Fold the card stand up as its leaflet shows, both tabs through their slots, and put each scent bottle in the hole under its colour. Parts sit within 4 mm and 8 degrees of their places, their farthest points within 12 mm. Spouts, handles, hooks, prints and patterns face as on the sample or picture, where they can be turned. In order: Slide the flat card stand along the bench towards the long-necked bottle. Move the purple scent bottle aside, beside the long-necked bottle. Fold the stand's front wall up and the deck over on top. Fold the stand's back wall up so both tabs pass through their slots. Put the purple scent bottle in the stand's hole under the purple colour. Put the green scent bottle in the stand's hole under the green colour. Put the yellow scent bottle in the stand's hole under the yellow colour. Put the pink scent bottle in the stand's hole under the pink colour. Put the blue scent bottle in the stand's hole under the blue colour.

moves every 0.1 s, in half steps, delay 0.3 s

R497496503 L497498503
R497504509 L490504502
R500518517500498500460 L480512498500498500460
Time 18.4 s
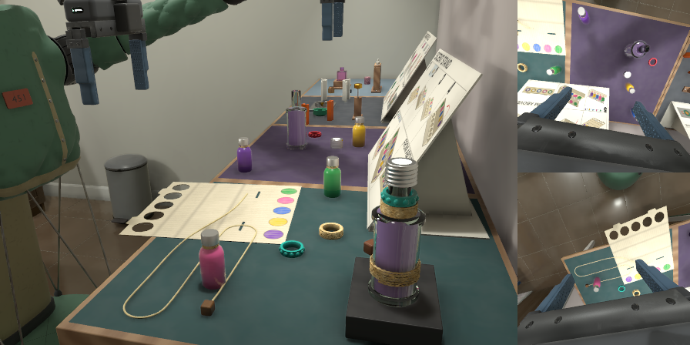C520 R446528412500600500534500594110e335492353 L538517508500600500534500594110e477480619

R501540528500496500460 L463530495500496500460
R499560538500494500460 L447546491500496500460
R498578551500492500460e534518502 L433560489500494500468e507524507
R500588561500492500500e543518505 L423566485499494499500e507522507
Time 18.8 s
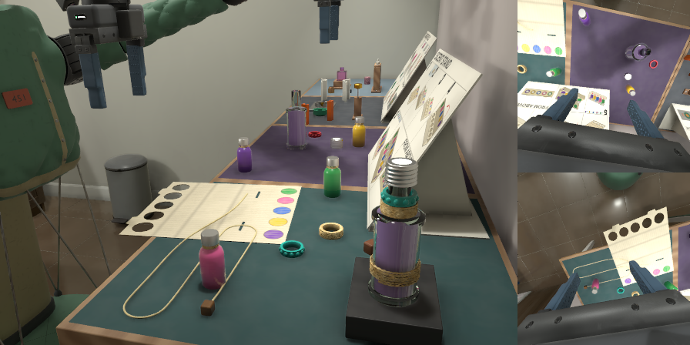C520 R446533415500600500532500595070e337493353 L534521507500600500532500595070e478481620

R500596564499492499500e550522506 L418570485499494501500e507524504
R500600564499494499500e552528506 L418570485499494501500
R500598561500494500500e554528507 L422570483499494501500
R500598561500492500500e560530510 L422572483500494500500
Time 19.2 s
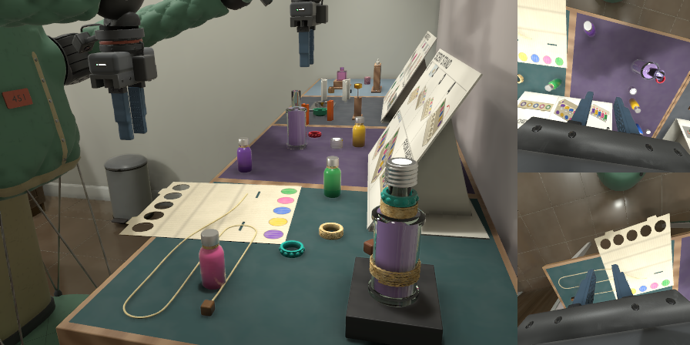C520 R446552426500600500527500596030e343497353 L519535504500600500528500596038e478485624

R500592558501492499500e560532513 L420574485500494500500
R500584552501492499500e554528513 L419570483499494501500
R499564538 L420564485499494501500
R499544521500498500500 L425554486500494500500
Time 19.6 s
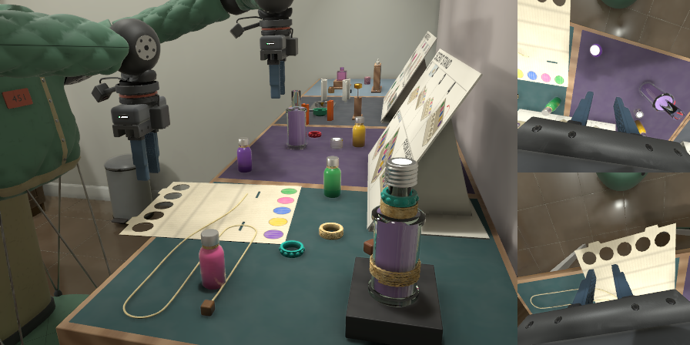C520 R446573439500600500522500598030e353502355 L502551500501600500524499597038e479488624

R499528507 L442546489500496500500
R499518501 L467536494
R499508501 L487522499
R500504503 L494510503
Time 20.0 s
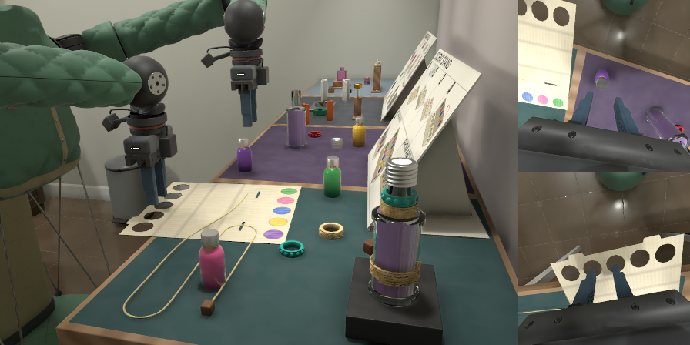C520 R447584443500600500520500598030e359506356 L487564496501600500520500598038e481492622

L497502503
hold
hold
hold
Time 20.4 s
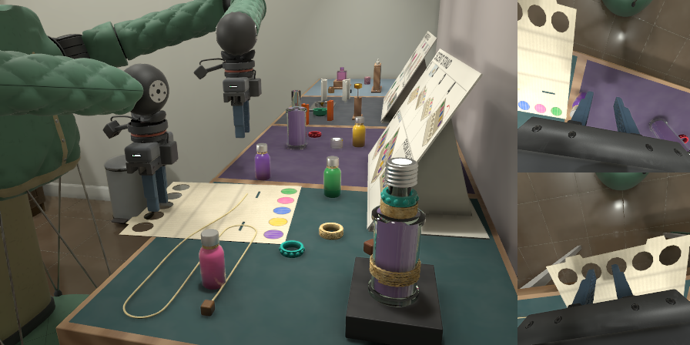C520 R447586443500600500520500598030e359507356 L486567496500600500520500598038e482494621

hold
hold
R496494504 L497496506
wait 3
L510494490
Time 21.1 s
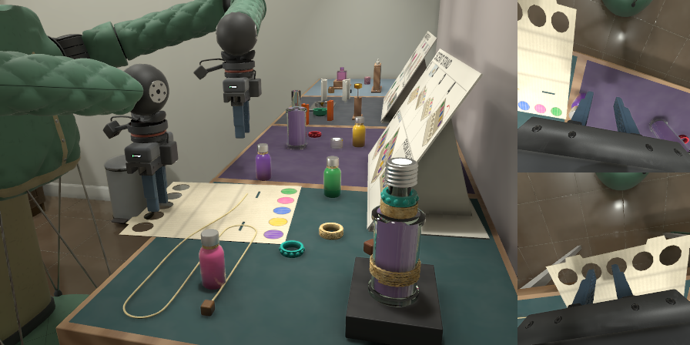C520 R446586444500600500520500598030e359507356 L486567496500600500520500598038e481494622

L521490475e508502463
L533486457e510502449
L540484447500498500500e511504436
L536490451e510508440
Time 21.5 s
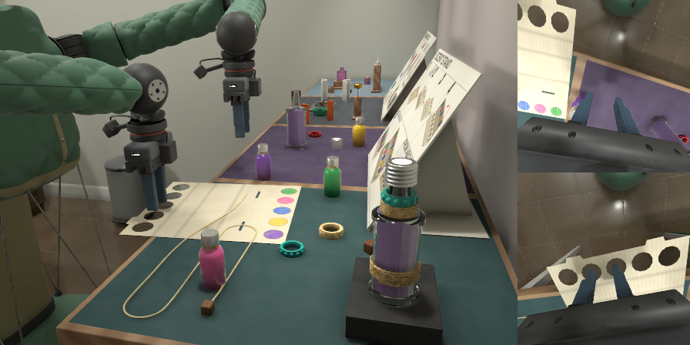C520 R446586444500600500520500598030e359507356 L487566495500600500520500598038e482494619

L527498463e509512453
L517514480e508516469
L507526493
R499498504 L503530500
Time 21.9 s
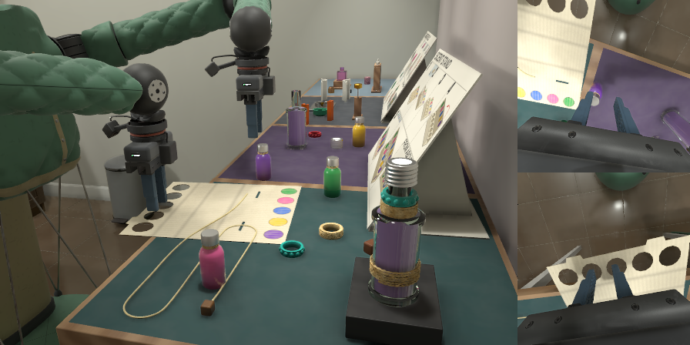C520 R446586443500600500520500598030e359507356 L495565484500600501519500598038e483494609

R502502504 L500528503499500499497
R500504503 L497518503
R499504501
R497504503 L499498501500500500497
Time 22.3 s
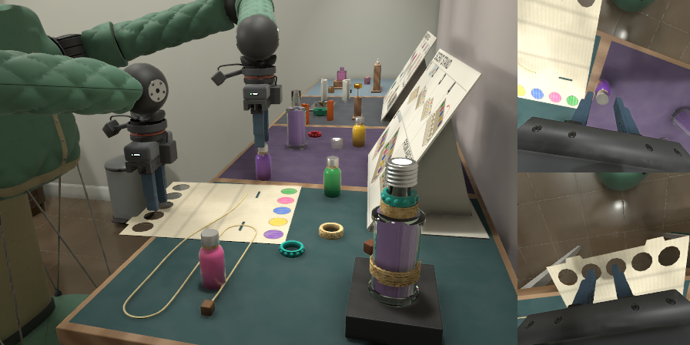C520 R446586444500600500520500598030e359507356 L497570482500600500519500598038e484497607

R497504503
R500506503 L500498503500500500497
R500506503 L499494504
L500478506500500500497
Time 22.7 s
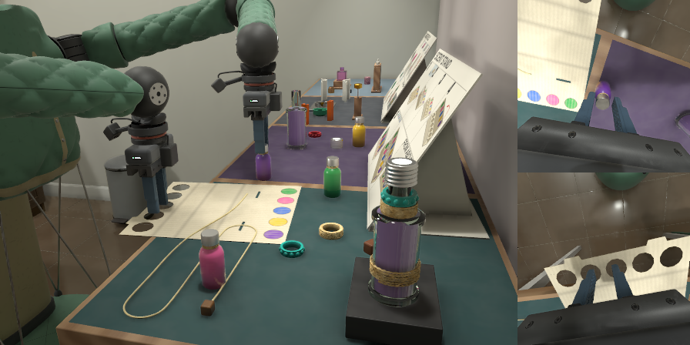C520 R446588444500600500520500598030e359508356 L496572482500600500519500598032e484497607

R499500501500500500497 L500460511
R499498501500500500496 L499456533500500500497
R499498501500500500497 L498464557e491488547
L500478583499500501497
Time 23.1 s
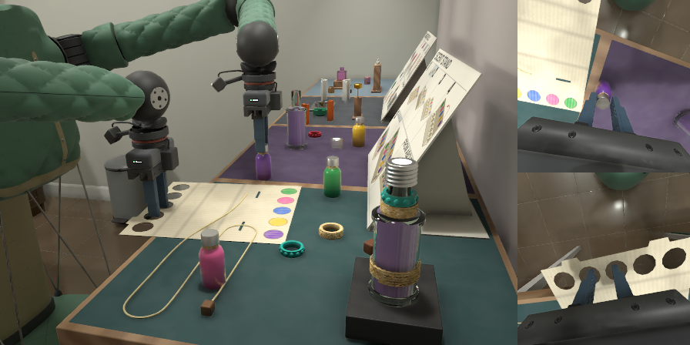C520 R447589444500600500520500598030e360508356 L497570483500600500519500598026e484496608

R499496504500500500497 L504488603
L504498614500500500497e482518597
R500496503499500499497 L504498614e477512597
R500498503 L503498616500500500497e472516595
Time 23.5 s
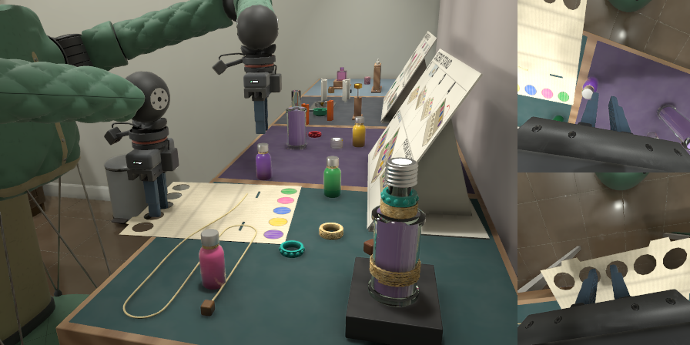C520 R447589444500600500520500598021e360508356 L497564496500600500519500598020e481494624

R500498506500500500497 L501498612e469518593
R502498513 L503498616e464520596
R506496520500500500497 L502498610e462522589
R508498527 L504504600e464522579
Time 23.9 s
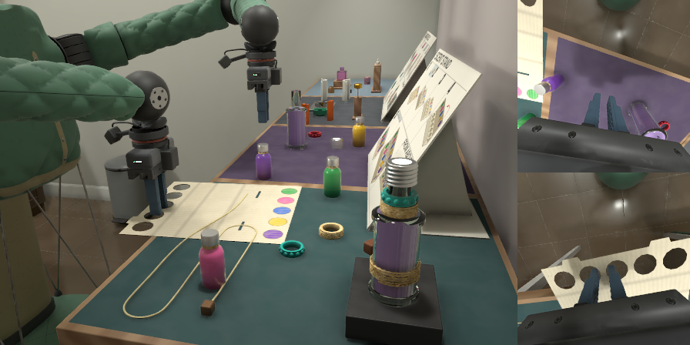C520 R447589444500600500520500598016e360508356 L498564520500600499519501598014e474496647

R509498528 L503508581
R508498527 L500518552
R506498522 L499526524
R503498517 L499520507
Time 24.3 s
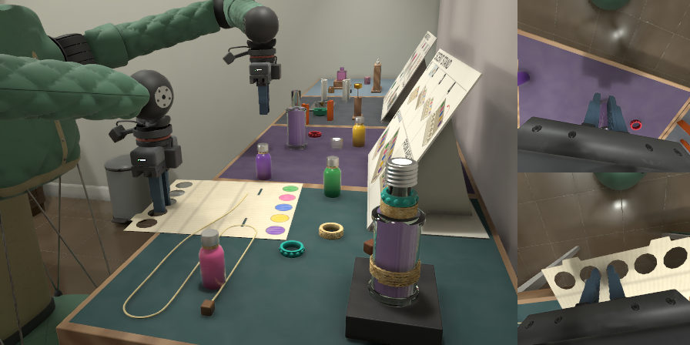C520 R448589449500600500520500598015e365508358 L499565542500600499519501598014e465500666

R502498510 L499508501
R500498506
hold
hold
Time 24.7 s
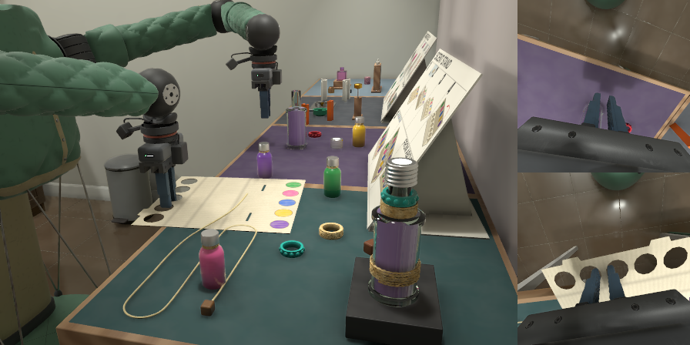C520 R450589453500600500520500598015e369508360 L500569547500600499519501598014e464503669

hold
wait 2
R497498497 L496496496
hold
L497496497
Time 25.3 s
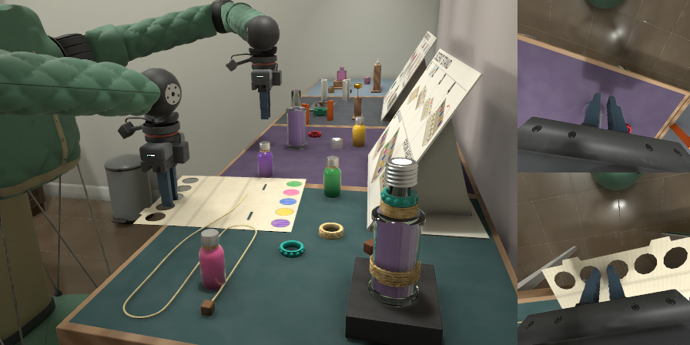C520 R450589454500600500520500598015e369508360 L500570547500600499519501598014e464503669

hold
hold
L498496482500500500524
L498492459
L497488428e539484427
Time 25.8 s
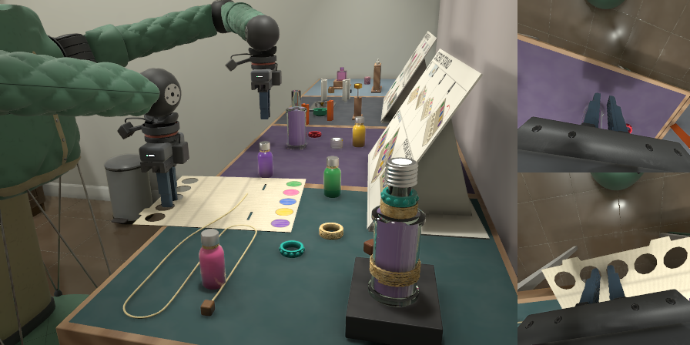C520 R450589453500600500520500598015e369508360 L499569547500600499519501598014e464503668

L497486405e546478406
L495486393e547478396
L495486390
L496484388
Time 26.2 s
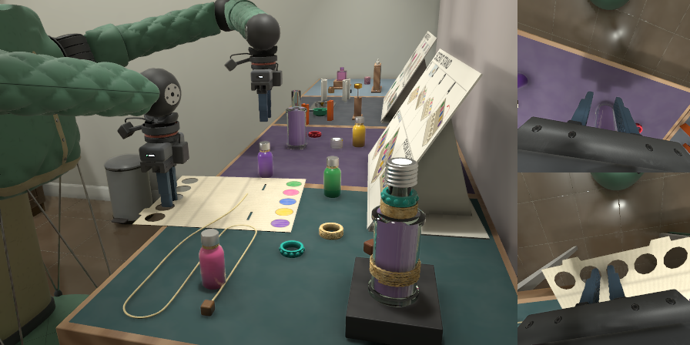C520 R450589453500600500520500598015e369508360 L499568533500600500519500598038e471499656

R497498500 L495484390
L495482390e531488383
L495486393
L495488404
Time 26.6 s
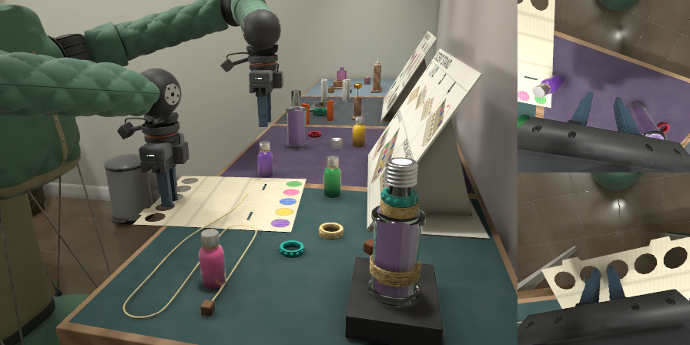C520 R450589453500600500520500598015e369508360 L499565510500600500519500598038e479496634

L497496419
L499508452
L500518480
L498516496e505510480
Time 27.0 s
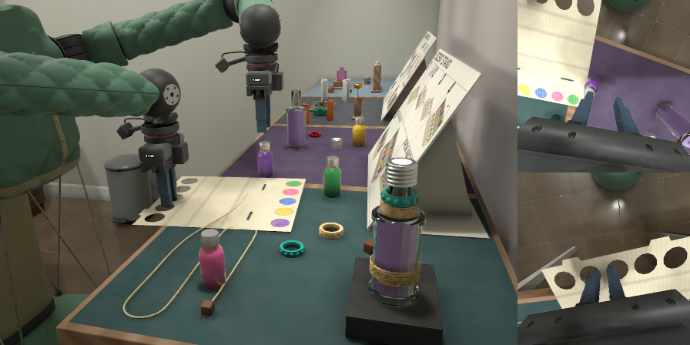C520 R450589453500600500520500598015e369508360 L498564489500600500519500598038e483494614

L499506499e504508484
Le504510487
hold
hold
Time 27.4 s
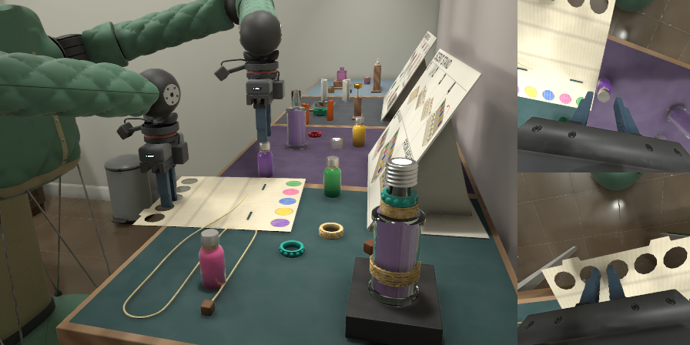C520 R450589453500600500520500598015e369508360 L498567485500600500519500598038e484495610

hold
L499498504
L499498507
hold
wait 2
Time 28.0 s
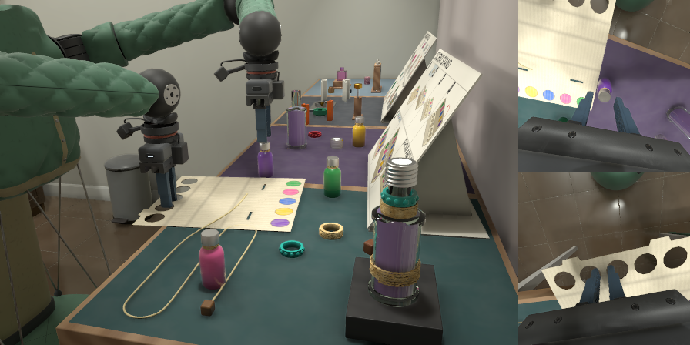C520 R450589453500600500520500598015e369508360 L498567486500600500519500598038e484495611

L499510504
L497520506503502500500
L499522504
L500516503500500500500
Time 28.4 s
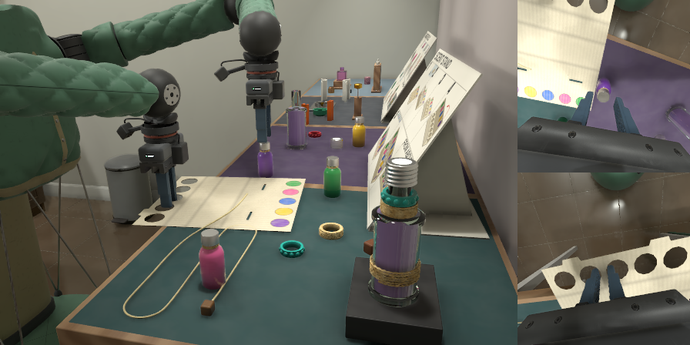C520 R450589453500600500520500598015e369508360 L498568486500600500519500598038e484496611

L499510504
L497504503
hold
hold
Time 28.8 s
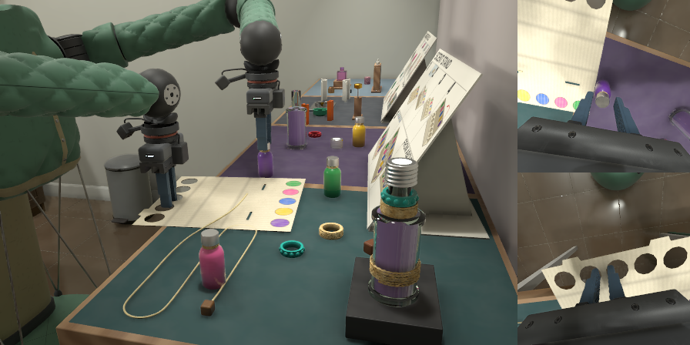C520 R450589453500600500520500598015e369508360 L498572486500600501520500598038e484498611

L500496503500500500496
hold
hold
L499498501500500500496
hold
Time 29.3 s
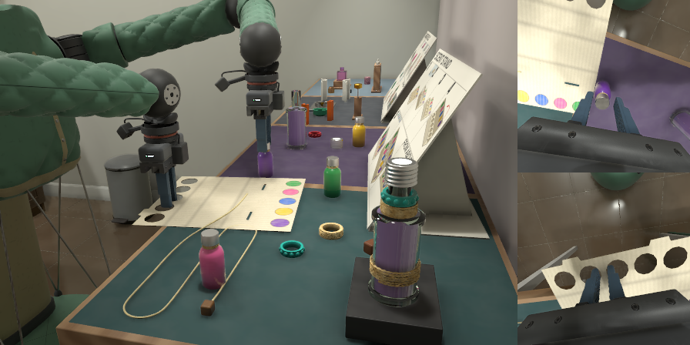C520 R450589453500600500520500598015e369508360 L498572486500600501520499598035e484498611

L497498503500500500496
hold
L499496501499500499496
hold
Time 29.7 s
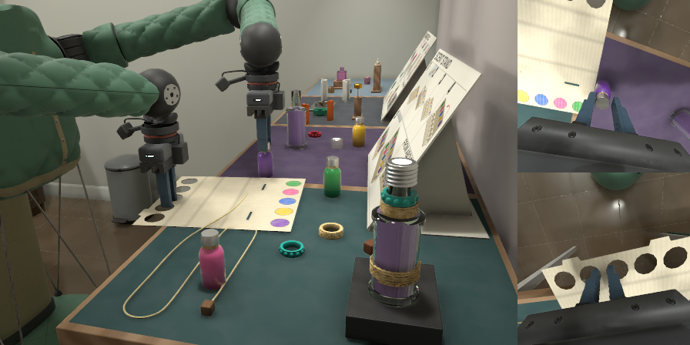C520 R450589453500600500520500598015e369508360 L498573486500600501520499598026e484498610

L500496503500500500496
hold
hold
hold
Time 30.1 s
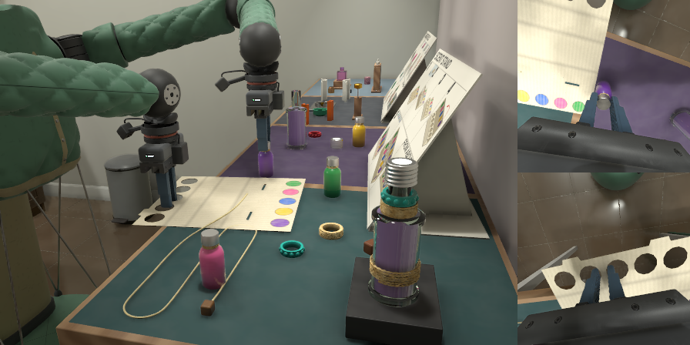C520 R450589453500600500520500598015e369508360 L498572486500600500520500598022e484498611

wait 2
L497494503
L497488503
L499478501
L499472501e498490493
L499476501
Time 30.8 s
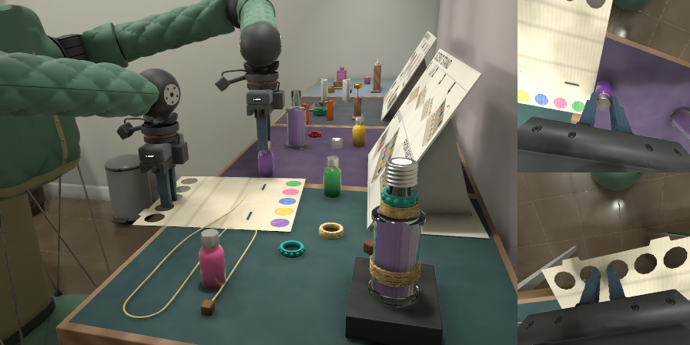C520 R450589453500600500520500598015e369508360 L498572486500600501520499598022e484498611

L499486501
hold
hold
L499496504
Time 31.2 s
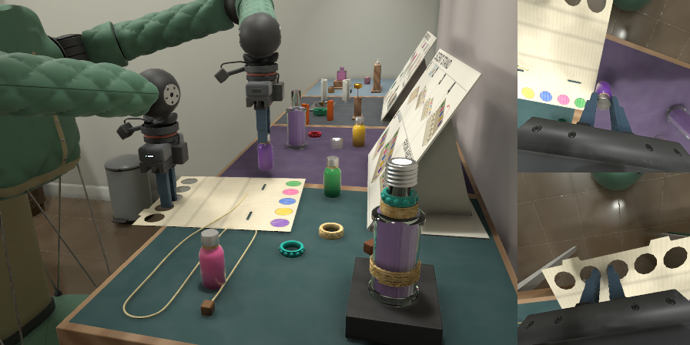C520 R450589453500600500520500598015e369508360 L498568486500600501520499598022e483495611

hold
hold
hold
R502496510 L499496518
R505496518e524496512 L498496540
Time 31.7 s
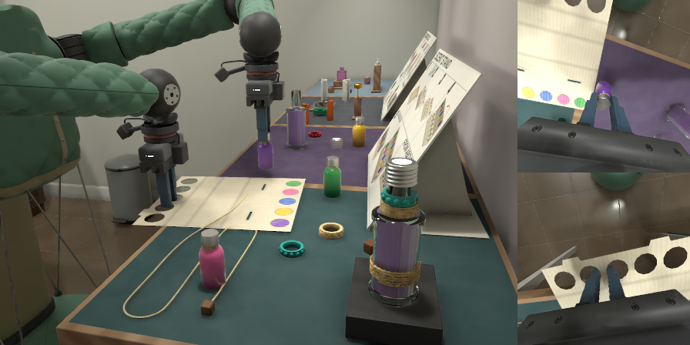C520 R450589453500600500520500598015e369508360 L498568486500600501520499598022e483495611

R509496531 L500496569
R512496539 L502496590
R517496552 L501496603e484512587
R518496559 L499494605e478508587
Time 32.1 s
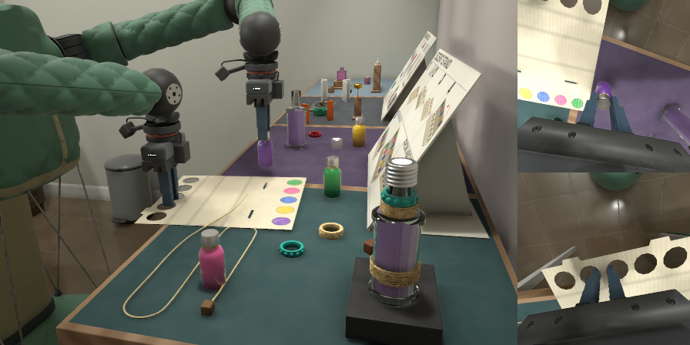C520 R451589456500600500520500598015e372506362 L498567494500600501520499598022e482495619

R521498567 L500494608e474512591
R524498570 L500496608e472518590
R526498574 L502494607e467514593
R526498574 L501494603
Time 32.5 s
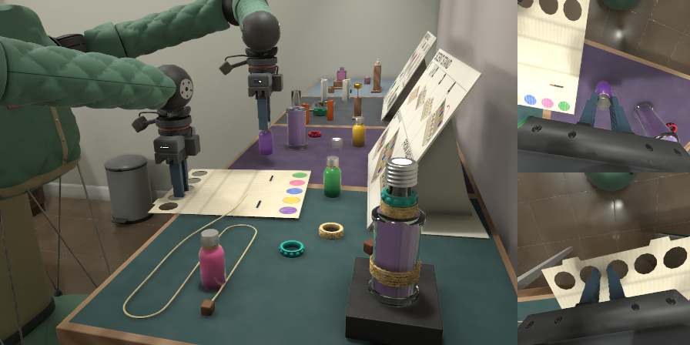C520 R455589468500600500520500598015e383506368 L499567516500600500520500598022e477497639

R526498574e571502556 L499496599
R524496573e568500559 L498498589
R521496567e561504555 L499506562
R518498559e551510546 L498516534
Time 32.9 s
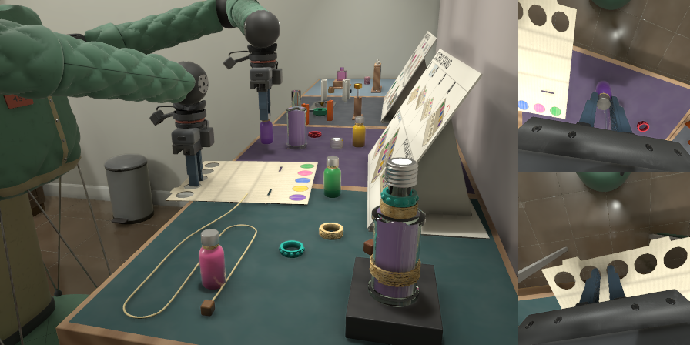C520 R461589484500600500520500598015e398504379 L499567538500600500520500598022e469499660

R517498549e545510543 L499520513
R514498541e538506539 L497522503
R508498530 L497514500
R505496521500498500515 L497504500500500500516
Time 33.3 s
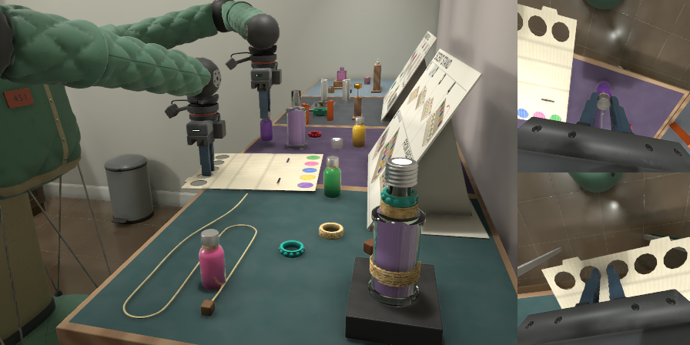C520 R466589497500600500520500598015e408504389 L499570547500600500520500598022e465502668

hold
hold
R499498499
hold
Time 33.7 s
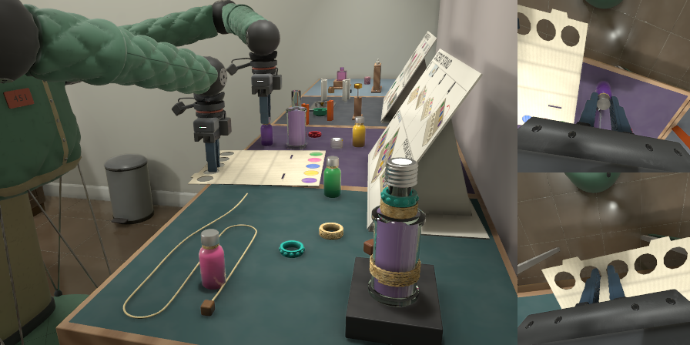C520 R468589502500600500519501598026e412504393 L499572548500600500520500598035e465503668

hold
R497492500 L497496500
R497478500 L497486500
R500464500500500500520 L496476499
R510462498502500504500 L496470499
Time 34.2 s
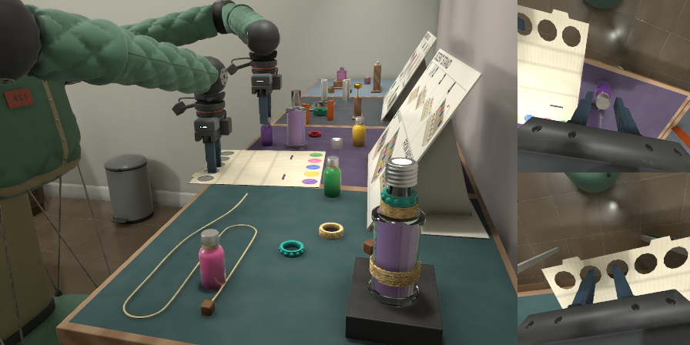C520 R468589502500600500519500598030e412504393 L499572548500600500520500598038e465503668

R524470498503500514500 L497470497
R547482498505500524500 L497470497
R562492499505500530500 L496472496500500497500
R571498498506500534500 L487482488500498494500
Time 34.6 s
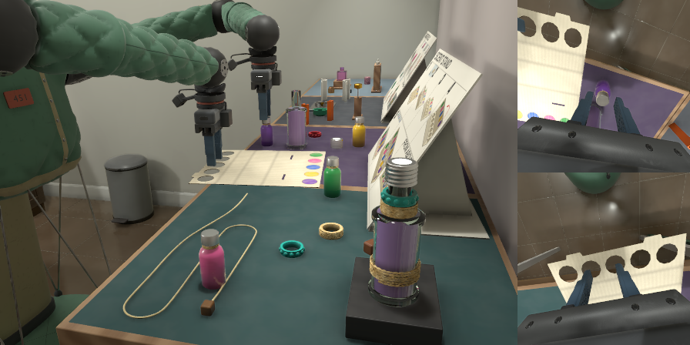C520 R469583502497600500519500598050e412502394 L499568548500600500520500598038e464502668

R574496498508500535500e552540558 L473494477498498490500e508492486
R573494496508502535500e554538565 L455510463495500485500e511494480
R569494497506500534500 L441524452495502479500e518498470
R565498499506500531500 L429534441497502475500e527502457
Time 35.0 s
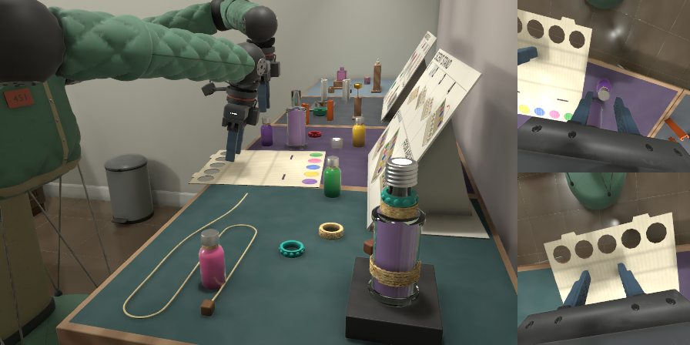C520 R483582502474596505519500598050e421508403 L498564546503600500519499598038e464500667

R554502499505500524500 L428536437495500473500e531500447
R535512498502500516500 L424538435494500472500e535500437
R516522498500500508500 L425536437494500472500e538502426
R504516498 L425536437494500472500e542506413
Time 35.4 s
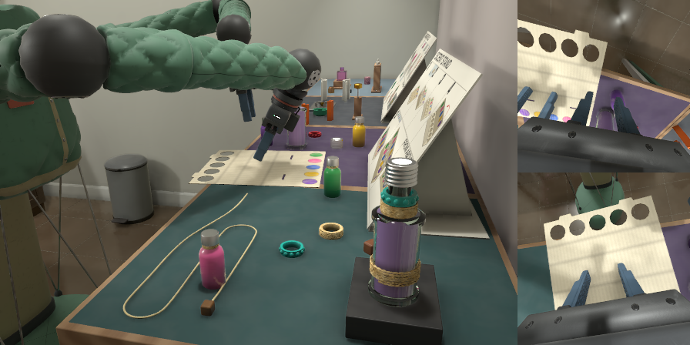C520 R498581501452587510519500598050e430515415 L485570535519598497520499598038e468498660

R499508499 L422538434494500472500e546510400
L429534441495500476500e542512396
L435530446495500479500e536512393
R497498500 L451522459495500482500
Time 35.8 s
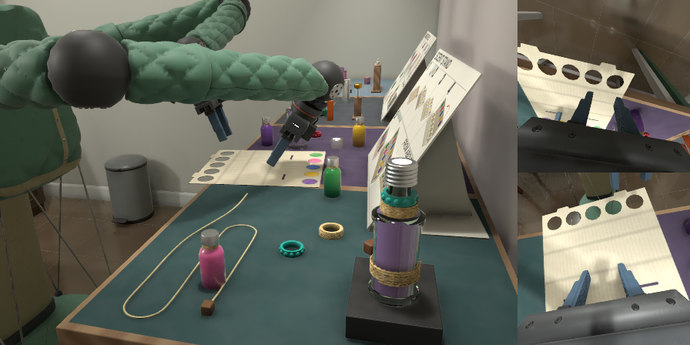C520 R502585501446584510519500598050e432518419 L470579522539592493519500598038e477497641

L464514471497500486500
L478508485
L490502493
hold
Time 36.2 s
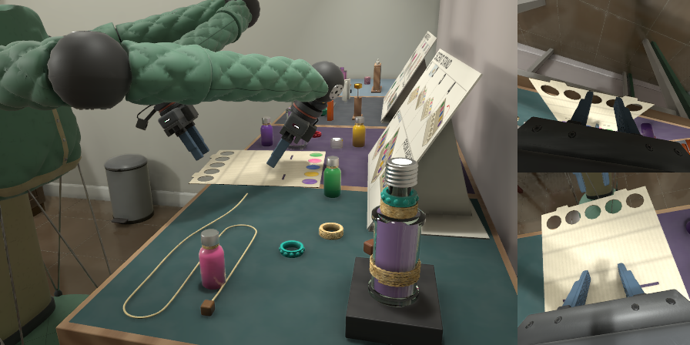C520 R502585501447584510519500598050e432518419 L458585512552585490519500598038e483499622

hold
hold
hold
hold
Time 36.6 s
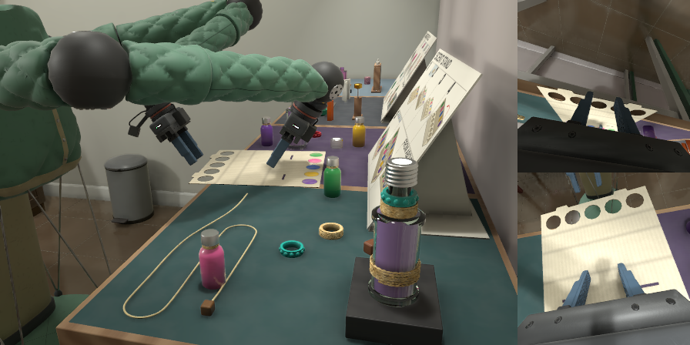C520 R502585501447584510519500598050e432518419 L456586511553584490519500598038e483499620

L498498496
L497498494
hold
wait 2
R496502499 L501522499
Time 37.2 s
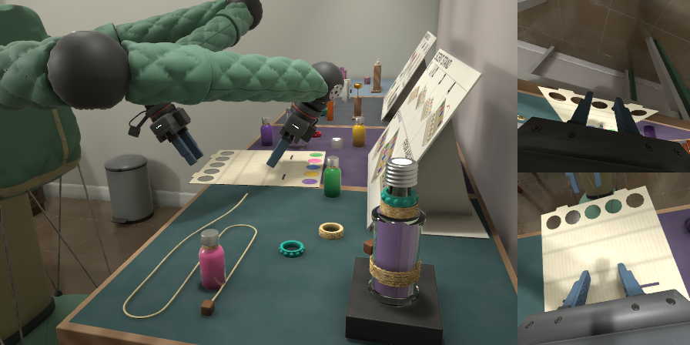C520 R502585501447584510519500598050e432518419 L456586510553584490519500598038e483499620

R497510497 L508544497
R497514497 L520542494e507532501
R497510500 L524522492
L515490495
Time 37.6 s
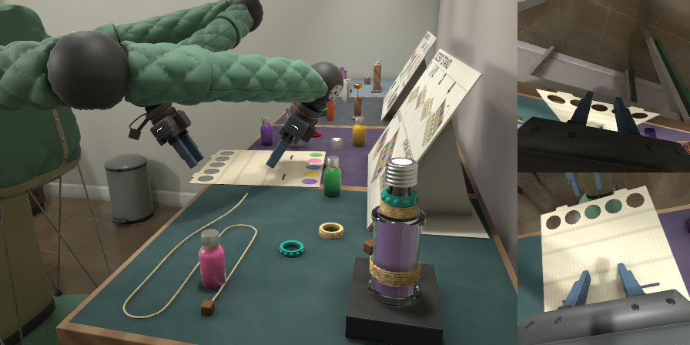C520 R502586501447584510519500598050e432519419 L457590510553584490519500598038e484503619

R497508500 L508464497
L511426497e488460524
L521400495e481442532
L537390491e478442534
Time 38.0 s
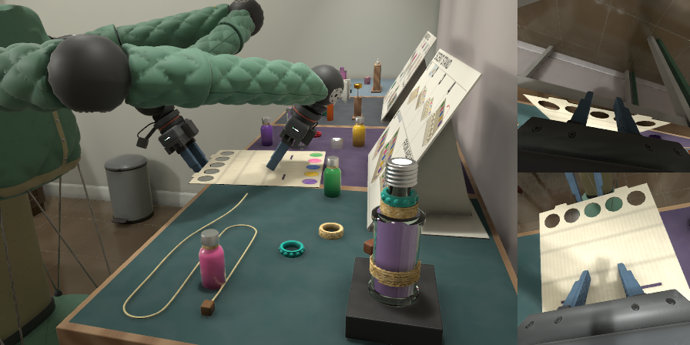C520 R502587501446584510519500598050e432519419 L461590509553584490519500598038e484503620

L545398488e479454530
L544424489e485470524
L527458492
L492510500
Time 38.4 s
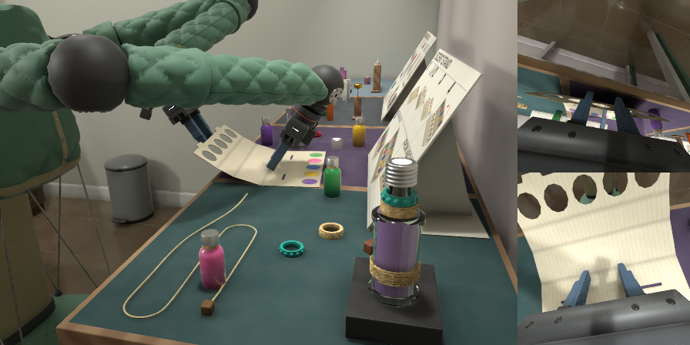C520 R502587501446584510519500598050e432520419 L468570508553584490519500598038e479490627

L455560507
R497506500 L445592508e525552468
R497502500 L455600507e525558466
R497490500 L472590503e522562474
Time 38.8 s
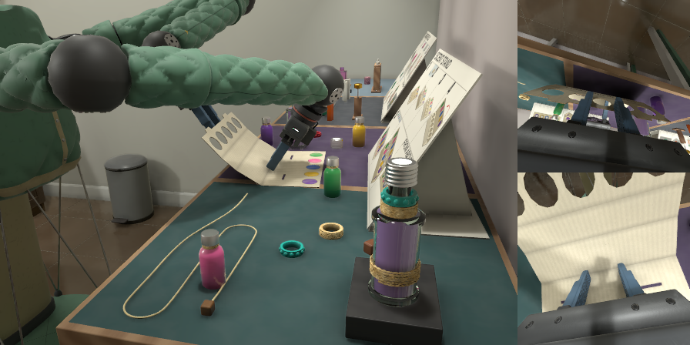C520 R502587501446584510519500598050e432520419 L468571508553584490519500598038e480491627

R493480502500500500500 L483576503e517556480
R463476506502500504500 L490548502e510538487
R427480510502500510500 L494520500e504520493
R400492515503500514500 L496506499
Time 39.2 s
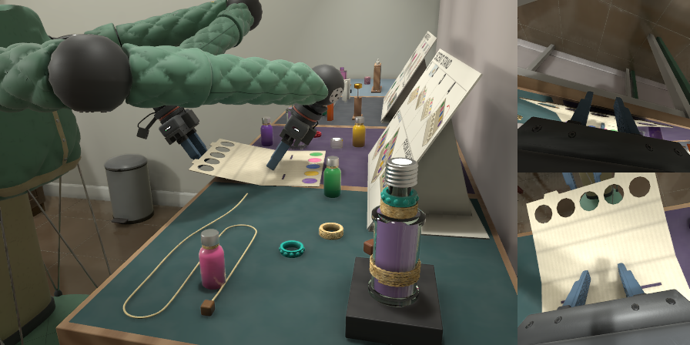C520 R502586501446584510519500598050e432519419 L462591509553584490519500598038e484502620

R397500518503500514500 L497500497
R425510514503500511500e493520485 L499500499
R459512508502500507500e500520497 L500496500
R483516503e504520504 L500490500
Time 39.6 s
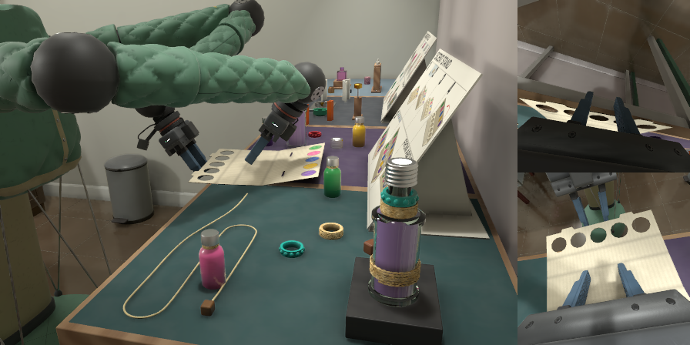C520 R484584504440579512519500598050e428519411 L461594509553584490519500598038e484504619

R492516500 L501480499
R496510499 L503460497
L511440497
L527432492e486466523
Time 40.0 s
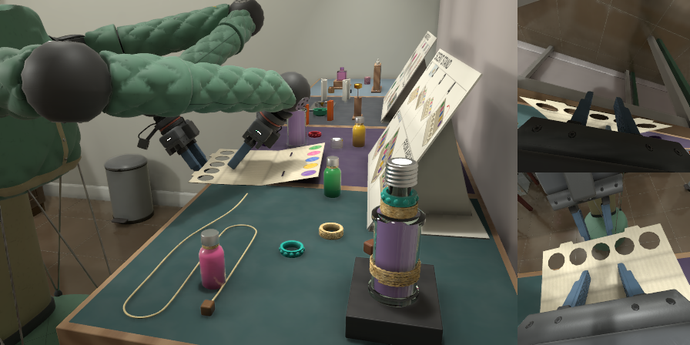C520 R479587505437577512519500598050e427521409 L461592509553584490519500598038e484503620

L539438491e486466523
L541454489
L537472491
L525486494
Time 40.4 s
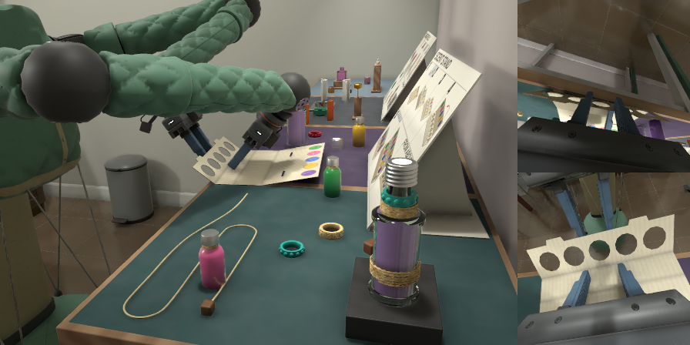C520 R479587505437577512519500598050e427521409 L467580508553584490519500598038e481496624

L508494497
L479508502
R496506499 L455518507
R496498499 L446526510e508516480
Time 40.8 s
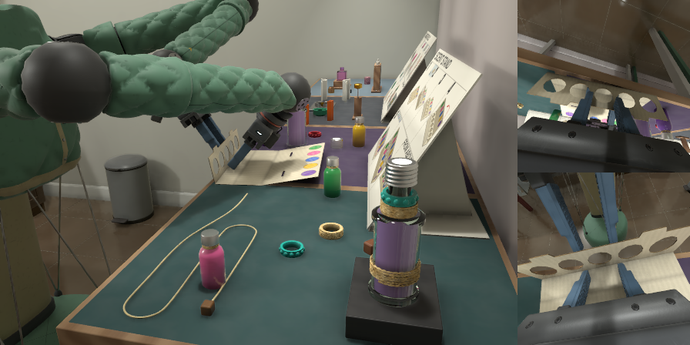C520 R479587505437576512519500598050e427521409 L472577507553584490519500598038e481494626

R503488497 L455526507
R535484492 L472518503
R565486487
R551498490e523508539 L500498500
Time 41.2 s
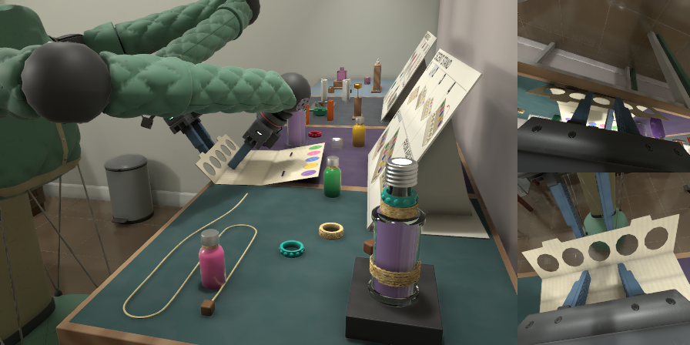C520 R479586505437576512519500598050e427521409 L463582509553584490519500598038e482497623

R522508494e513508524 L501498499
R503512497e510514515 L510494496
R497512497e509518511 L520486494
R496508499e507516510 L534480491
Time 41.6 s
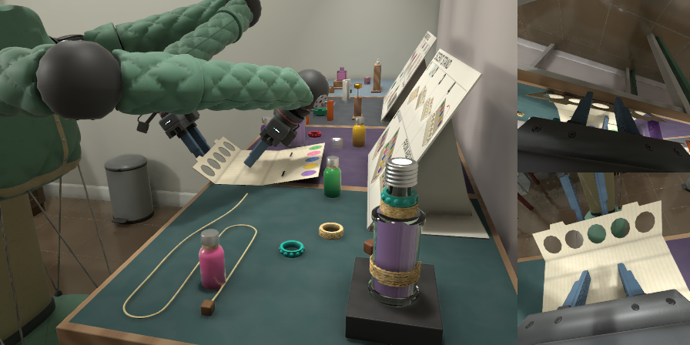C520 R489586504437576512519500598050e430521415 L463583509553584490519500598038e482498623

Re507520510 L542482491
R496508499 L538502492
L525522494
L520510494
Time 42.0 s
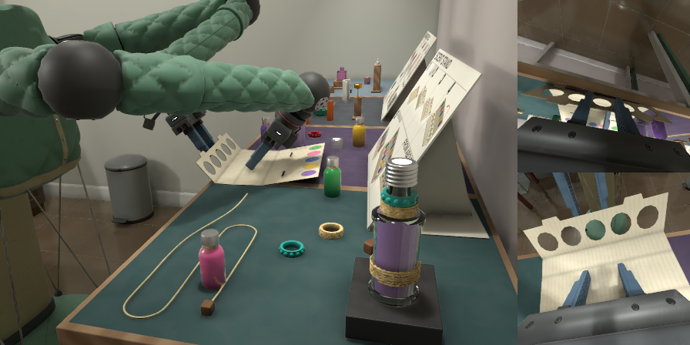C520 R490587503437577512519500598050e430521415 L469580507553584490519500598038e481496625

L522482494
L528466494e495486509
R496508499500500500500 L535466492500500503500e495488511
L537476491502500510500e496494510
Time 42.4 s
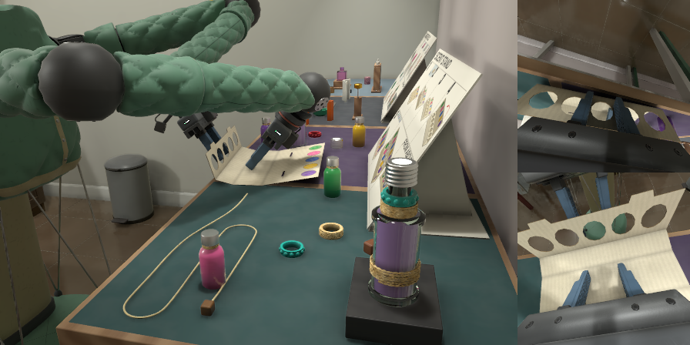C520 R490587503437576512519500598050e430522415 L475582506553584490519500598038e481498626

R496508499500500503500 L535486492503500514500
R496508499502500504500 L522492494503500511500
R496508499502500504500 L511496497502500507500
L503498497
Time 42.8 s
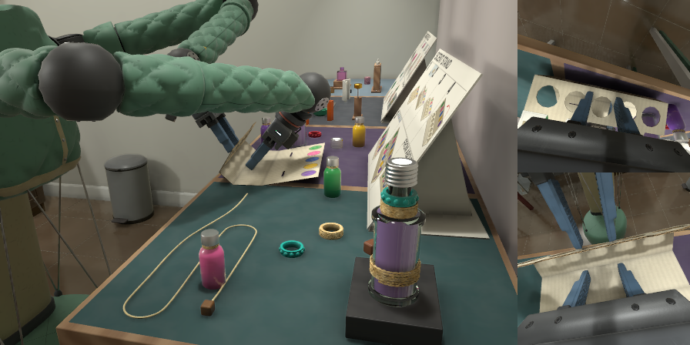C520 R490587503436576512519500598050e430522415 L482577505548587491519500598038e480495628

hold
hold
L484496502498500496500
L470496505498500493500
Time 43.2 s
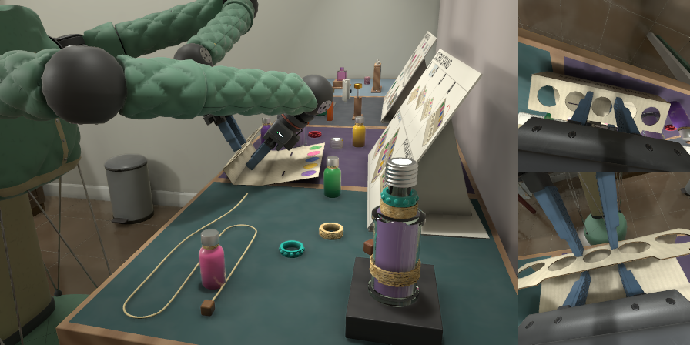C520 R490587503434574513519500598050e431523416 L484577505545589491519500598038e480495629

L459502508498500490500
L455510507498500487500
L462518505498500490500e507510481
L475522503498500493500e507512484
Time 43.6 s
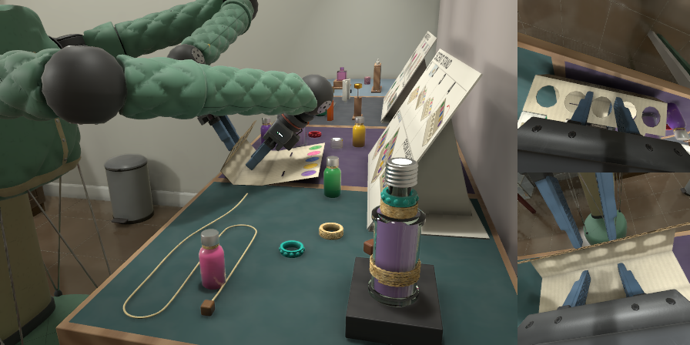C520 R490587503434574513519500598050e431523416 L479577506549587490519500598038e480495628

L487518502
L496510499
L499504499
hold
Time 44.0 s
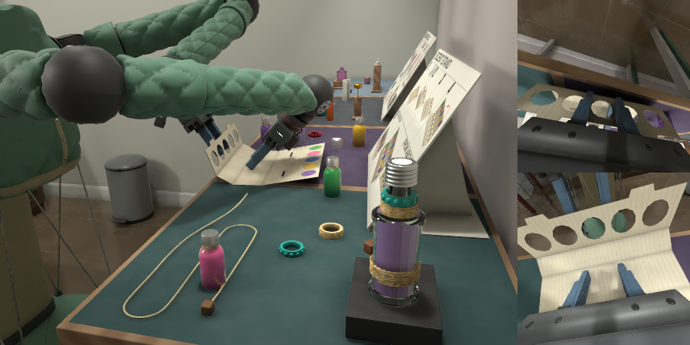C520 R490587503434574513519500598050e431523416 L473581507554584489519500598038e481496626

hold
hold
L501494499
L508488497
L515482495
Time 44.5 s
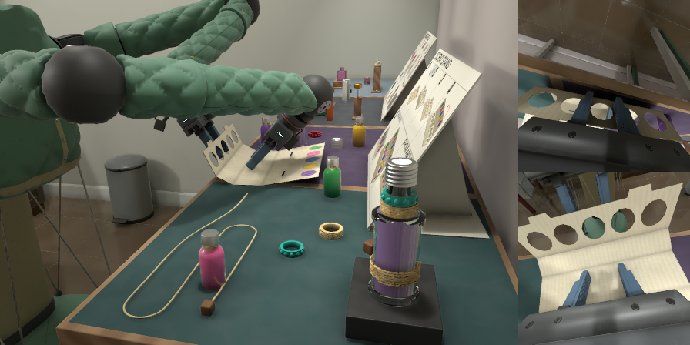C520 R490587503434574513519500598050e431523416 L473582507553584489519500598038e481497626

L521480495501500501500
L525480494502500504500
L527484492502500507500
L527488492502500510500e499500504
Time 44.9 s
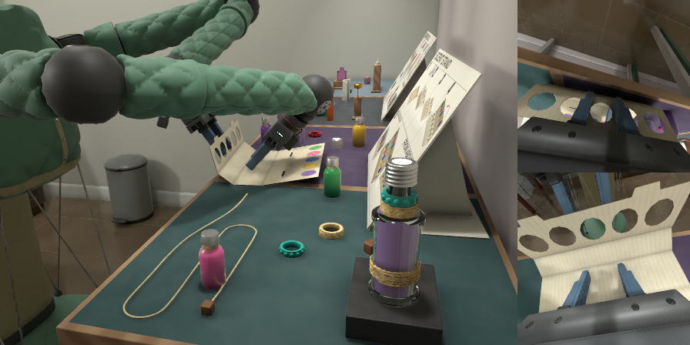C520 R490587503434574513519500598050e431523416 L477579506553584490519500598038e481496627

L522492494502500510500
L515494495502500507500
L508498497502500507500
L504498498
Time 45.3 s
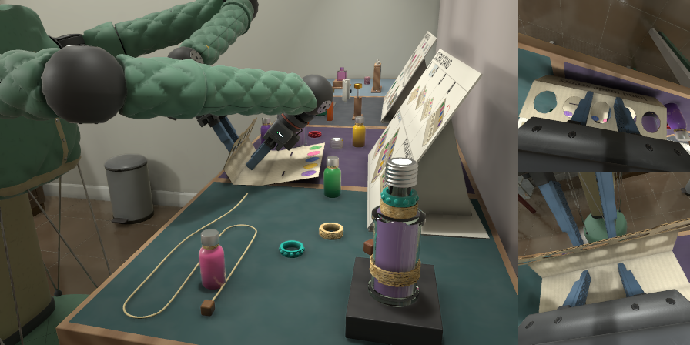C520 R490587503434574513519500598050e431523416 L482577505547588491519500598038e480495628

L501498499
hold
hold
R496508499503500514500 L506500497503500511500
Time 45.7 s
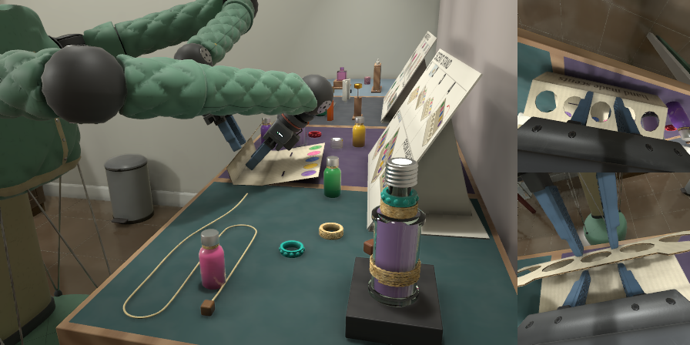C520 R490587503434574513519500598050e431523416 L484577505544589491519500598038e480495629

R499506499505500530500e522526541 L514500497506500525500e503510497
R503508500505500532500e524510550 L515502495505500532500
R506508500505500527500e524504550 L511504497505500532500e504512498
R511506497503500514500e519502543 L506504497506500534500e510530490
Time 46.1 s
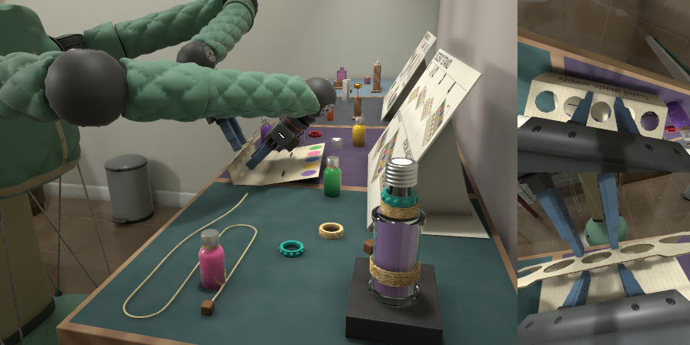C520 R490586503426566514519500598050e433525419 L485577504536593493519499598038e480495629

R517506494e518502536 L501506499508500532500
R522504494e513506532 L499508499506500528500
R527502492498500496500e515512534 L499510499505500521500
R532496492497500489500e512504531 L496512499502500513500
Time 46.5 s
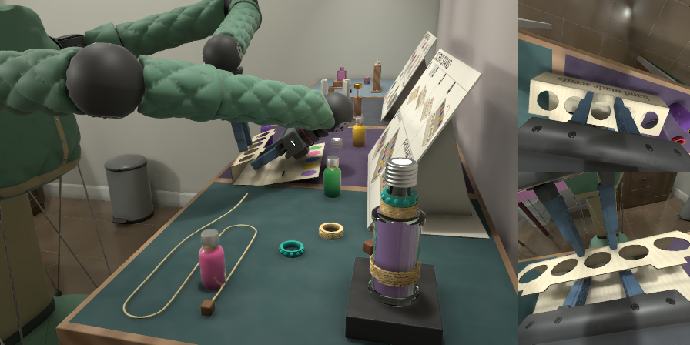C520 R493586503418555516519500598050e436523426 L487578504513599497519500598038e481498629

R539486491495500479500e512486528 L496510499
R546478489495500470500e508478521 L493512502501500501500
R555472483494500463460e505466518 L492512500
R557478463492500462460
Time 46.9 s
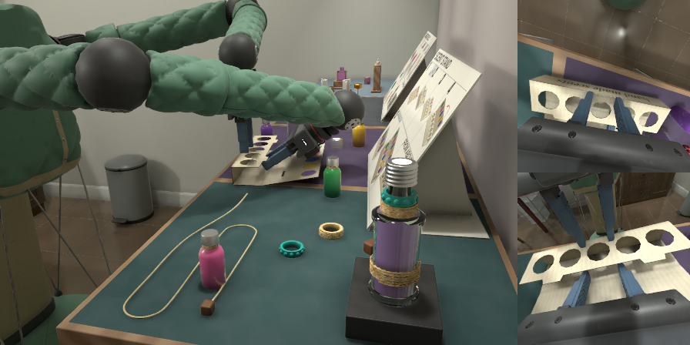C520 R501586502422561515519500598050e437520430 L487578504503600499520500598038e482501628

R557482441494500463460
R562488421494500463467
R566492417494500463500e493486487 L499512499
R570496418494500463500e494490492
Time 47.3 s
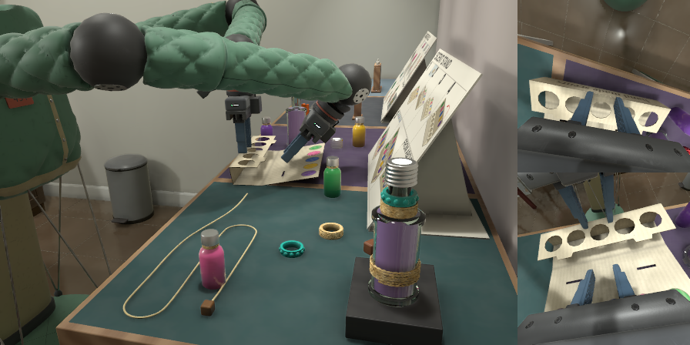C520 R513581494440579512519500598012e436511428 L486578504503600500520500598038e482501628

R566502428494500463500e496494493
R541516457494500469500e496504490
R514528483494500475500
R497526497495498485500
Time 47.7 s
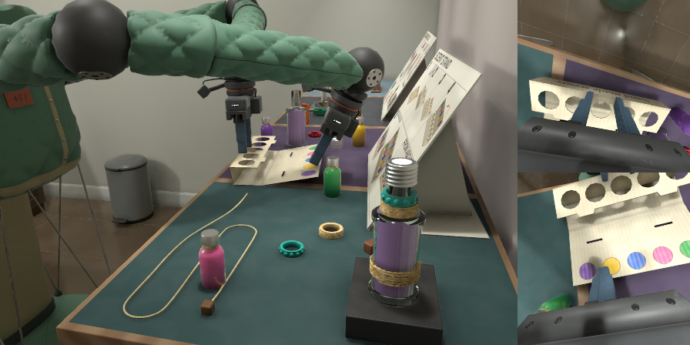C520 R528581477463593508519500598000e433506423 L486578504503600500520500598038e482501628

R494516500
R494510500501500499500
hold
R496500499
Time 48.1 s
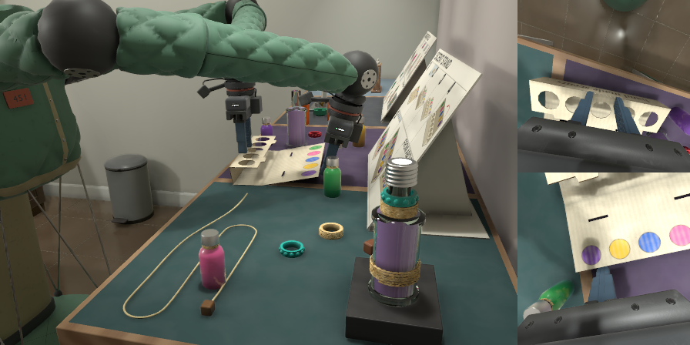C520 R529586475475597504518501598000e431506419 L486578504503600500520500598038e482501628

hold
hold
hold
R496488499
R492474500
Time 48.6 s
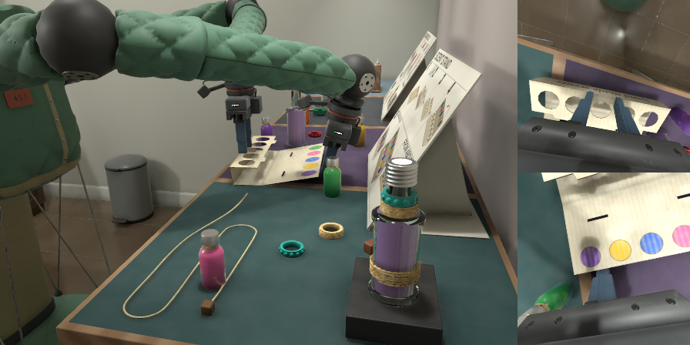C520 R529587475475597505519500598000e431507419 L486578504503600500520500598038e482501628

R484454502513504498500
R479440505527508495500
R469436506534510491500e465504439
R462438508532508489500
R456446511522504480500
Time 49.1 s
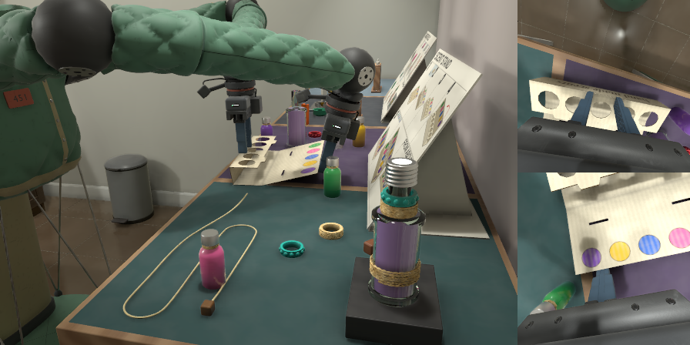C520 R527581476476596511521494598000e427505412 L487578504502600500520500598038e482501628

R451456514511502469500
R447464515501502465500
R447470512496500466500
R465484508497500480500e473482477
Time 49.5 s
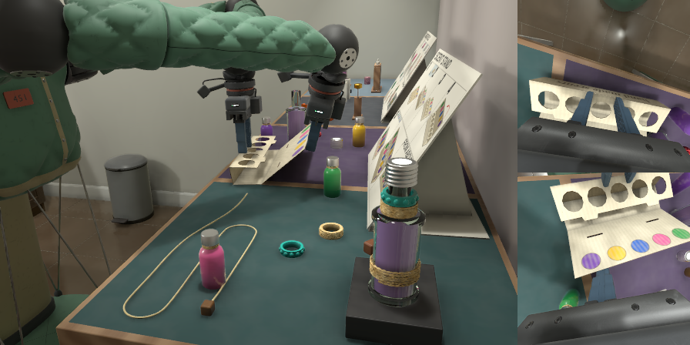C520 R520569478489595530523473594000e415501397 L486578504502600500520500598038e482501628

R484494502
hold
R499498501
hold
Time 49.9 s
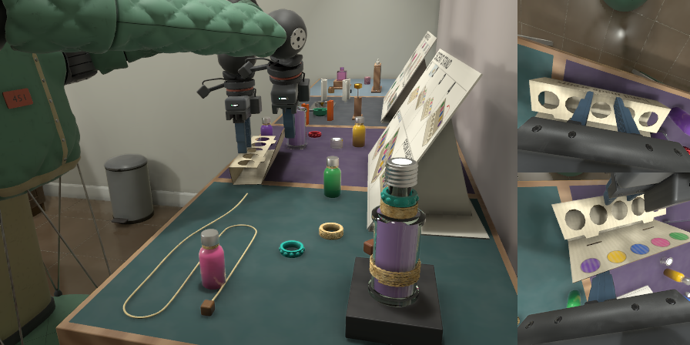C520 R511564480507596528518471594000e406495390 L486578504503600500520500598038e482501628

hold
hold
hold
R483496503500500492500 L501512499
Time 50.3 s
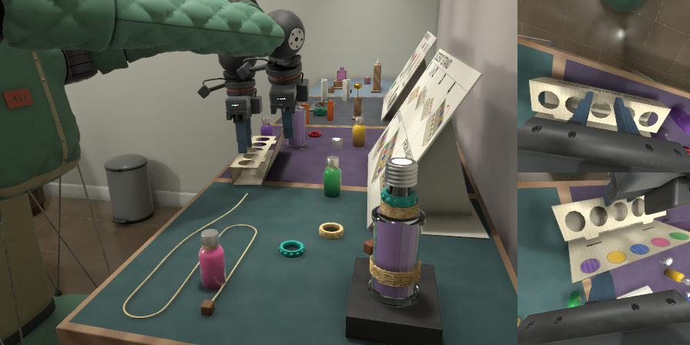C520 R511565480507596528518471594000e406495390 L486578504502600500520500598038e482501628

R470494505498500487500 L504512498
R466492506498500487500 L504512498
R472494506 L504512498
R476498505500500500500
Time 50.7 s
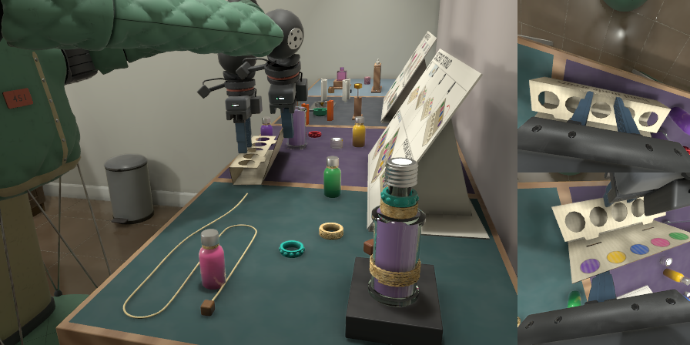C520 R509564481510595528517471594000e404494387 L487578504502600500520500598038e482501628

R477498503500500503500
R479498505500500506500
R480498503
R483498503500500503500
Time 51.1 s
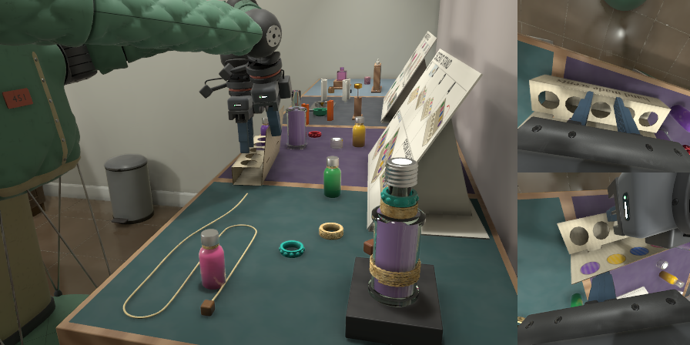C520 R504564482514595527516471594000e401493385 L488578504503600500520500598038e482501628

R487498502
R493498502501500501500
hold
R497498500
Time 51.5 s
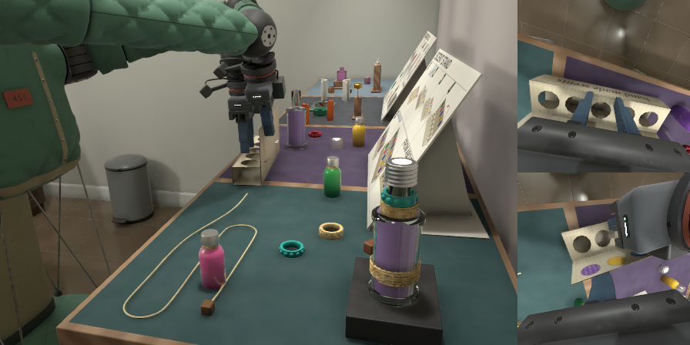C520 R500563482511596527517471594000e400493385 L488578504503600500520500598038e482501628

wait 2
R504496498e511506508 L500508500
R511494497e514506511 L500504500
R518492490499502501500e517506514 L499488501
R524494481494504503538e517500517 L499468504
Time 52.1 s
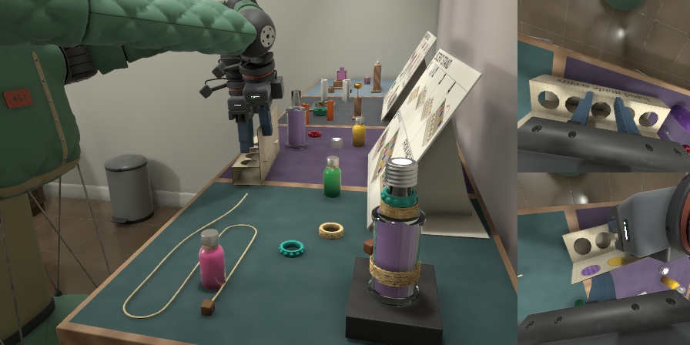C520 R500563483511595528517471594000e400493385 L488578504503600500520500598038e482501628

R533500465490508504500 L500454517
R546504452486514506500 L505454532
R560506441482518507500 L511474555e487500546
R569506433479520510500 L517490575e482508563
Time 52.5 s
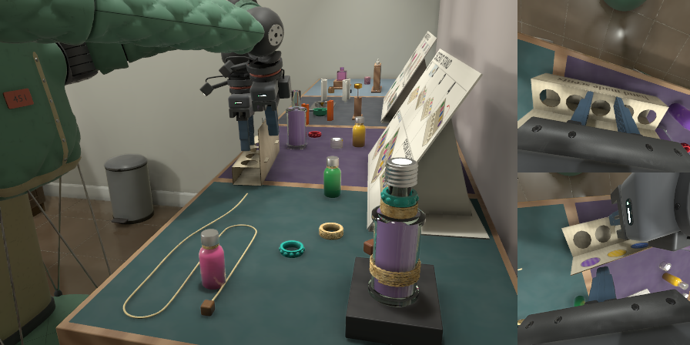C520 R505563479509596525519473594000e402491387 L488574504502600500520500598038e481499630

R569506433479520510500 L522490590500500503500e476514574
R565504435480520509500 L525478601e468514586
R553496445485516507500 L526476606e464514587
R540492458487512505500 L523484600501500501500e465518577
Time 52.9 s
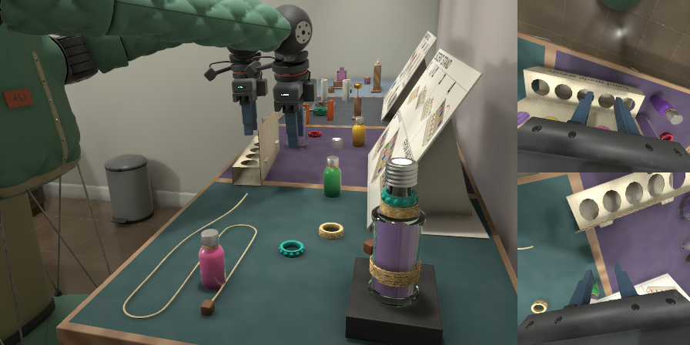C520 R518565467505599512533487594038e409490395 L491570517503600500520500598038e476499644

R525500471492508503500 L519482587e469516564
R511512486 L514482566501500501500e477512544
R503512491 L508494538
L505508518
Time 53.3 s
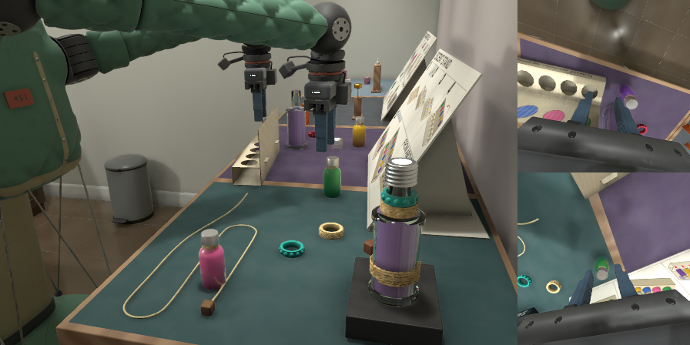C520 R529565456500600501543499590038e415489402 L497566539501600500520500598038e467501663

R497500497 L500510506
L500504503
hold
L497498500
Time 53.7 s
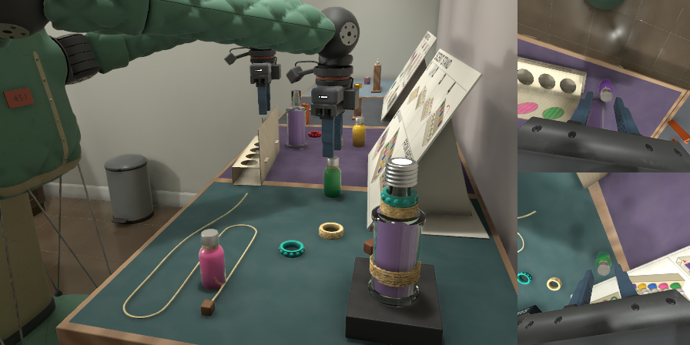C520 R530567455500600500544500590038e415490402 L499566546500600500520500598038e465502668

hold
hold
L497512500
L499524501
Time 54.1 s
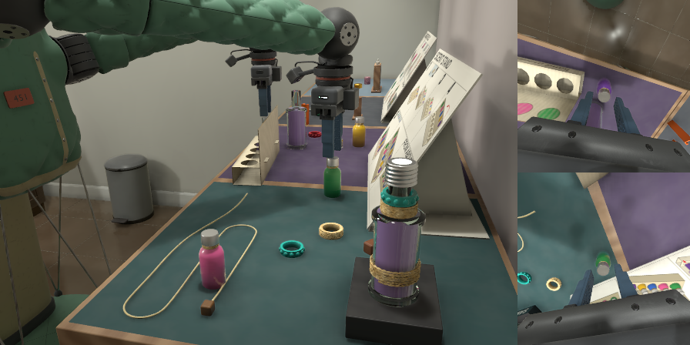C520 R530567455500600500544500590038e415490402 L500567547500600500520500598038e464502668

L500524503
L499516501500500500475
L497510500
L497504497
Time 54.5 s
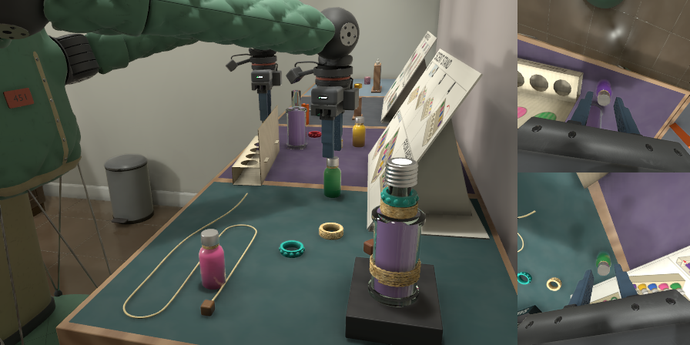C520 R530567455500600500544500590038e415490402 L500571547500600500520500598038e465504668

hold
hold
hold
L497496500
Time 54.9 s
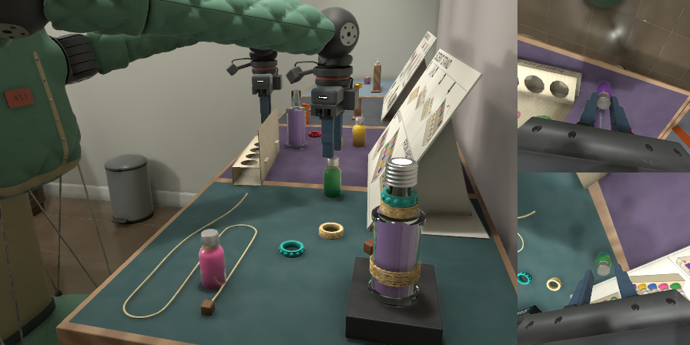C520 R530567455500600500544500590038e415490402 L500572547500600500520500598022e465505668

L496482499
L496460496e505488486
L495436485e508474477
L492422473e511468471
L488434452e522472454
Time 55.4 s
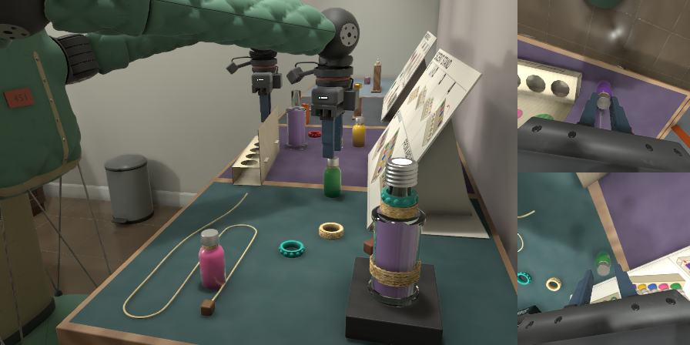C520 R530567455500600500544500590038e415490402 L500569547500600500520500598022e465504668

L483462434e533478434
L481488413e542484416
L479498397e546488403
L479498392e546490394
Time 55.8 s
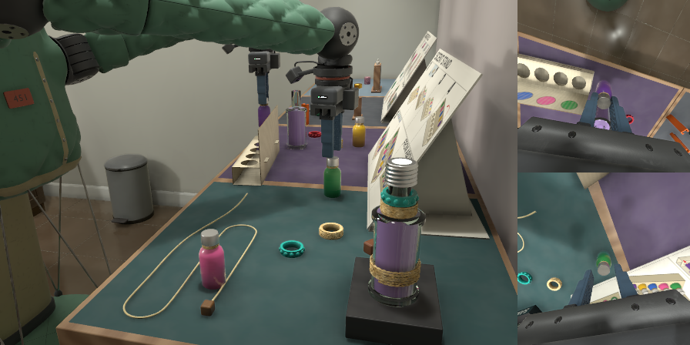C520 R530567455500600500544500590038e415490402 L498557538500600500520500598022e468497660

L481494393e540490394
L481496390e539496390
L482502391e534500389
L485502391e530502388
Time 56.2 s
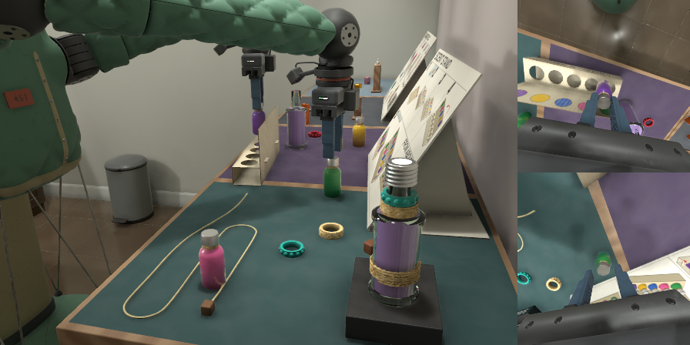C520 R530567455500600500544500590038e415490402 L494557516500600501519499598022e476492640

L485500394e524502391
L484494401e519504396
L487492413e513502405
L492502442
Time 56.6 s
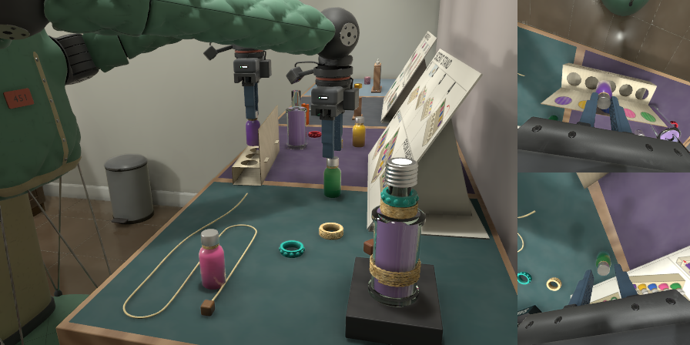C520 R530567455500600500544500590038e416490402 L491558493500600501519499598022e481490618

L495512470
L497512489
L497504497
hold
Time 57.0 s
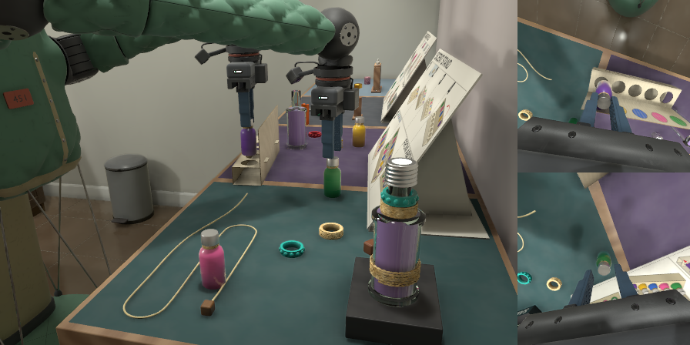C520 R530567455500600501544499590038e415490402 L489559480500600501519499598022e483490605

L499498501
hold
hold
hold
hold
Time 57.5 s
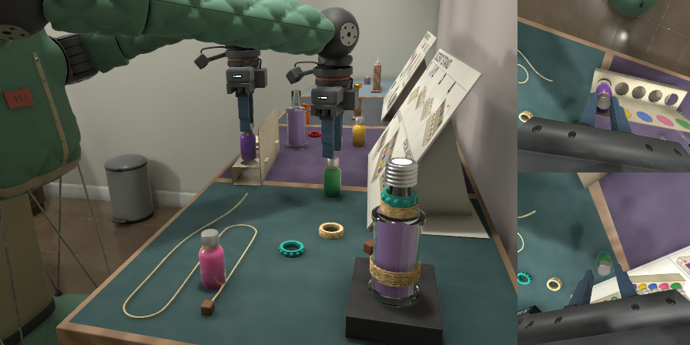C520 R530567455500600501544500590038e415490402 L489560479500600500520500598022e483491605

hold
L497496503
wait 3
L499502501
L499508501
L499516501
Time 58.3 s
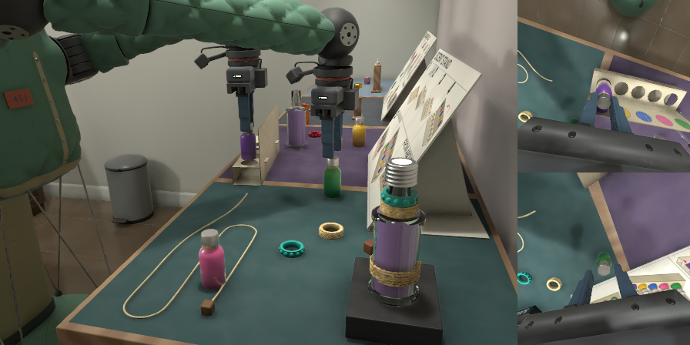C520 R530567455500600500544500590038e415490402 L489560479500600500520500598022e483491605

L499524501
L499534501
L497542500
L497536500e508528486
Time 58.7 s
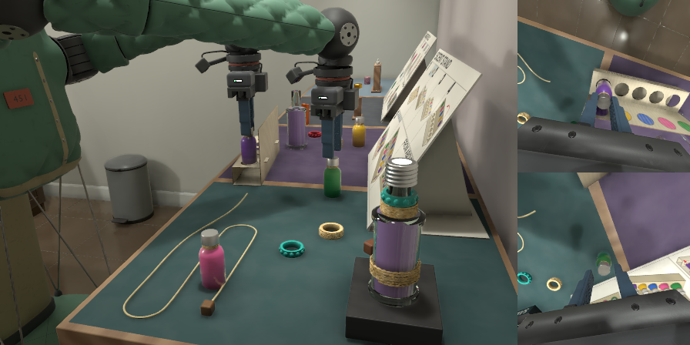C520 R530567455500600500544500590038e415490402 L489563480500600500520500598022e483493605

R499498501 L497528500500500500516e507524487
R499510499 L497512500e504514490
R499522499 L499504501
R499522499
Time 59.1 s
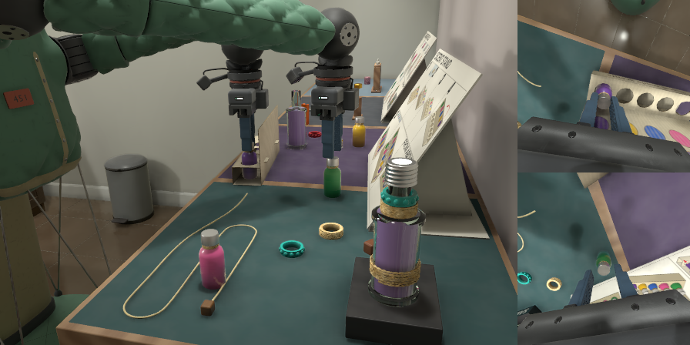C520 R530567455500600501544500590038e415490402 L489571480500600500520500598022e484497604

R500516500499500501475
R499510501 L497496500
R497504500 L497490500
L497476500
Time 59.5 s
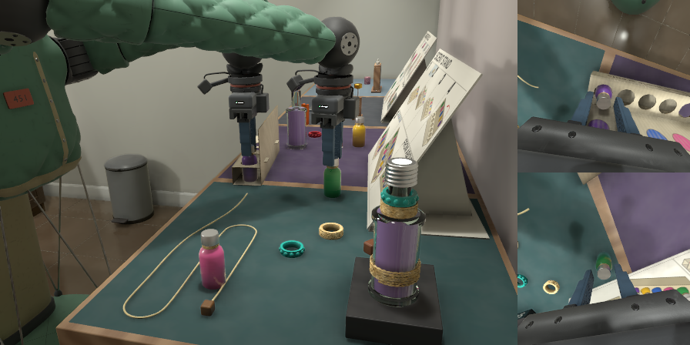C520 R530572454500600500544500590035e416493402 L490572480500600500520500598038e484497604

L499456501
L503432508
L507416518e492474511
L518426534e491476524
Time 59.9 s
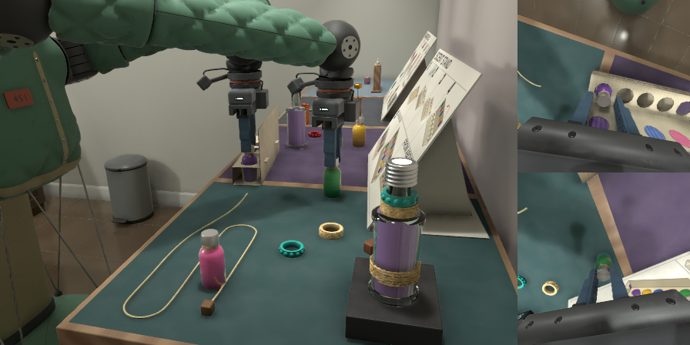C520 R530572454499600500544500590022e416493402 L490568480500600500520500598038e484495605

R499498501 L529444547e492488537
R497482503 L549474564e497510550
R495464509 L568492573e498522554
R485446524499498499500 L581500575e500526547
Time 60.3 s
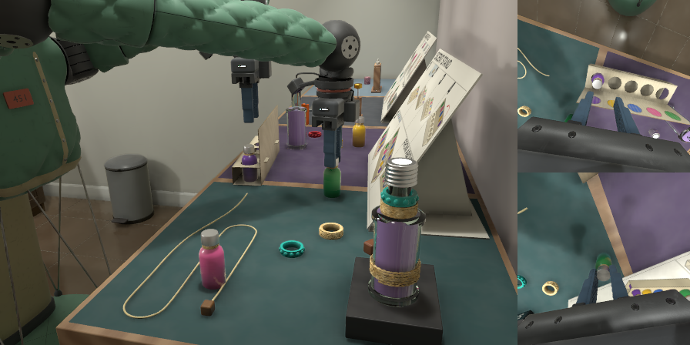C520 R530572454499600500544500590022e417493403 L493553486500600500520500598038e481489612

R473442543500496500500 L586496566e499524535
R463446567500494500500 L589498560e502524524
R457454586500492500500 L592502560e503528520
R462450589500490500500 L589512560e503528517
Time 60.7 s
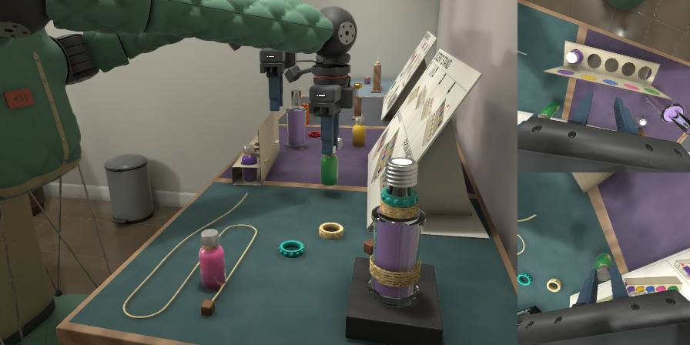C520 R528564459500600499543501590022e415487403 L510553501500600500520500598038e480491624

R469438587501492501500 L588520562e505530513
R472426581501492501500 L586526563e505532513
R471424577501492499500 L581526563e506534508
R461434576501492499500 L578524563e506532506
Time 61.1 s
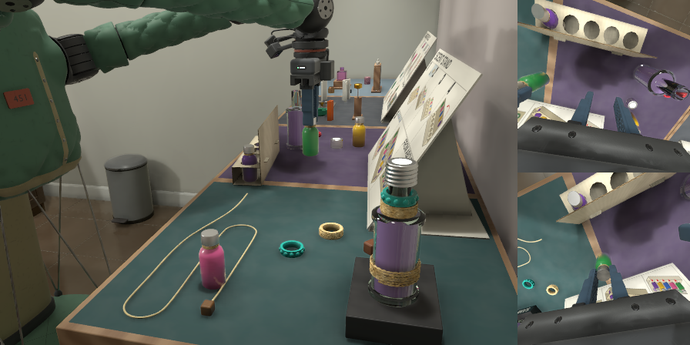C520 R521553478500600499537501593022e415480408 L530556514500600500520500598038e480495631

R447444576500490500500 L581520563e506530503
R434464578500490500500e505478527 L578516561e508528494
R430478579501492501500e505482524 L572516555e510526487
R431484581501492501500 L550518537
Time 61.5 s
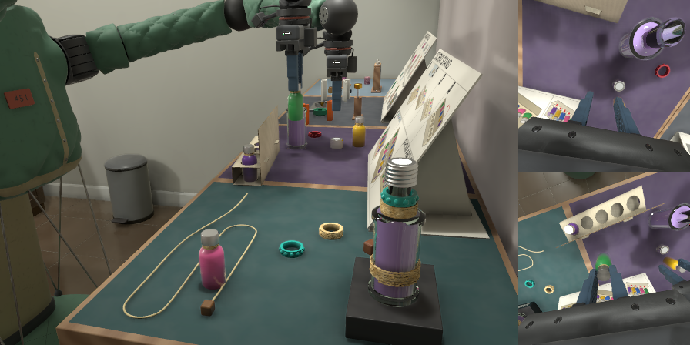C520 R513539495500600499531500595022e415471414 L548561528500600500520500598038e480500635

R441484582501490501500 L526520519
R461492579500490500500 L510514507
R483502570500492500500 L503504503
R497532550e536524540
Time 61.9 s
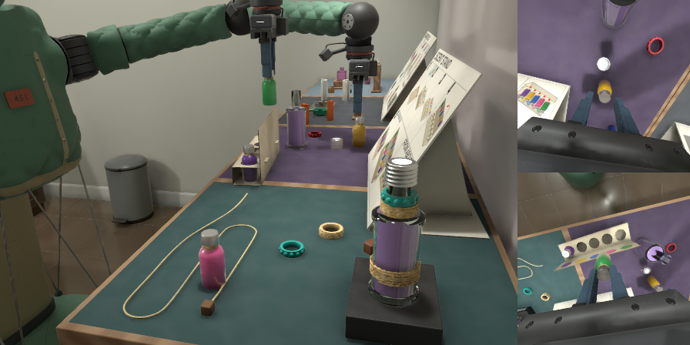C520 R499536512500600500524500597022e414466418 L560566537500600500520500598038e480504636

R504564534500496500500e537538530 L497498497
R503586520e539552520
R502590510e534554513
R500572503e526544508
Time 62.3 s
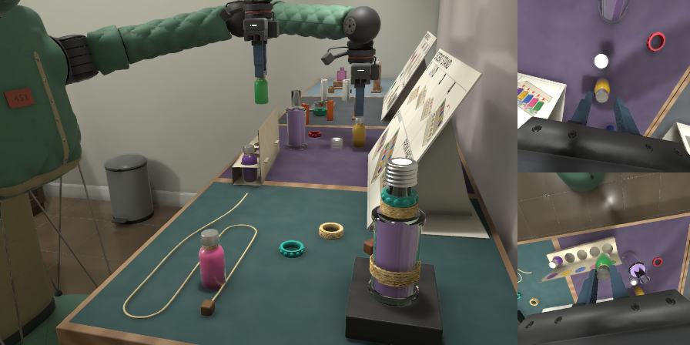C520 R498543524500600499520501598022e420468426 L560567537500600500520500598038e480504636

R497544500e520534505
R496522502e516528504
R497508500e511520505
hold
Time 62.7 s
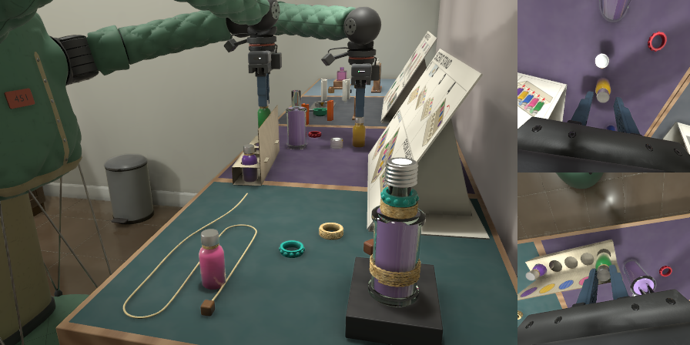C520 R499558526500600499520501598022e424474427 L560567537500600500520500598038e480504636

hold
hold
hold
R496496499
hold
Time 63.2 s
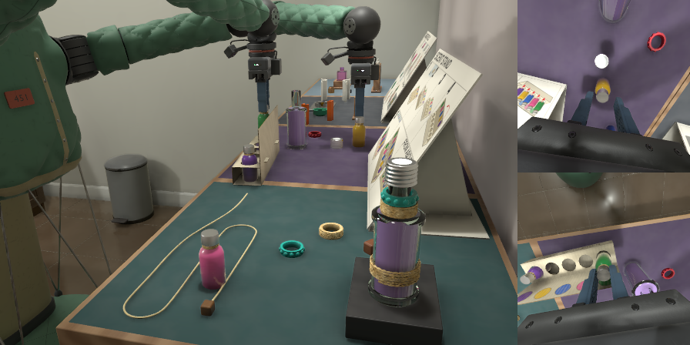C520 R498560526500600499520501598022e424475427 L560567537500600500520500598038e480504636

R496494499 L497496497
hold
R496496499
L496496499
hold
R499500499 L497502497
R500504497 L498514496
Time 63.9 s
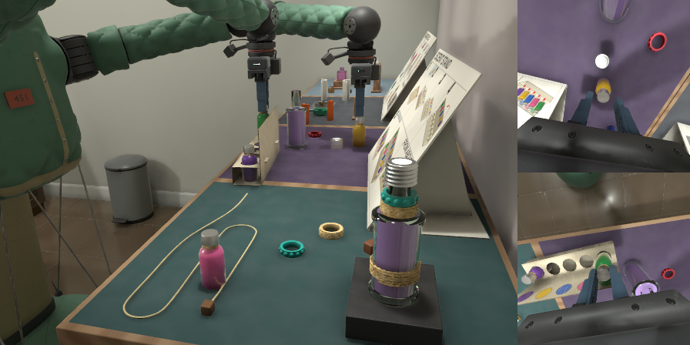C520 R498560526500600499520501598022e424475427 L560567537500600500520500598038e480504636

R498510496 L498522496
R497518497501500499500 L500520497
R497528500 L499512499500500500475
R497538500 L496506499
R496542499
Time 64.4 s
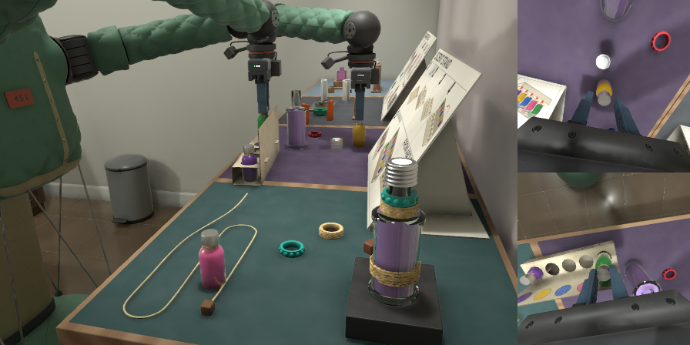C520 R498562525500600499520501598022e425476426 L560571536500600500519500598038e481506635

R496534499e517530508
R499518499500498500516e513520510
R497506500
R497500500
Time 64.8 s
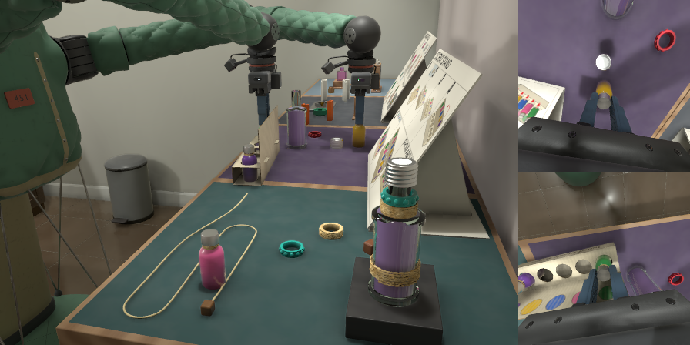C520 R498570525500600500520500598022e426481426 L560573536500600500519500598021e481507635

hold
hold
hold
L499488499
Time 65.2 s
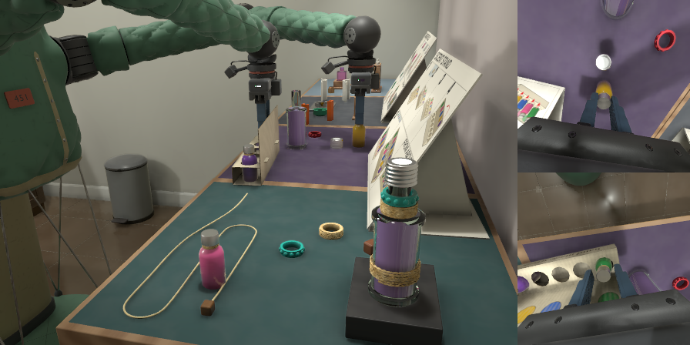C520 R498572525500600500519500598038e427481427 L560573536500600500519500598021e481507635

L496472499
R497484497 L487452493e502484483
R496466496 L473438485
R491456483 L453434471
R488452463 L431444456
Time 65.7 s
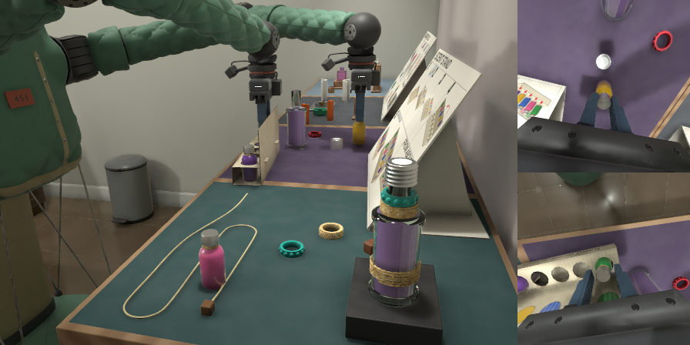C520 R498571525500600500519500598038e426480427 L560568536500600500519500598021e480505635

R482462438 L421454447e502482480
R476482416 L418456444e502480477
R471498400e460510429 L420452445e502480474
R472502396e457514426 L421450447e504482473
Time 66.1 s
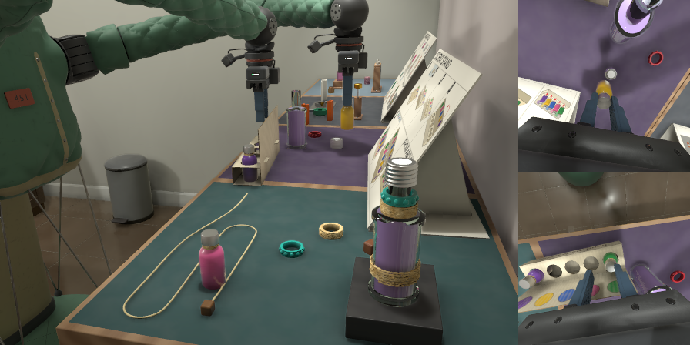C520 R496563518500600500519500598038e421477420 L547557528500600500520500598021e479498635

R472500396e456516427 L418448449e504480473
R471500395e452518429 L414450454e502478474
R472498393e449518429 L410456455e501480473
R472496393e448518433 L408460454e502482472
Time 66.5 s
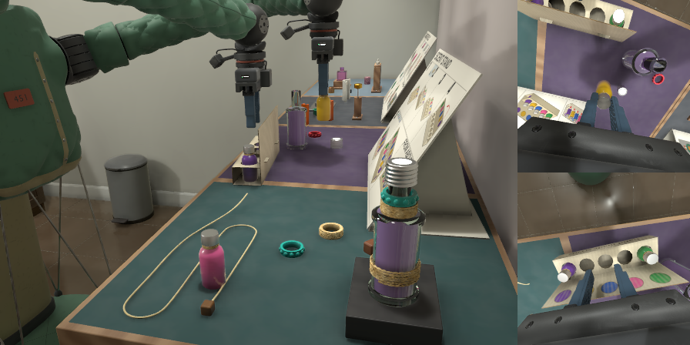C520 R491563497500600500519500598038e410477403 L531547517500600500519500598021e478492632

R475496390e446520435 L406462454e502482469
R478496393e448522442 L409468457e504482467
R482496394e449522446 L414468454e503482462
R482498391e448524447 L420468448e505482452
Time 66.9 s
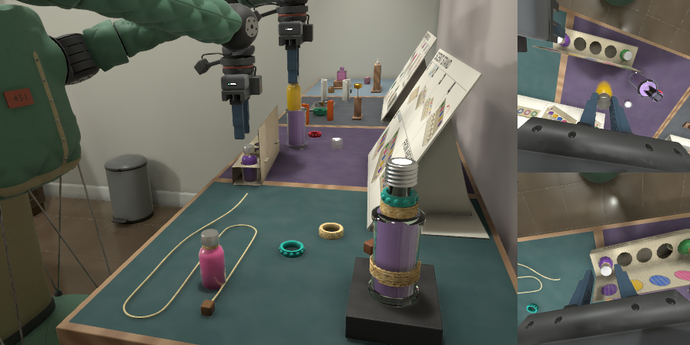C520 R485563474500600500519500598038e396478388 L511539507501600500520500598021e477486629

R483500390e449526452 L437480450e506490450
R486500393e452526457 L457500459e510500455
R489500393e455526460 L475532468e515518461
R491502394e457526464 L487564476e519534468
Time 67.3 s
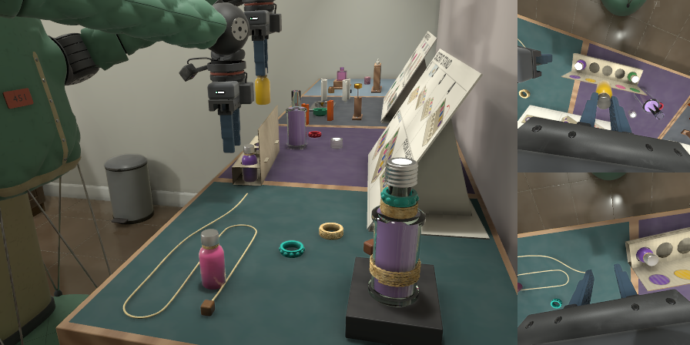C520 R482563451500600500519500598038e383482376 L495533497500600500520500598021e477481622

R492502393e460528467 L491586486e521546475
R495502395e465526472 L494588494e519548483
R495500395e468526475 L497578500e517544488
R495496395e471524478 L499556501
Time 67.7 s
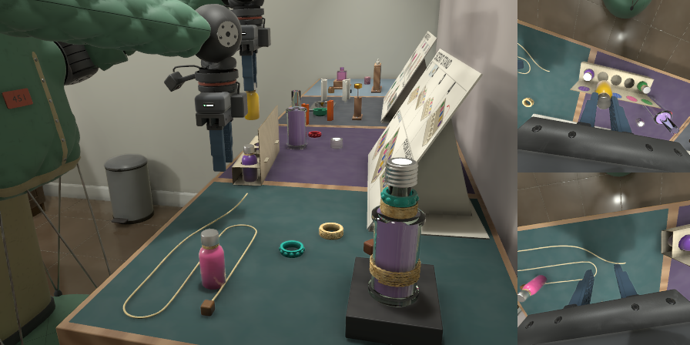C520 R480564428500600500519500598038e371486367 L491546491500600500519500598021e480485617

R495494393e474522481 L499532501
R496494391e478520485 L499514504
R498494395e484520488 L499502504
R498496404e490520490
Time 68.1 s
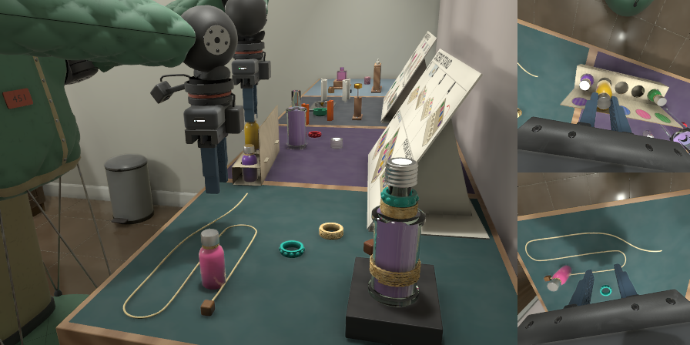C520 R479564405500600500519500598038e361490361 L491559490500600500519500598021e482490616

R498502426
R498512453 L500498503
R498512479
R498506493
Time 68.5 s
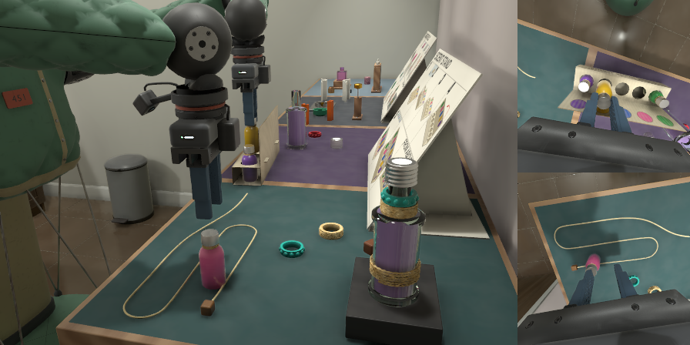C520 R478565384500600500519500598038e355493358 L491559490500600500520500598021e482491616

R499500499
hold
hold
hold
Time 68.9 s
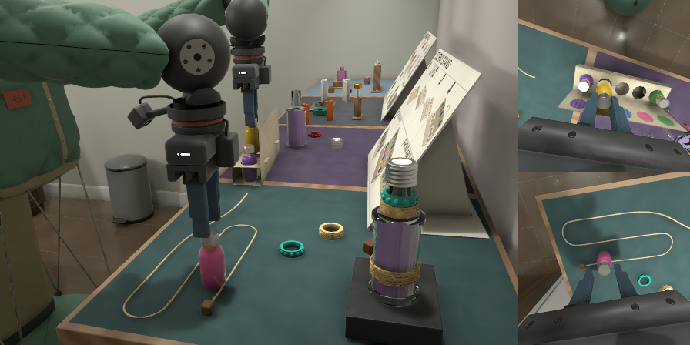C520 R478567381500600500519500598038e354495357 L491560490500600500519500598021e482491616

hold
R500496506 L499498504
R502496507 L500498506
hold
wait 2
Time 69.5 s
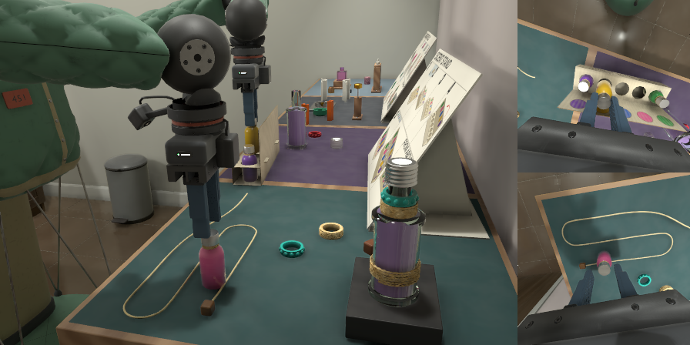C520 R479567381500600500519500598038e355495357 L491560491500600500520500598021e482491617

R500510503500502500500 L499502504
R503522503 L500508503
R503524503 L500516503
R500514503500500500475 L500522503
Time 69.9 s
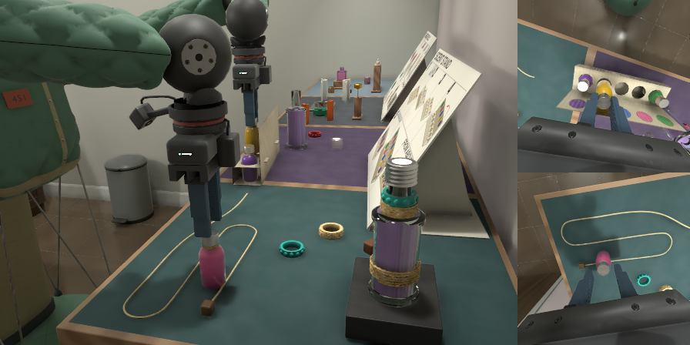C520 R479568381500600500519500598038e355495357 L492560491500600500520500598021e482491617

R499506501 L499534504
R497502503 L497542503
L497538503
L499526501500500500516e507518487
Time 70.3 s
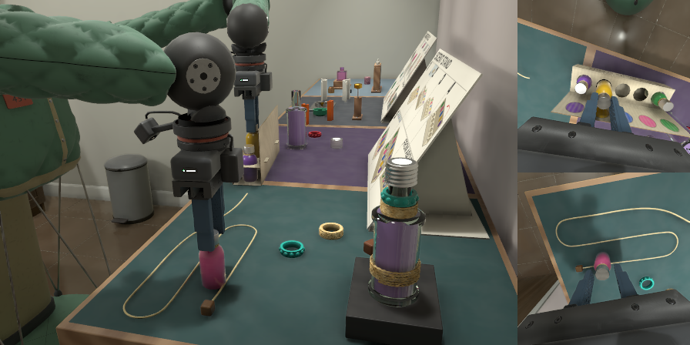C520 R479573381500600500520500598032e356497357 L492565491500600500520500598021e482494617

R499498501 L499514501e504510487
Re519500507
hold
hold
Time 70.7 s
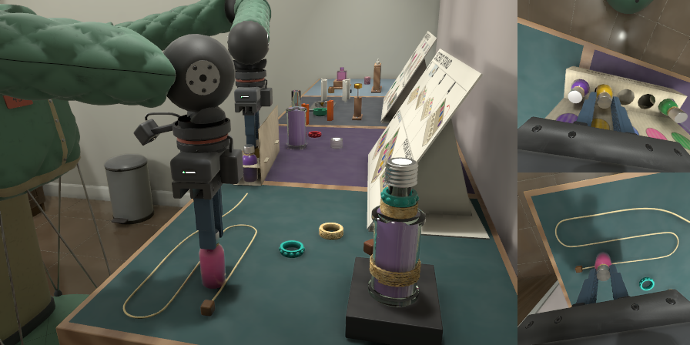C520 R479573382500600500520500598022e356497357 L492572491500600500520500598037e483497616

hold
R499494501
R499480504
R497460511 L500492503
R494444530 L499476504
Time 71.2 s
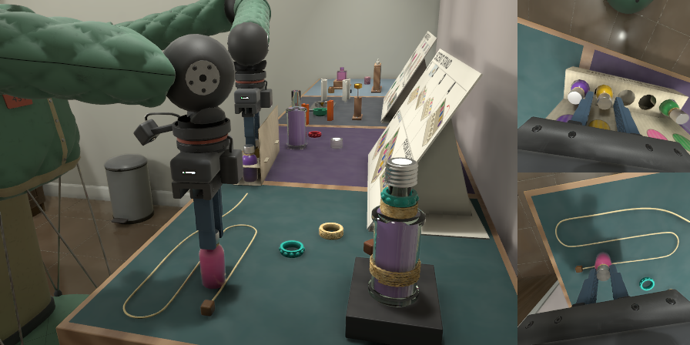C520 R479573381500600500520500598022e356496357 L492572491500600500520500598037e483497616

R488438553 L499456504
R485448580e517476514 L502430507
R484462598e527476518 L506414514
R484476606e534480519 L515422525
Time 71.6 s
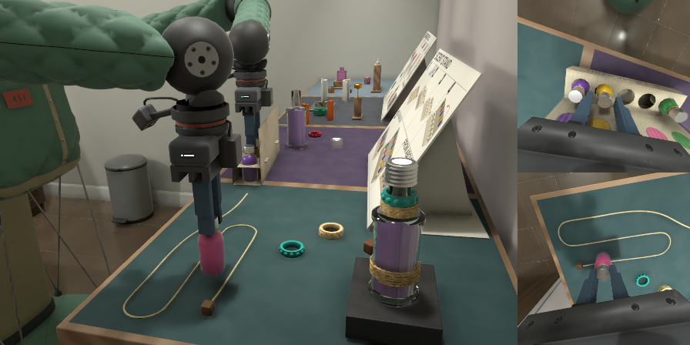C520 R479565385500600500520500598022e355493358 L492569491500600500519500598037e483495617

R485482608e539484520 L525444535
R488484611e544486523 L544472550
R490482612e547482526 L559494562
R493480612e552480530 L576504568
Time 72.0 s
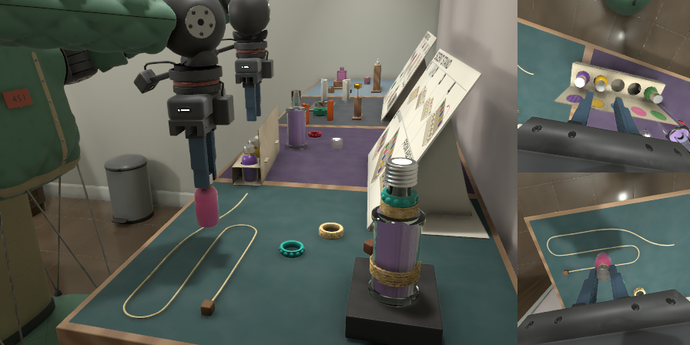C520 R476558405500600500520500598022e358487361 L494554495500600500519500598037e480489621

R495480612e556478534 L583506566
R497480610e560480538 L588508562
R500480608e562478542 L590506556
R505480610e569478549 L596508553
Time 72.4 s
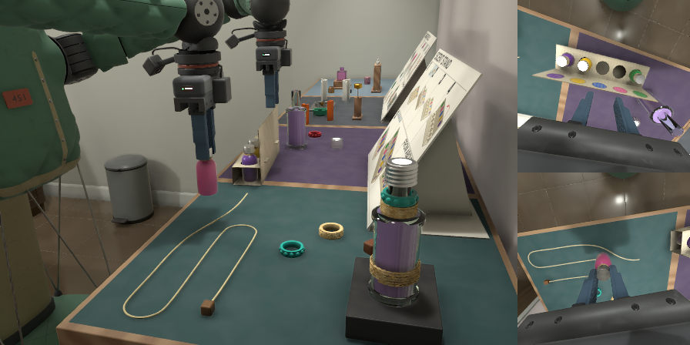C520 R474555429500600500520500598022e367481367 L508553507500600500520500598037e479492631

R510480612e573482554 L596506550
R514482607e573484556 L594506546
R518484606e575486561 L596508545
R524482606e576488565 L596510542
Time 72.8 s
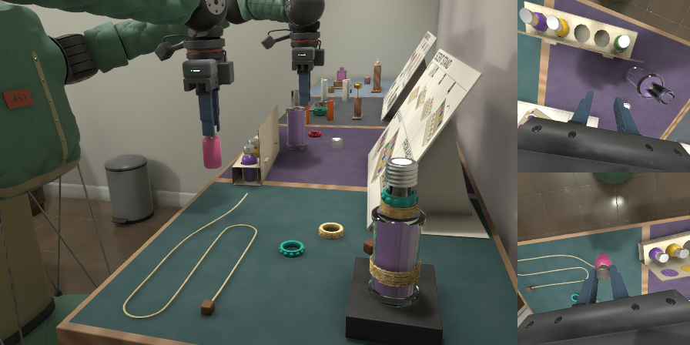C520 R475551452500600500520500598022e378475376 L528555519499600500520500598037e478496635

R526484603e578492569 L597510537
R529486603e578492575 L598508536
R532486600e574496576 L597508535
R536486601e575500580 L598508533
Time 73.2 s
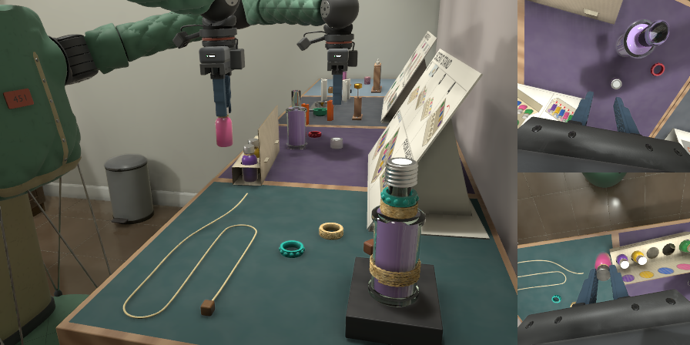C520 R480548475500600500520500598022e393470389 L550558528499600500520500598037e480499634

R539488598e574504582 L600508532
R539496593e570510581 L597506532
R537512585e567520578 L600508532
R530536564e559534560 L597510529
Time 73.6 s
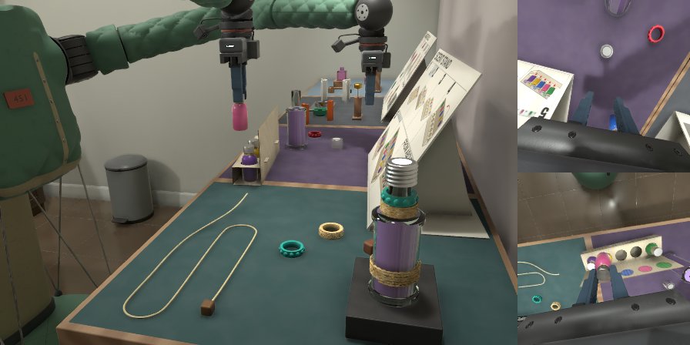C520 R488546497499600500520500598022e406467406 L571560536499600500520500598037e483503626

R519554538e547542537 L585514524
R507554518e534540522 L558518514
R500540506e524534512 L528520505
R497520503e517526508 L511512503
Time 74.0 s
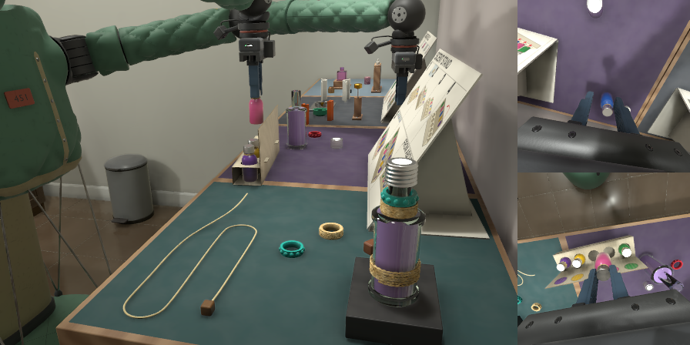C520 R496551513500600500520500598022e417471418 L593563543499600500520500598037e486508610

R497506500
L497498500
hold
hold
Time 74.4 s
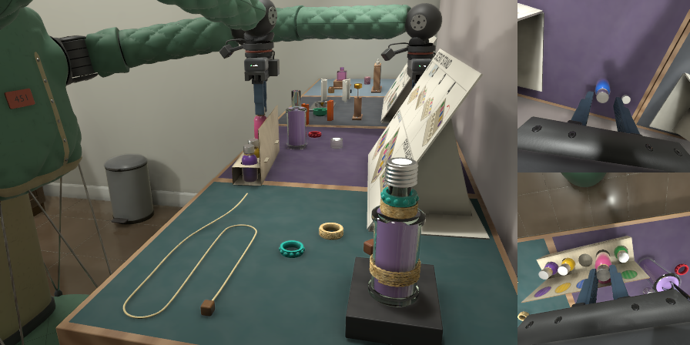C520 R497559515500600500520500598022e419473419 L600567545500600500519500598037e487510606

hold
hold
hold
R496496499
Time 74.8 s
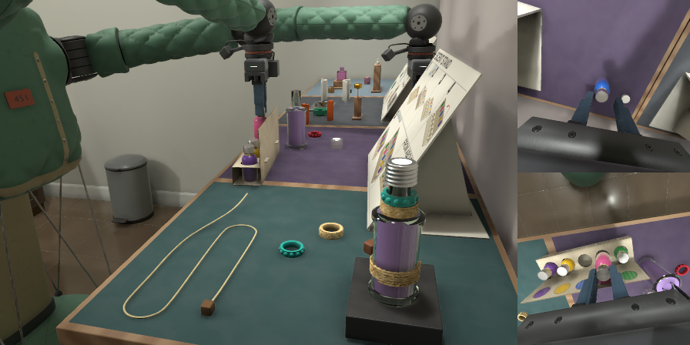C520 R497560515500600500520500598022e419474419 L600567545500600500520500598037e487511606

R496496496
hold
hold
R496498499
hold
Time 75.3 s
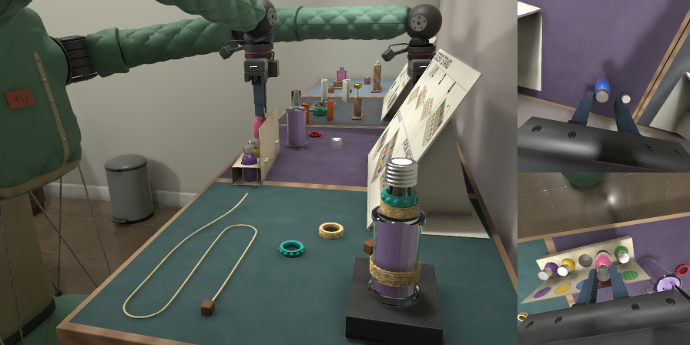C520 R497559514500600500520500598022e419473418 L600567545500600500520500598037e487510606

R497500500 L496502499
R499504499 L494514497
R500510497 L496522496
R500518497 L497520497
R499528499 L496512499500500500475
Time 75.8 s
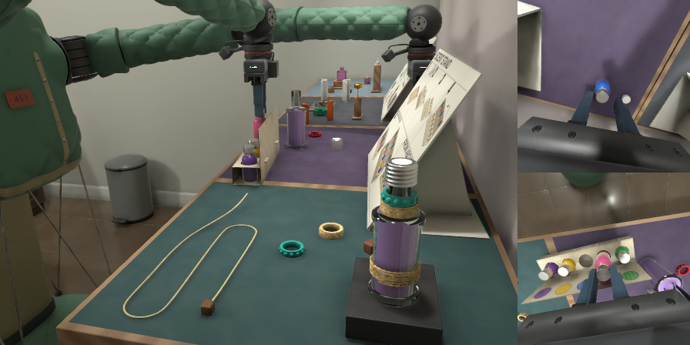C520 R496560514500600500520500598022e419474418 L600569544500600500520500598037e487511606

R496538499 L496504499
R496540499
R496532499e517526508
R497522500500500500516
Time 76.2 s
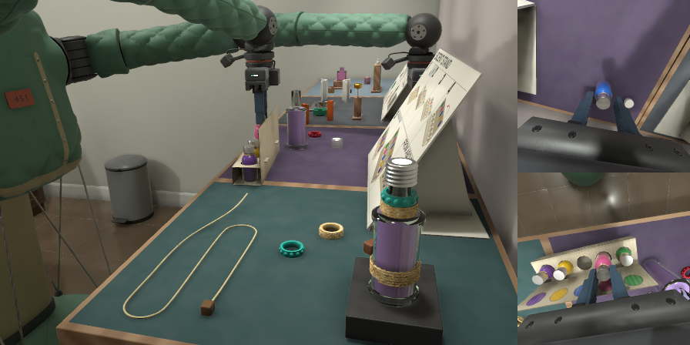C520 R497567514500600500520500598022e420477418 L600573544500600500520500598029e487513606

hold
R499502499 L496496502
hold
hold
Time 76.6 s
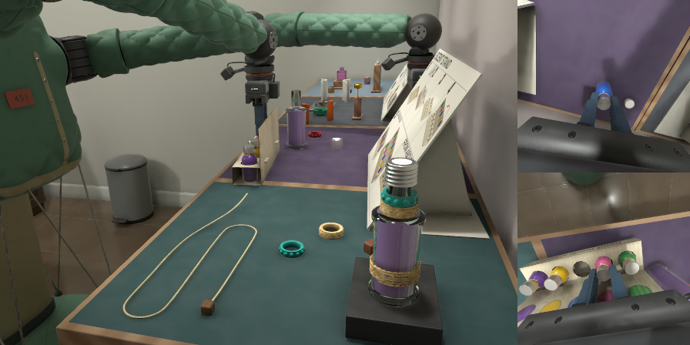C520 R497572514500600500520500598030e422479418 L600573544500600500520500598021e487513606

hold
L496488499
R497494500 L493470499
R496486499 L480450495
R496470496 L459436491e494474506
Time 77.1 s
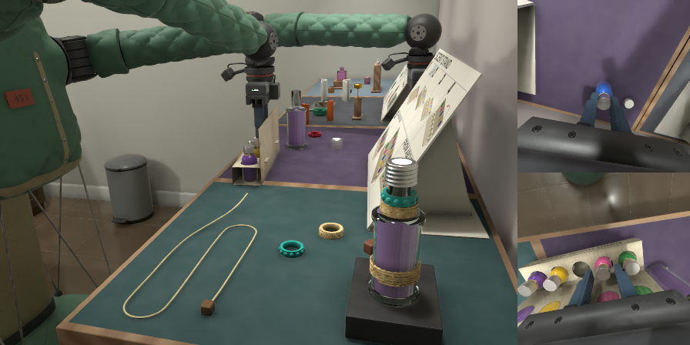C520 R497572514500600500520500598038e422479418 L600573544500600500520500598021e487513606

R491456489 L435436487
R483446478 L413444481
R471448458 L399460475
R459464436e462494447 L395470471e488486544
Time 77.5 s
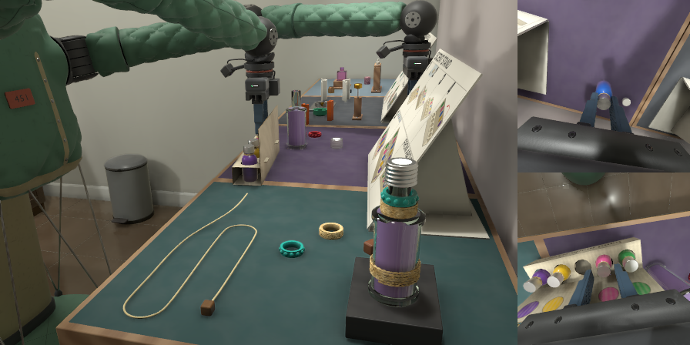C520 R496568513500600500520500598038e420477417 L593562543500600500520500598021e485506614

R452476418e452496435 L393470470e488484538
R446474412e445498430 L395468468e489486531
R446466415e441498432 L395466468e489488526
R446460415e438498435 L395468468e492488520
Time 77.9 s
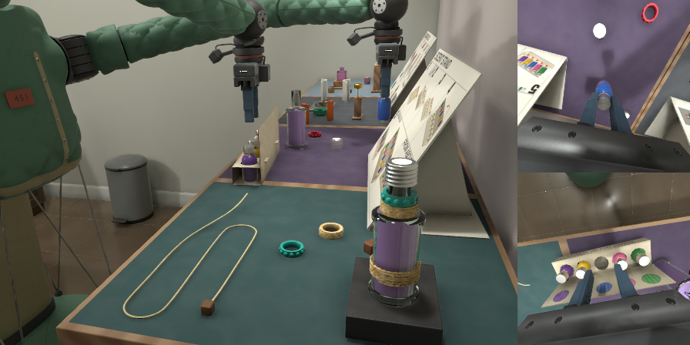C520 R489560501500600500520500598038e410473406 L571555537501600500520500598021e481499628

R446460415e435500435 L395466468e492488514
R446466412e434504436 L395466468e493488510
R447470413e434508439 L397466465e494490503
R449472418e435510443 L396468464e496486499
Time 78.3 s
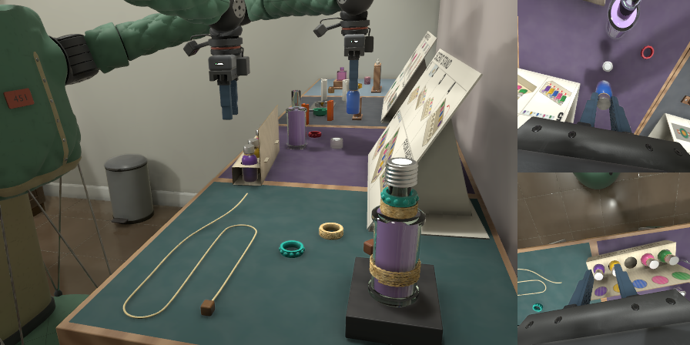C520 R477552483500600500520500598038e394470390 L550548531500600500519500598021e478495636

R456478430e445512456 L397470463e497486494
R468484450e464512471 L399472461e500486489
R480488469 L397474460e501486484
R491492486 L399472456e502482477
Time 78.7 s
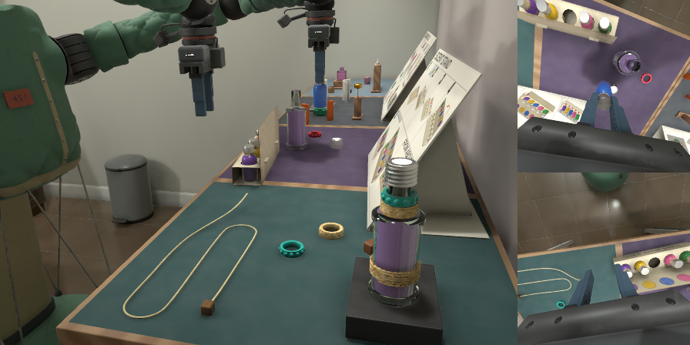C520 R467547466500600500520500598038e378470378 L528542524500600500519500598021e475490640

R496496496 L401472453e505482469
L411470448e506480462
R497496500 L427476449
L445492453
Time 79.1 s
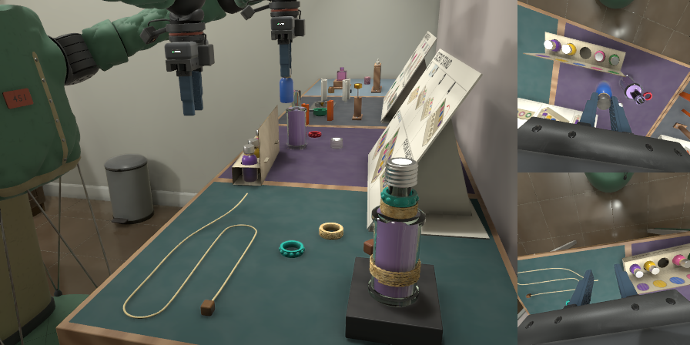C520 R465546461500600500520500598038e374471375 L507537515500600500520500598021e474485637

L465520464
L478554471
L488582483e519536477
L494592492e518542484
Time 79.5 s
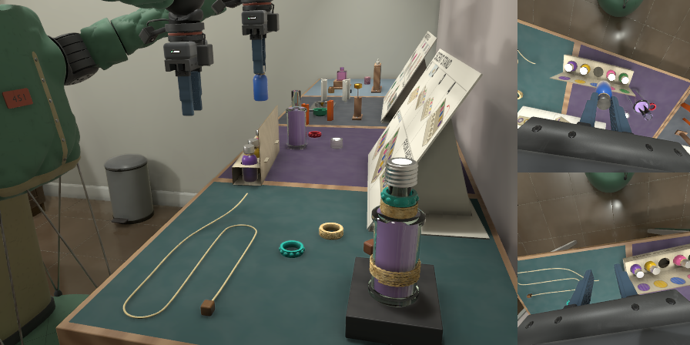C520 R464546461500600500520500598038e374471375 L495536505500600501520499598021e476482630

L496582496e517542488
L496562499e514536488
L497536500
L499516501
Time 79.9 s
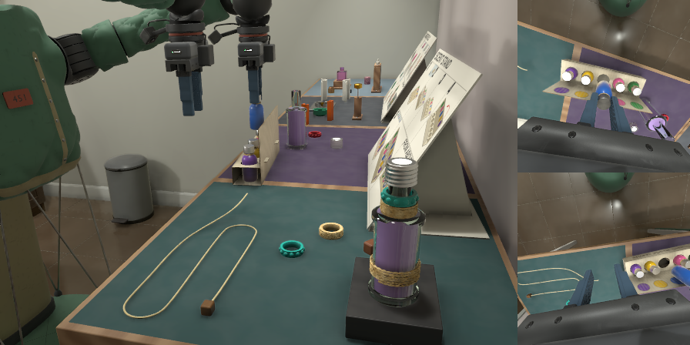C520 R464546461500600500520500598038e374471375 L494554502500600500520500598021e479489628

L499502501
hold
hold
hold
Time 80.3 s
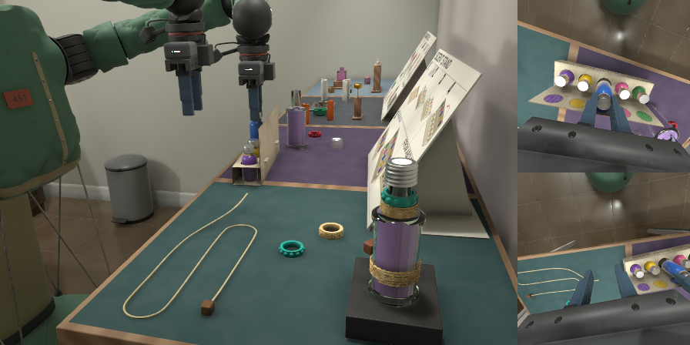C520 R464546461500600500520500598038e374471375 L494560502500600500520500598021e479492627

hold
hold
R500498503
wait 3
L499502501
L499510501
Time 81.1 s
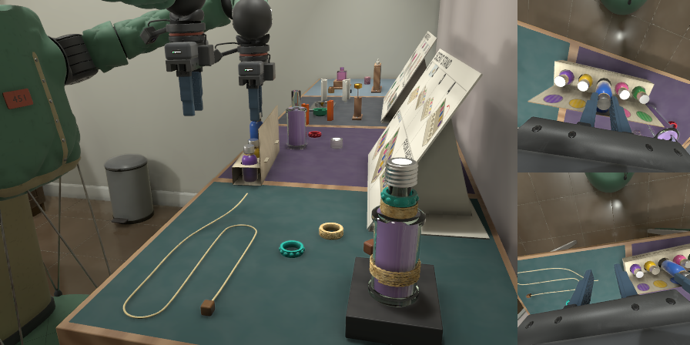C520 R465546462500600500520500598038e374471376 L494560502500600500520500598021e479492627

L499518501
L499524501
L497534500
L496542502499500499500
L496538502e508522491
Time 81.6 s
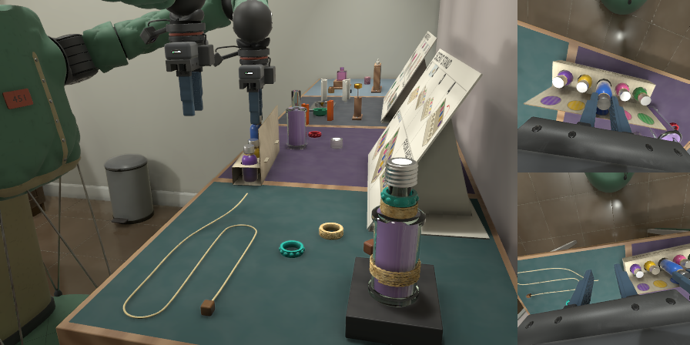C520 R465546462500600500520500598038e374471376 L494563502500600500519500598021e480494627

L499528501500500500516
L499512501
L499504501
hold
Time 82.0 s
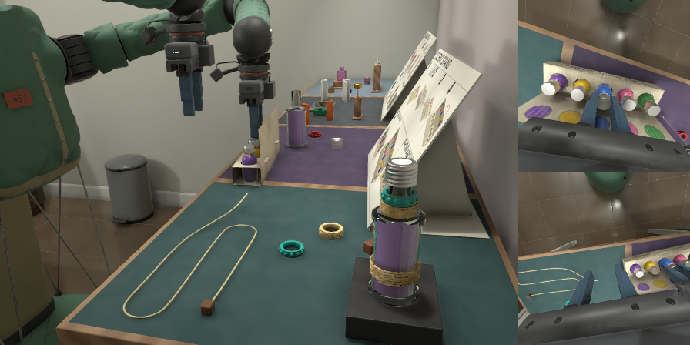C520 R465546462500600500520500598038e374471375 L494571502500600500520500598021e481497627

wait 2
L497496500
L497494500
L497492500
L499480501
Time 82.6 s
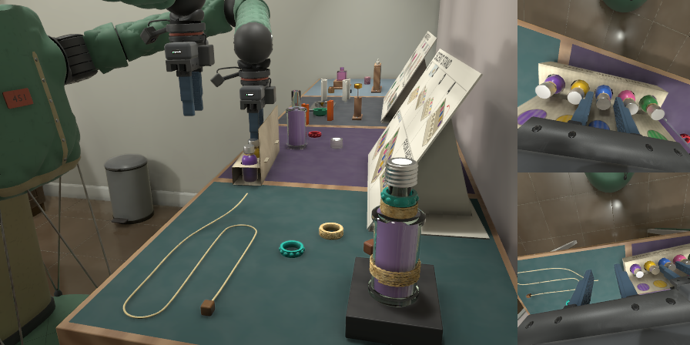C520 R465546462500600500520500598038e374471375 L494573502500600500519500598037e481498627

L497464503
L492446503
L486434506e493474499
L475438509
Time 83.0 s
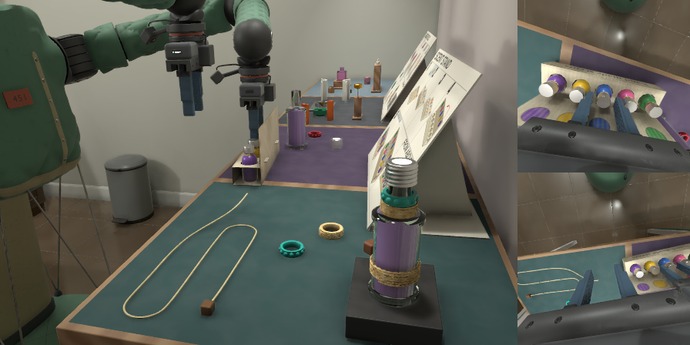C520 R465546461500600500520500598038e374471375 L494569503500600500519500598037e481496627

L466444512
L461444515
L462442514
L468450511
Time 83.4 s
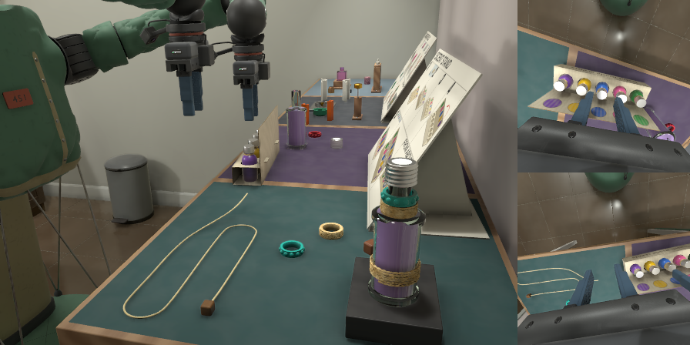C520 R465546462500600500520500598038e374471375 L489557504500600500520500598037e478490630

L476466508e496486502
L486480506
hold
hold
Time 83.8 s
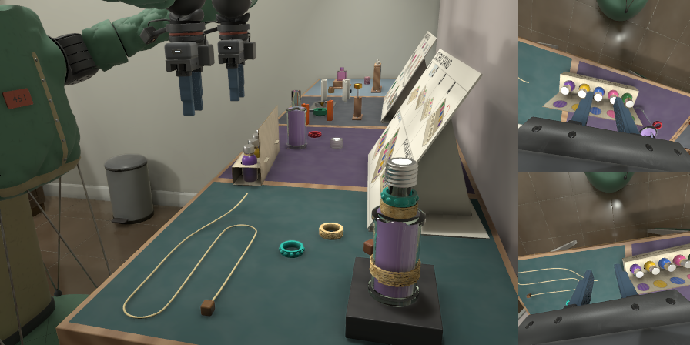C520 R465546462500600500520500598038e374471375 L483547506500600500520500598037e476486632

L499496501
hold
hold
hold
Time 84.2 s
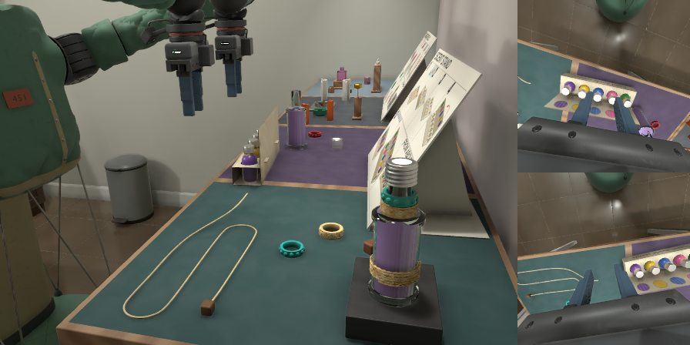C520 R465546461500600500520500598038e374471375 L482546507500600500519500598037e476485633

hold
L497498500
hold
L497498500
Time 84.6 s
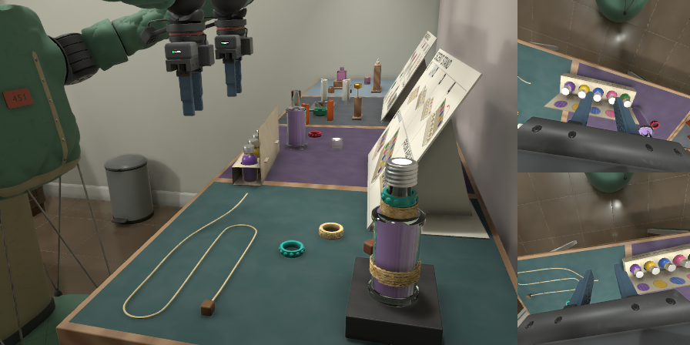C520 R465546462500600500520500598038e374471376 L482546507500600500519500598037e476485633

hold
hold
hold
hold
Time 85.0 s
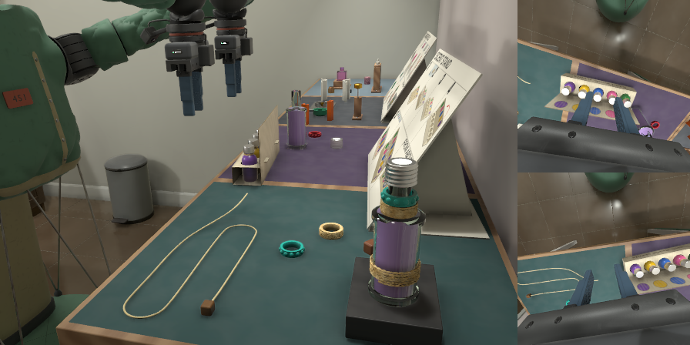C520 R465546462500600500520500598038e374471375 L482546507500600500519500598037e476485633

done
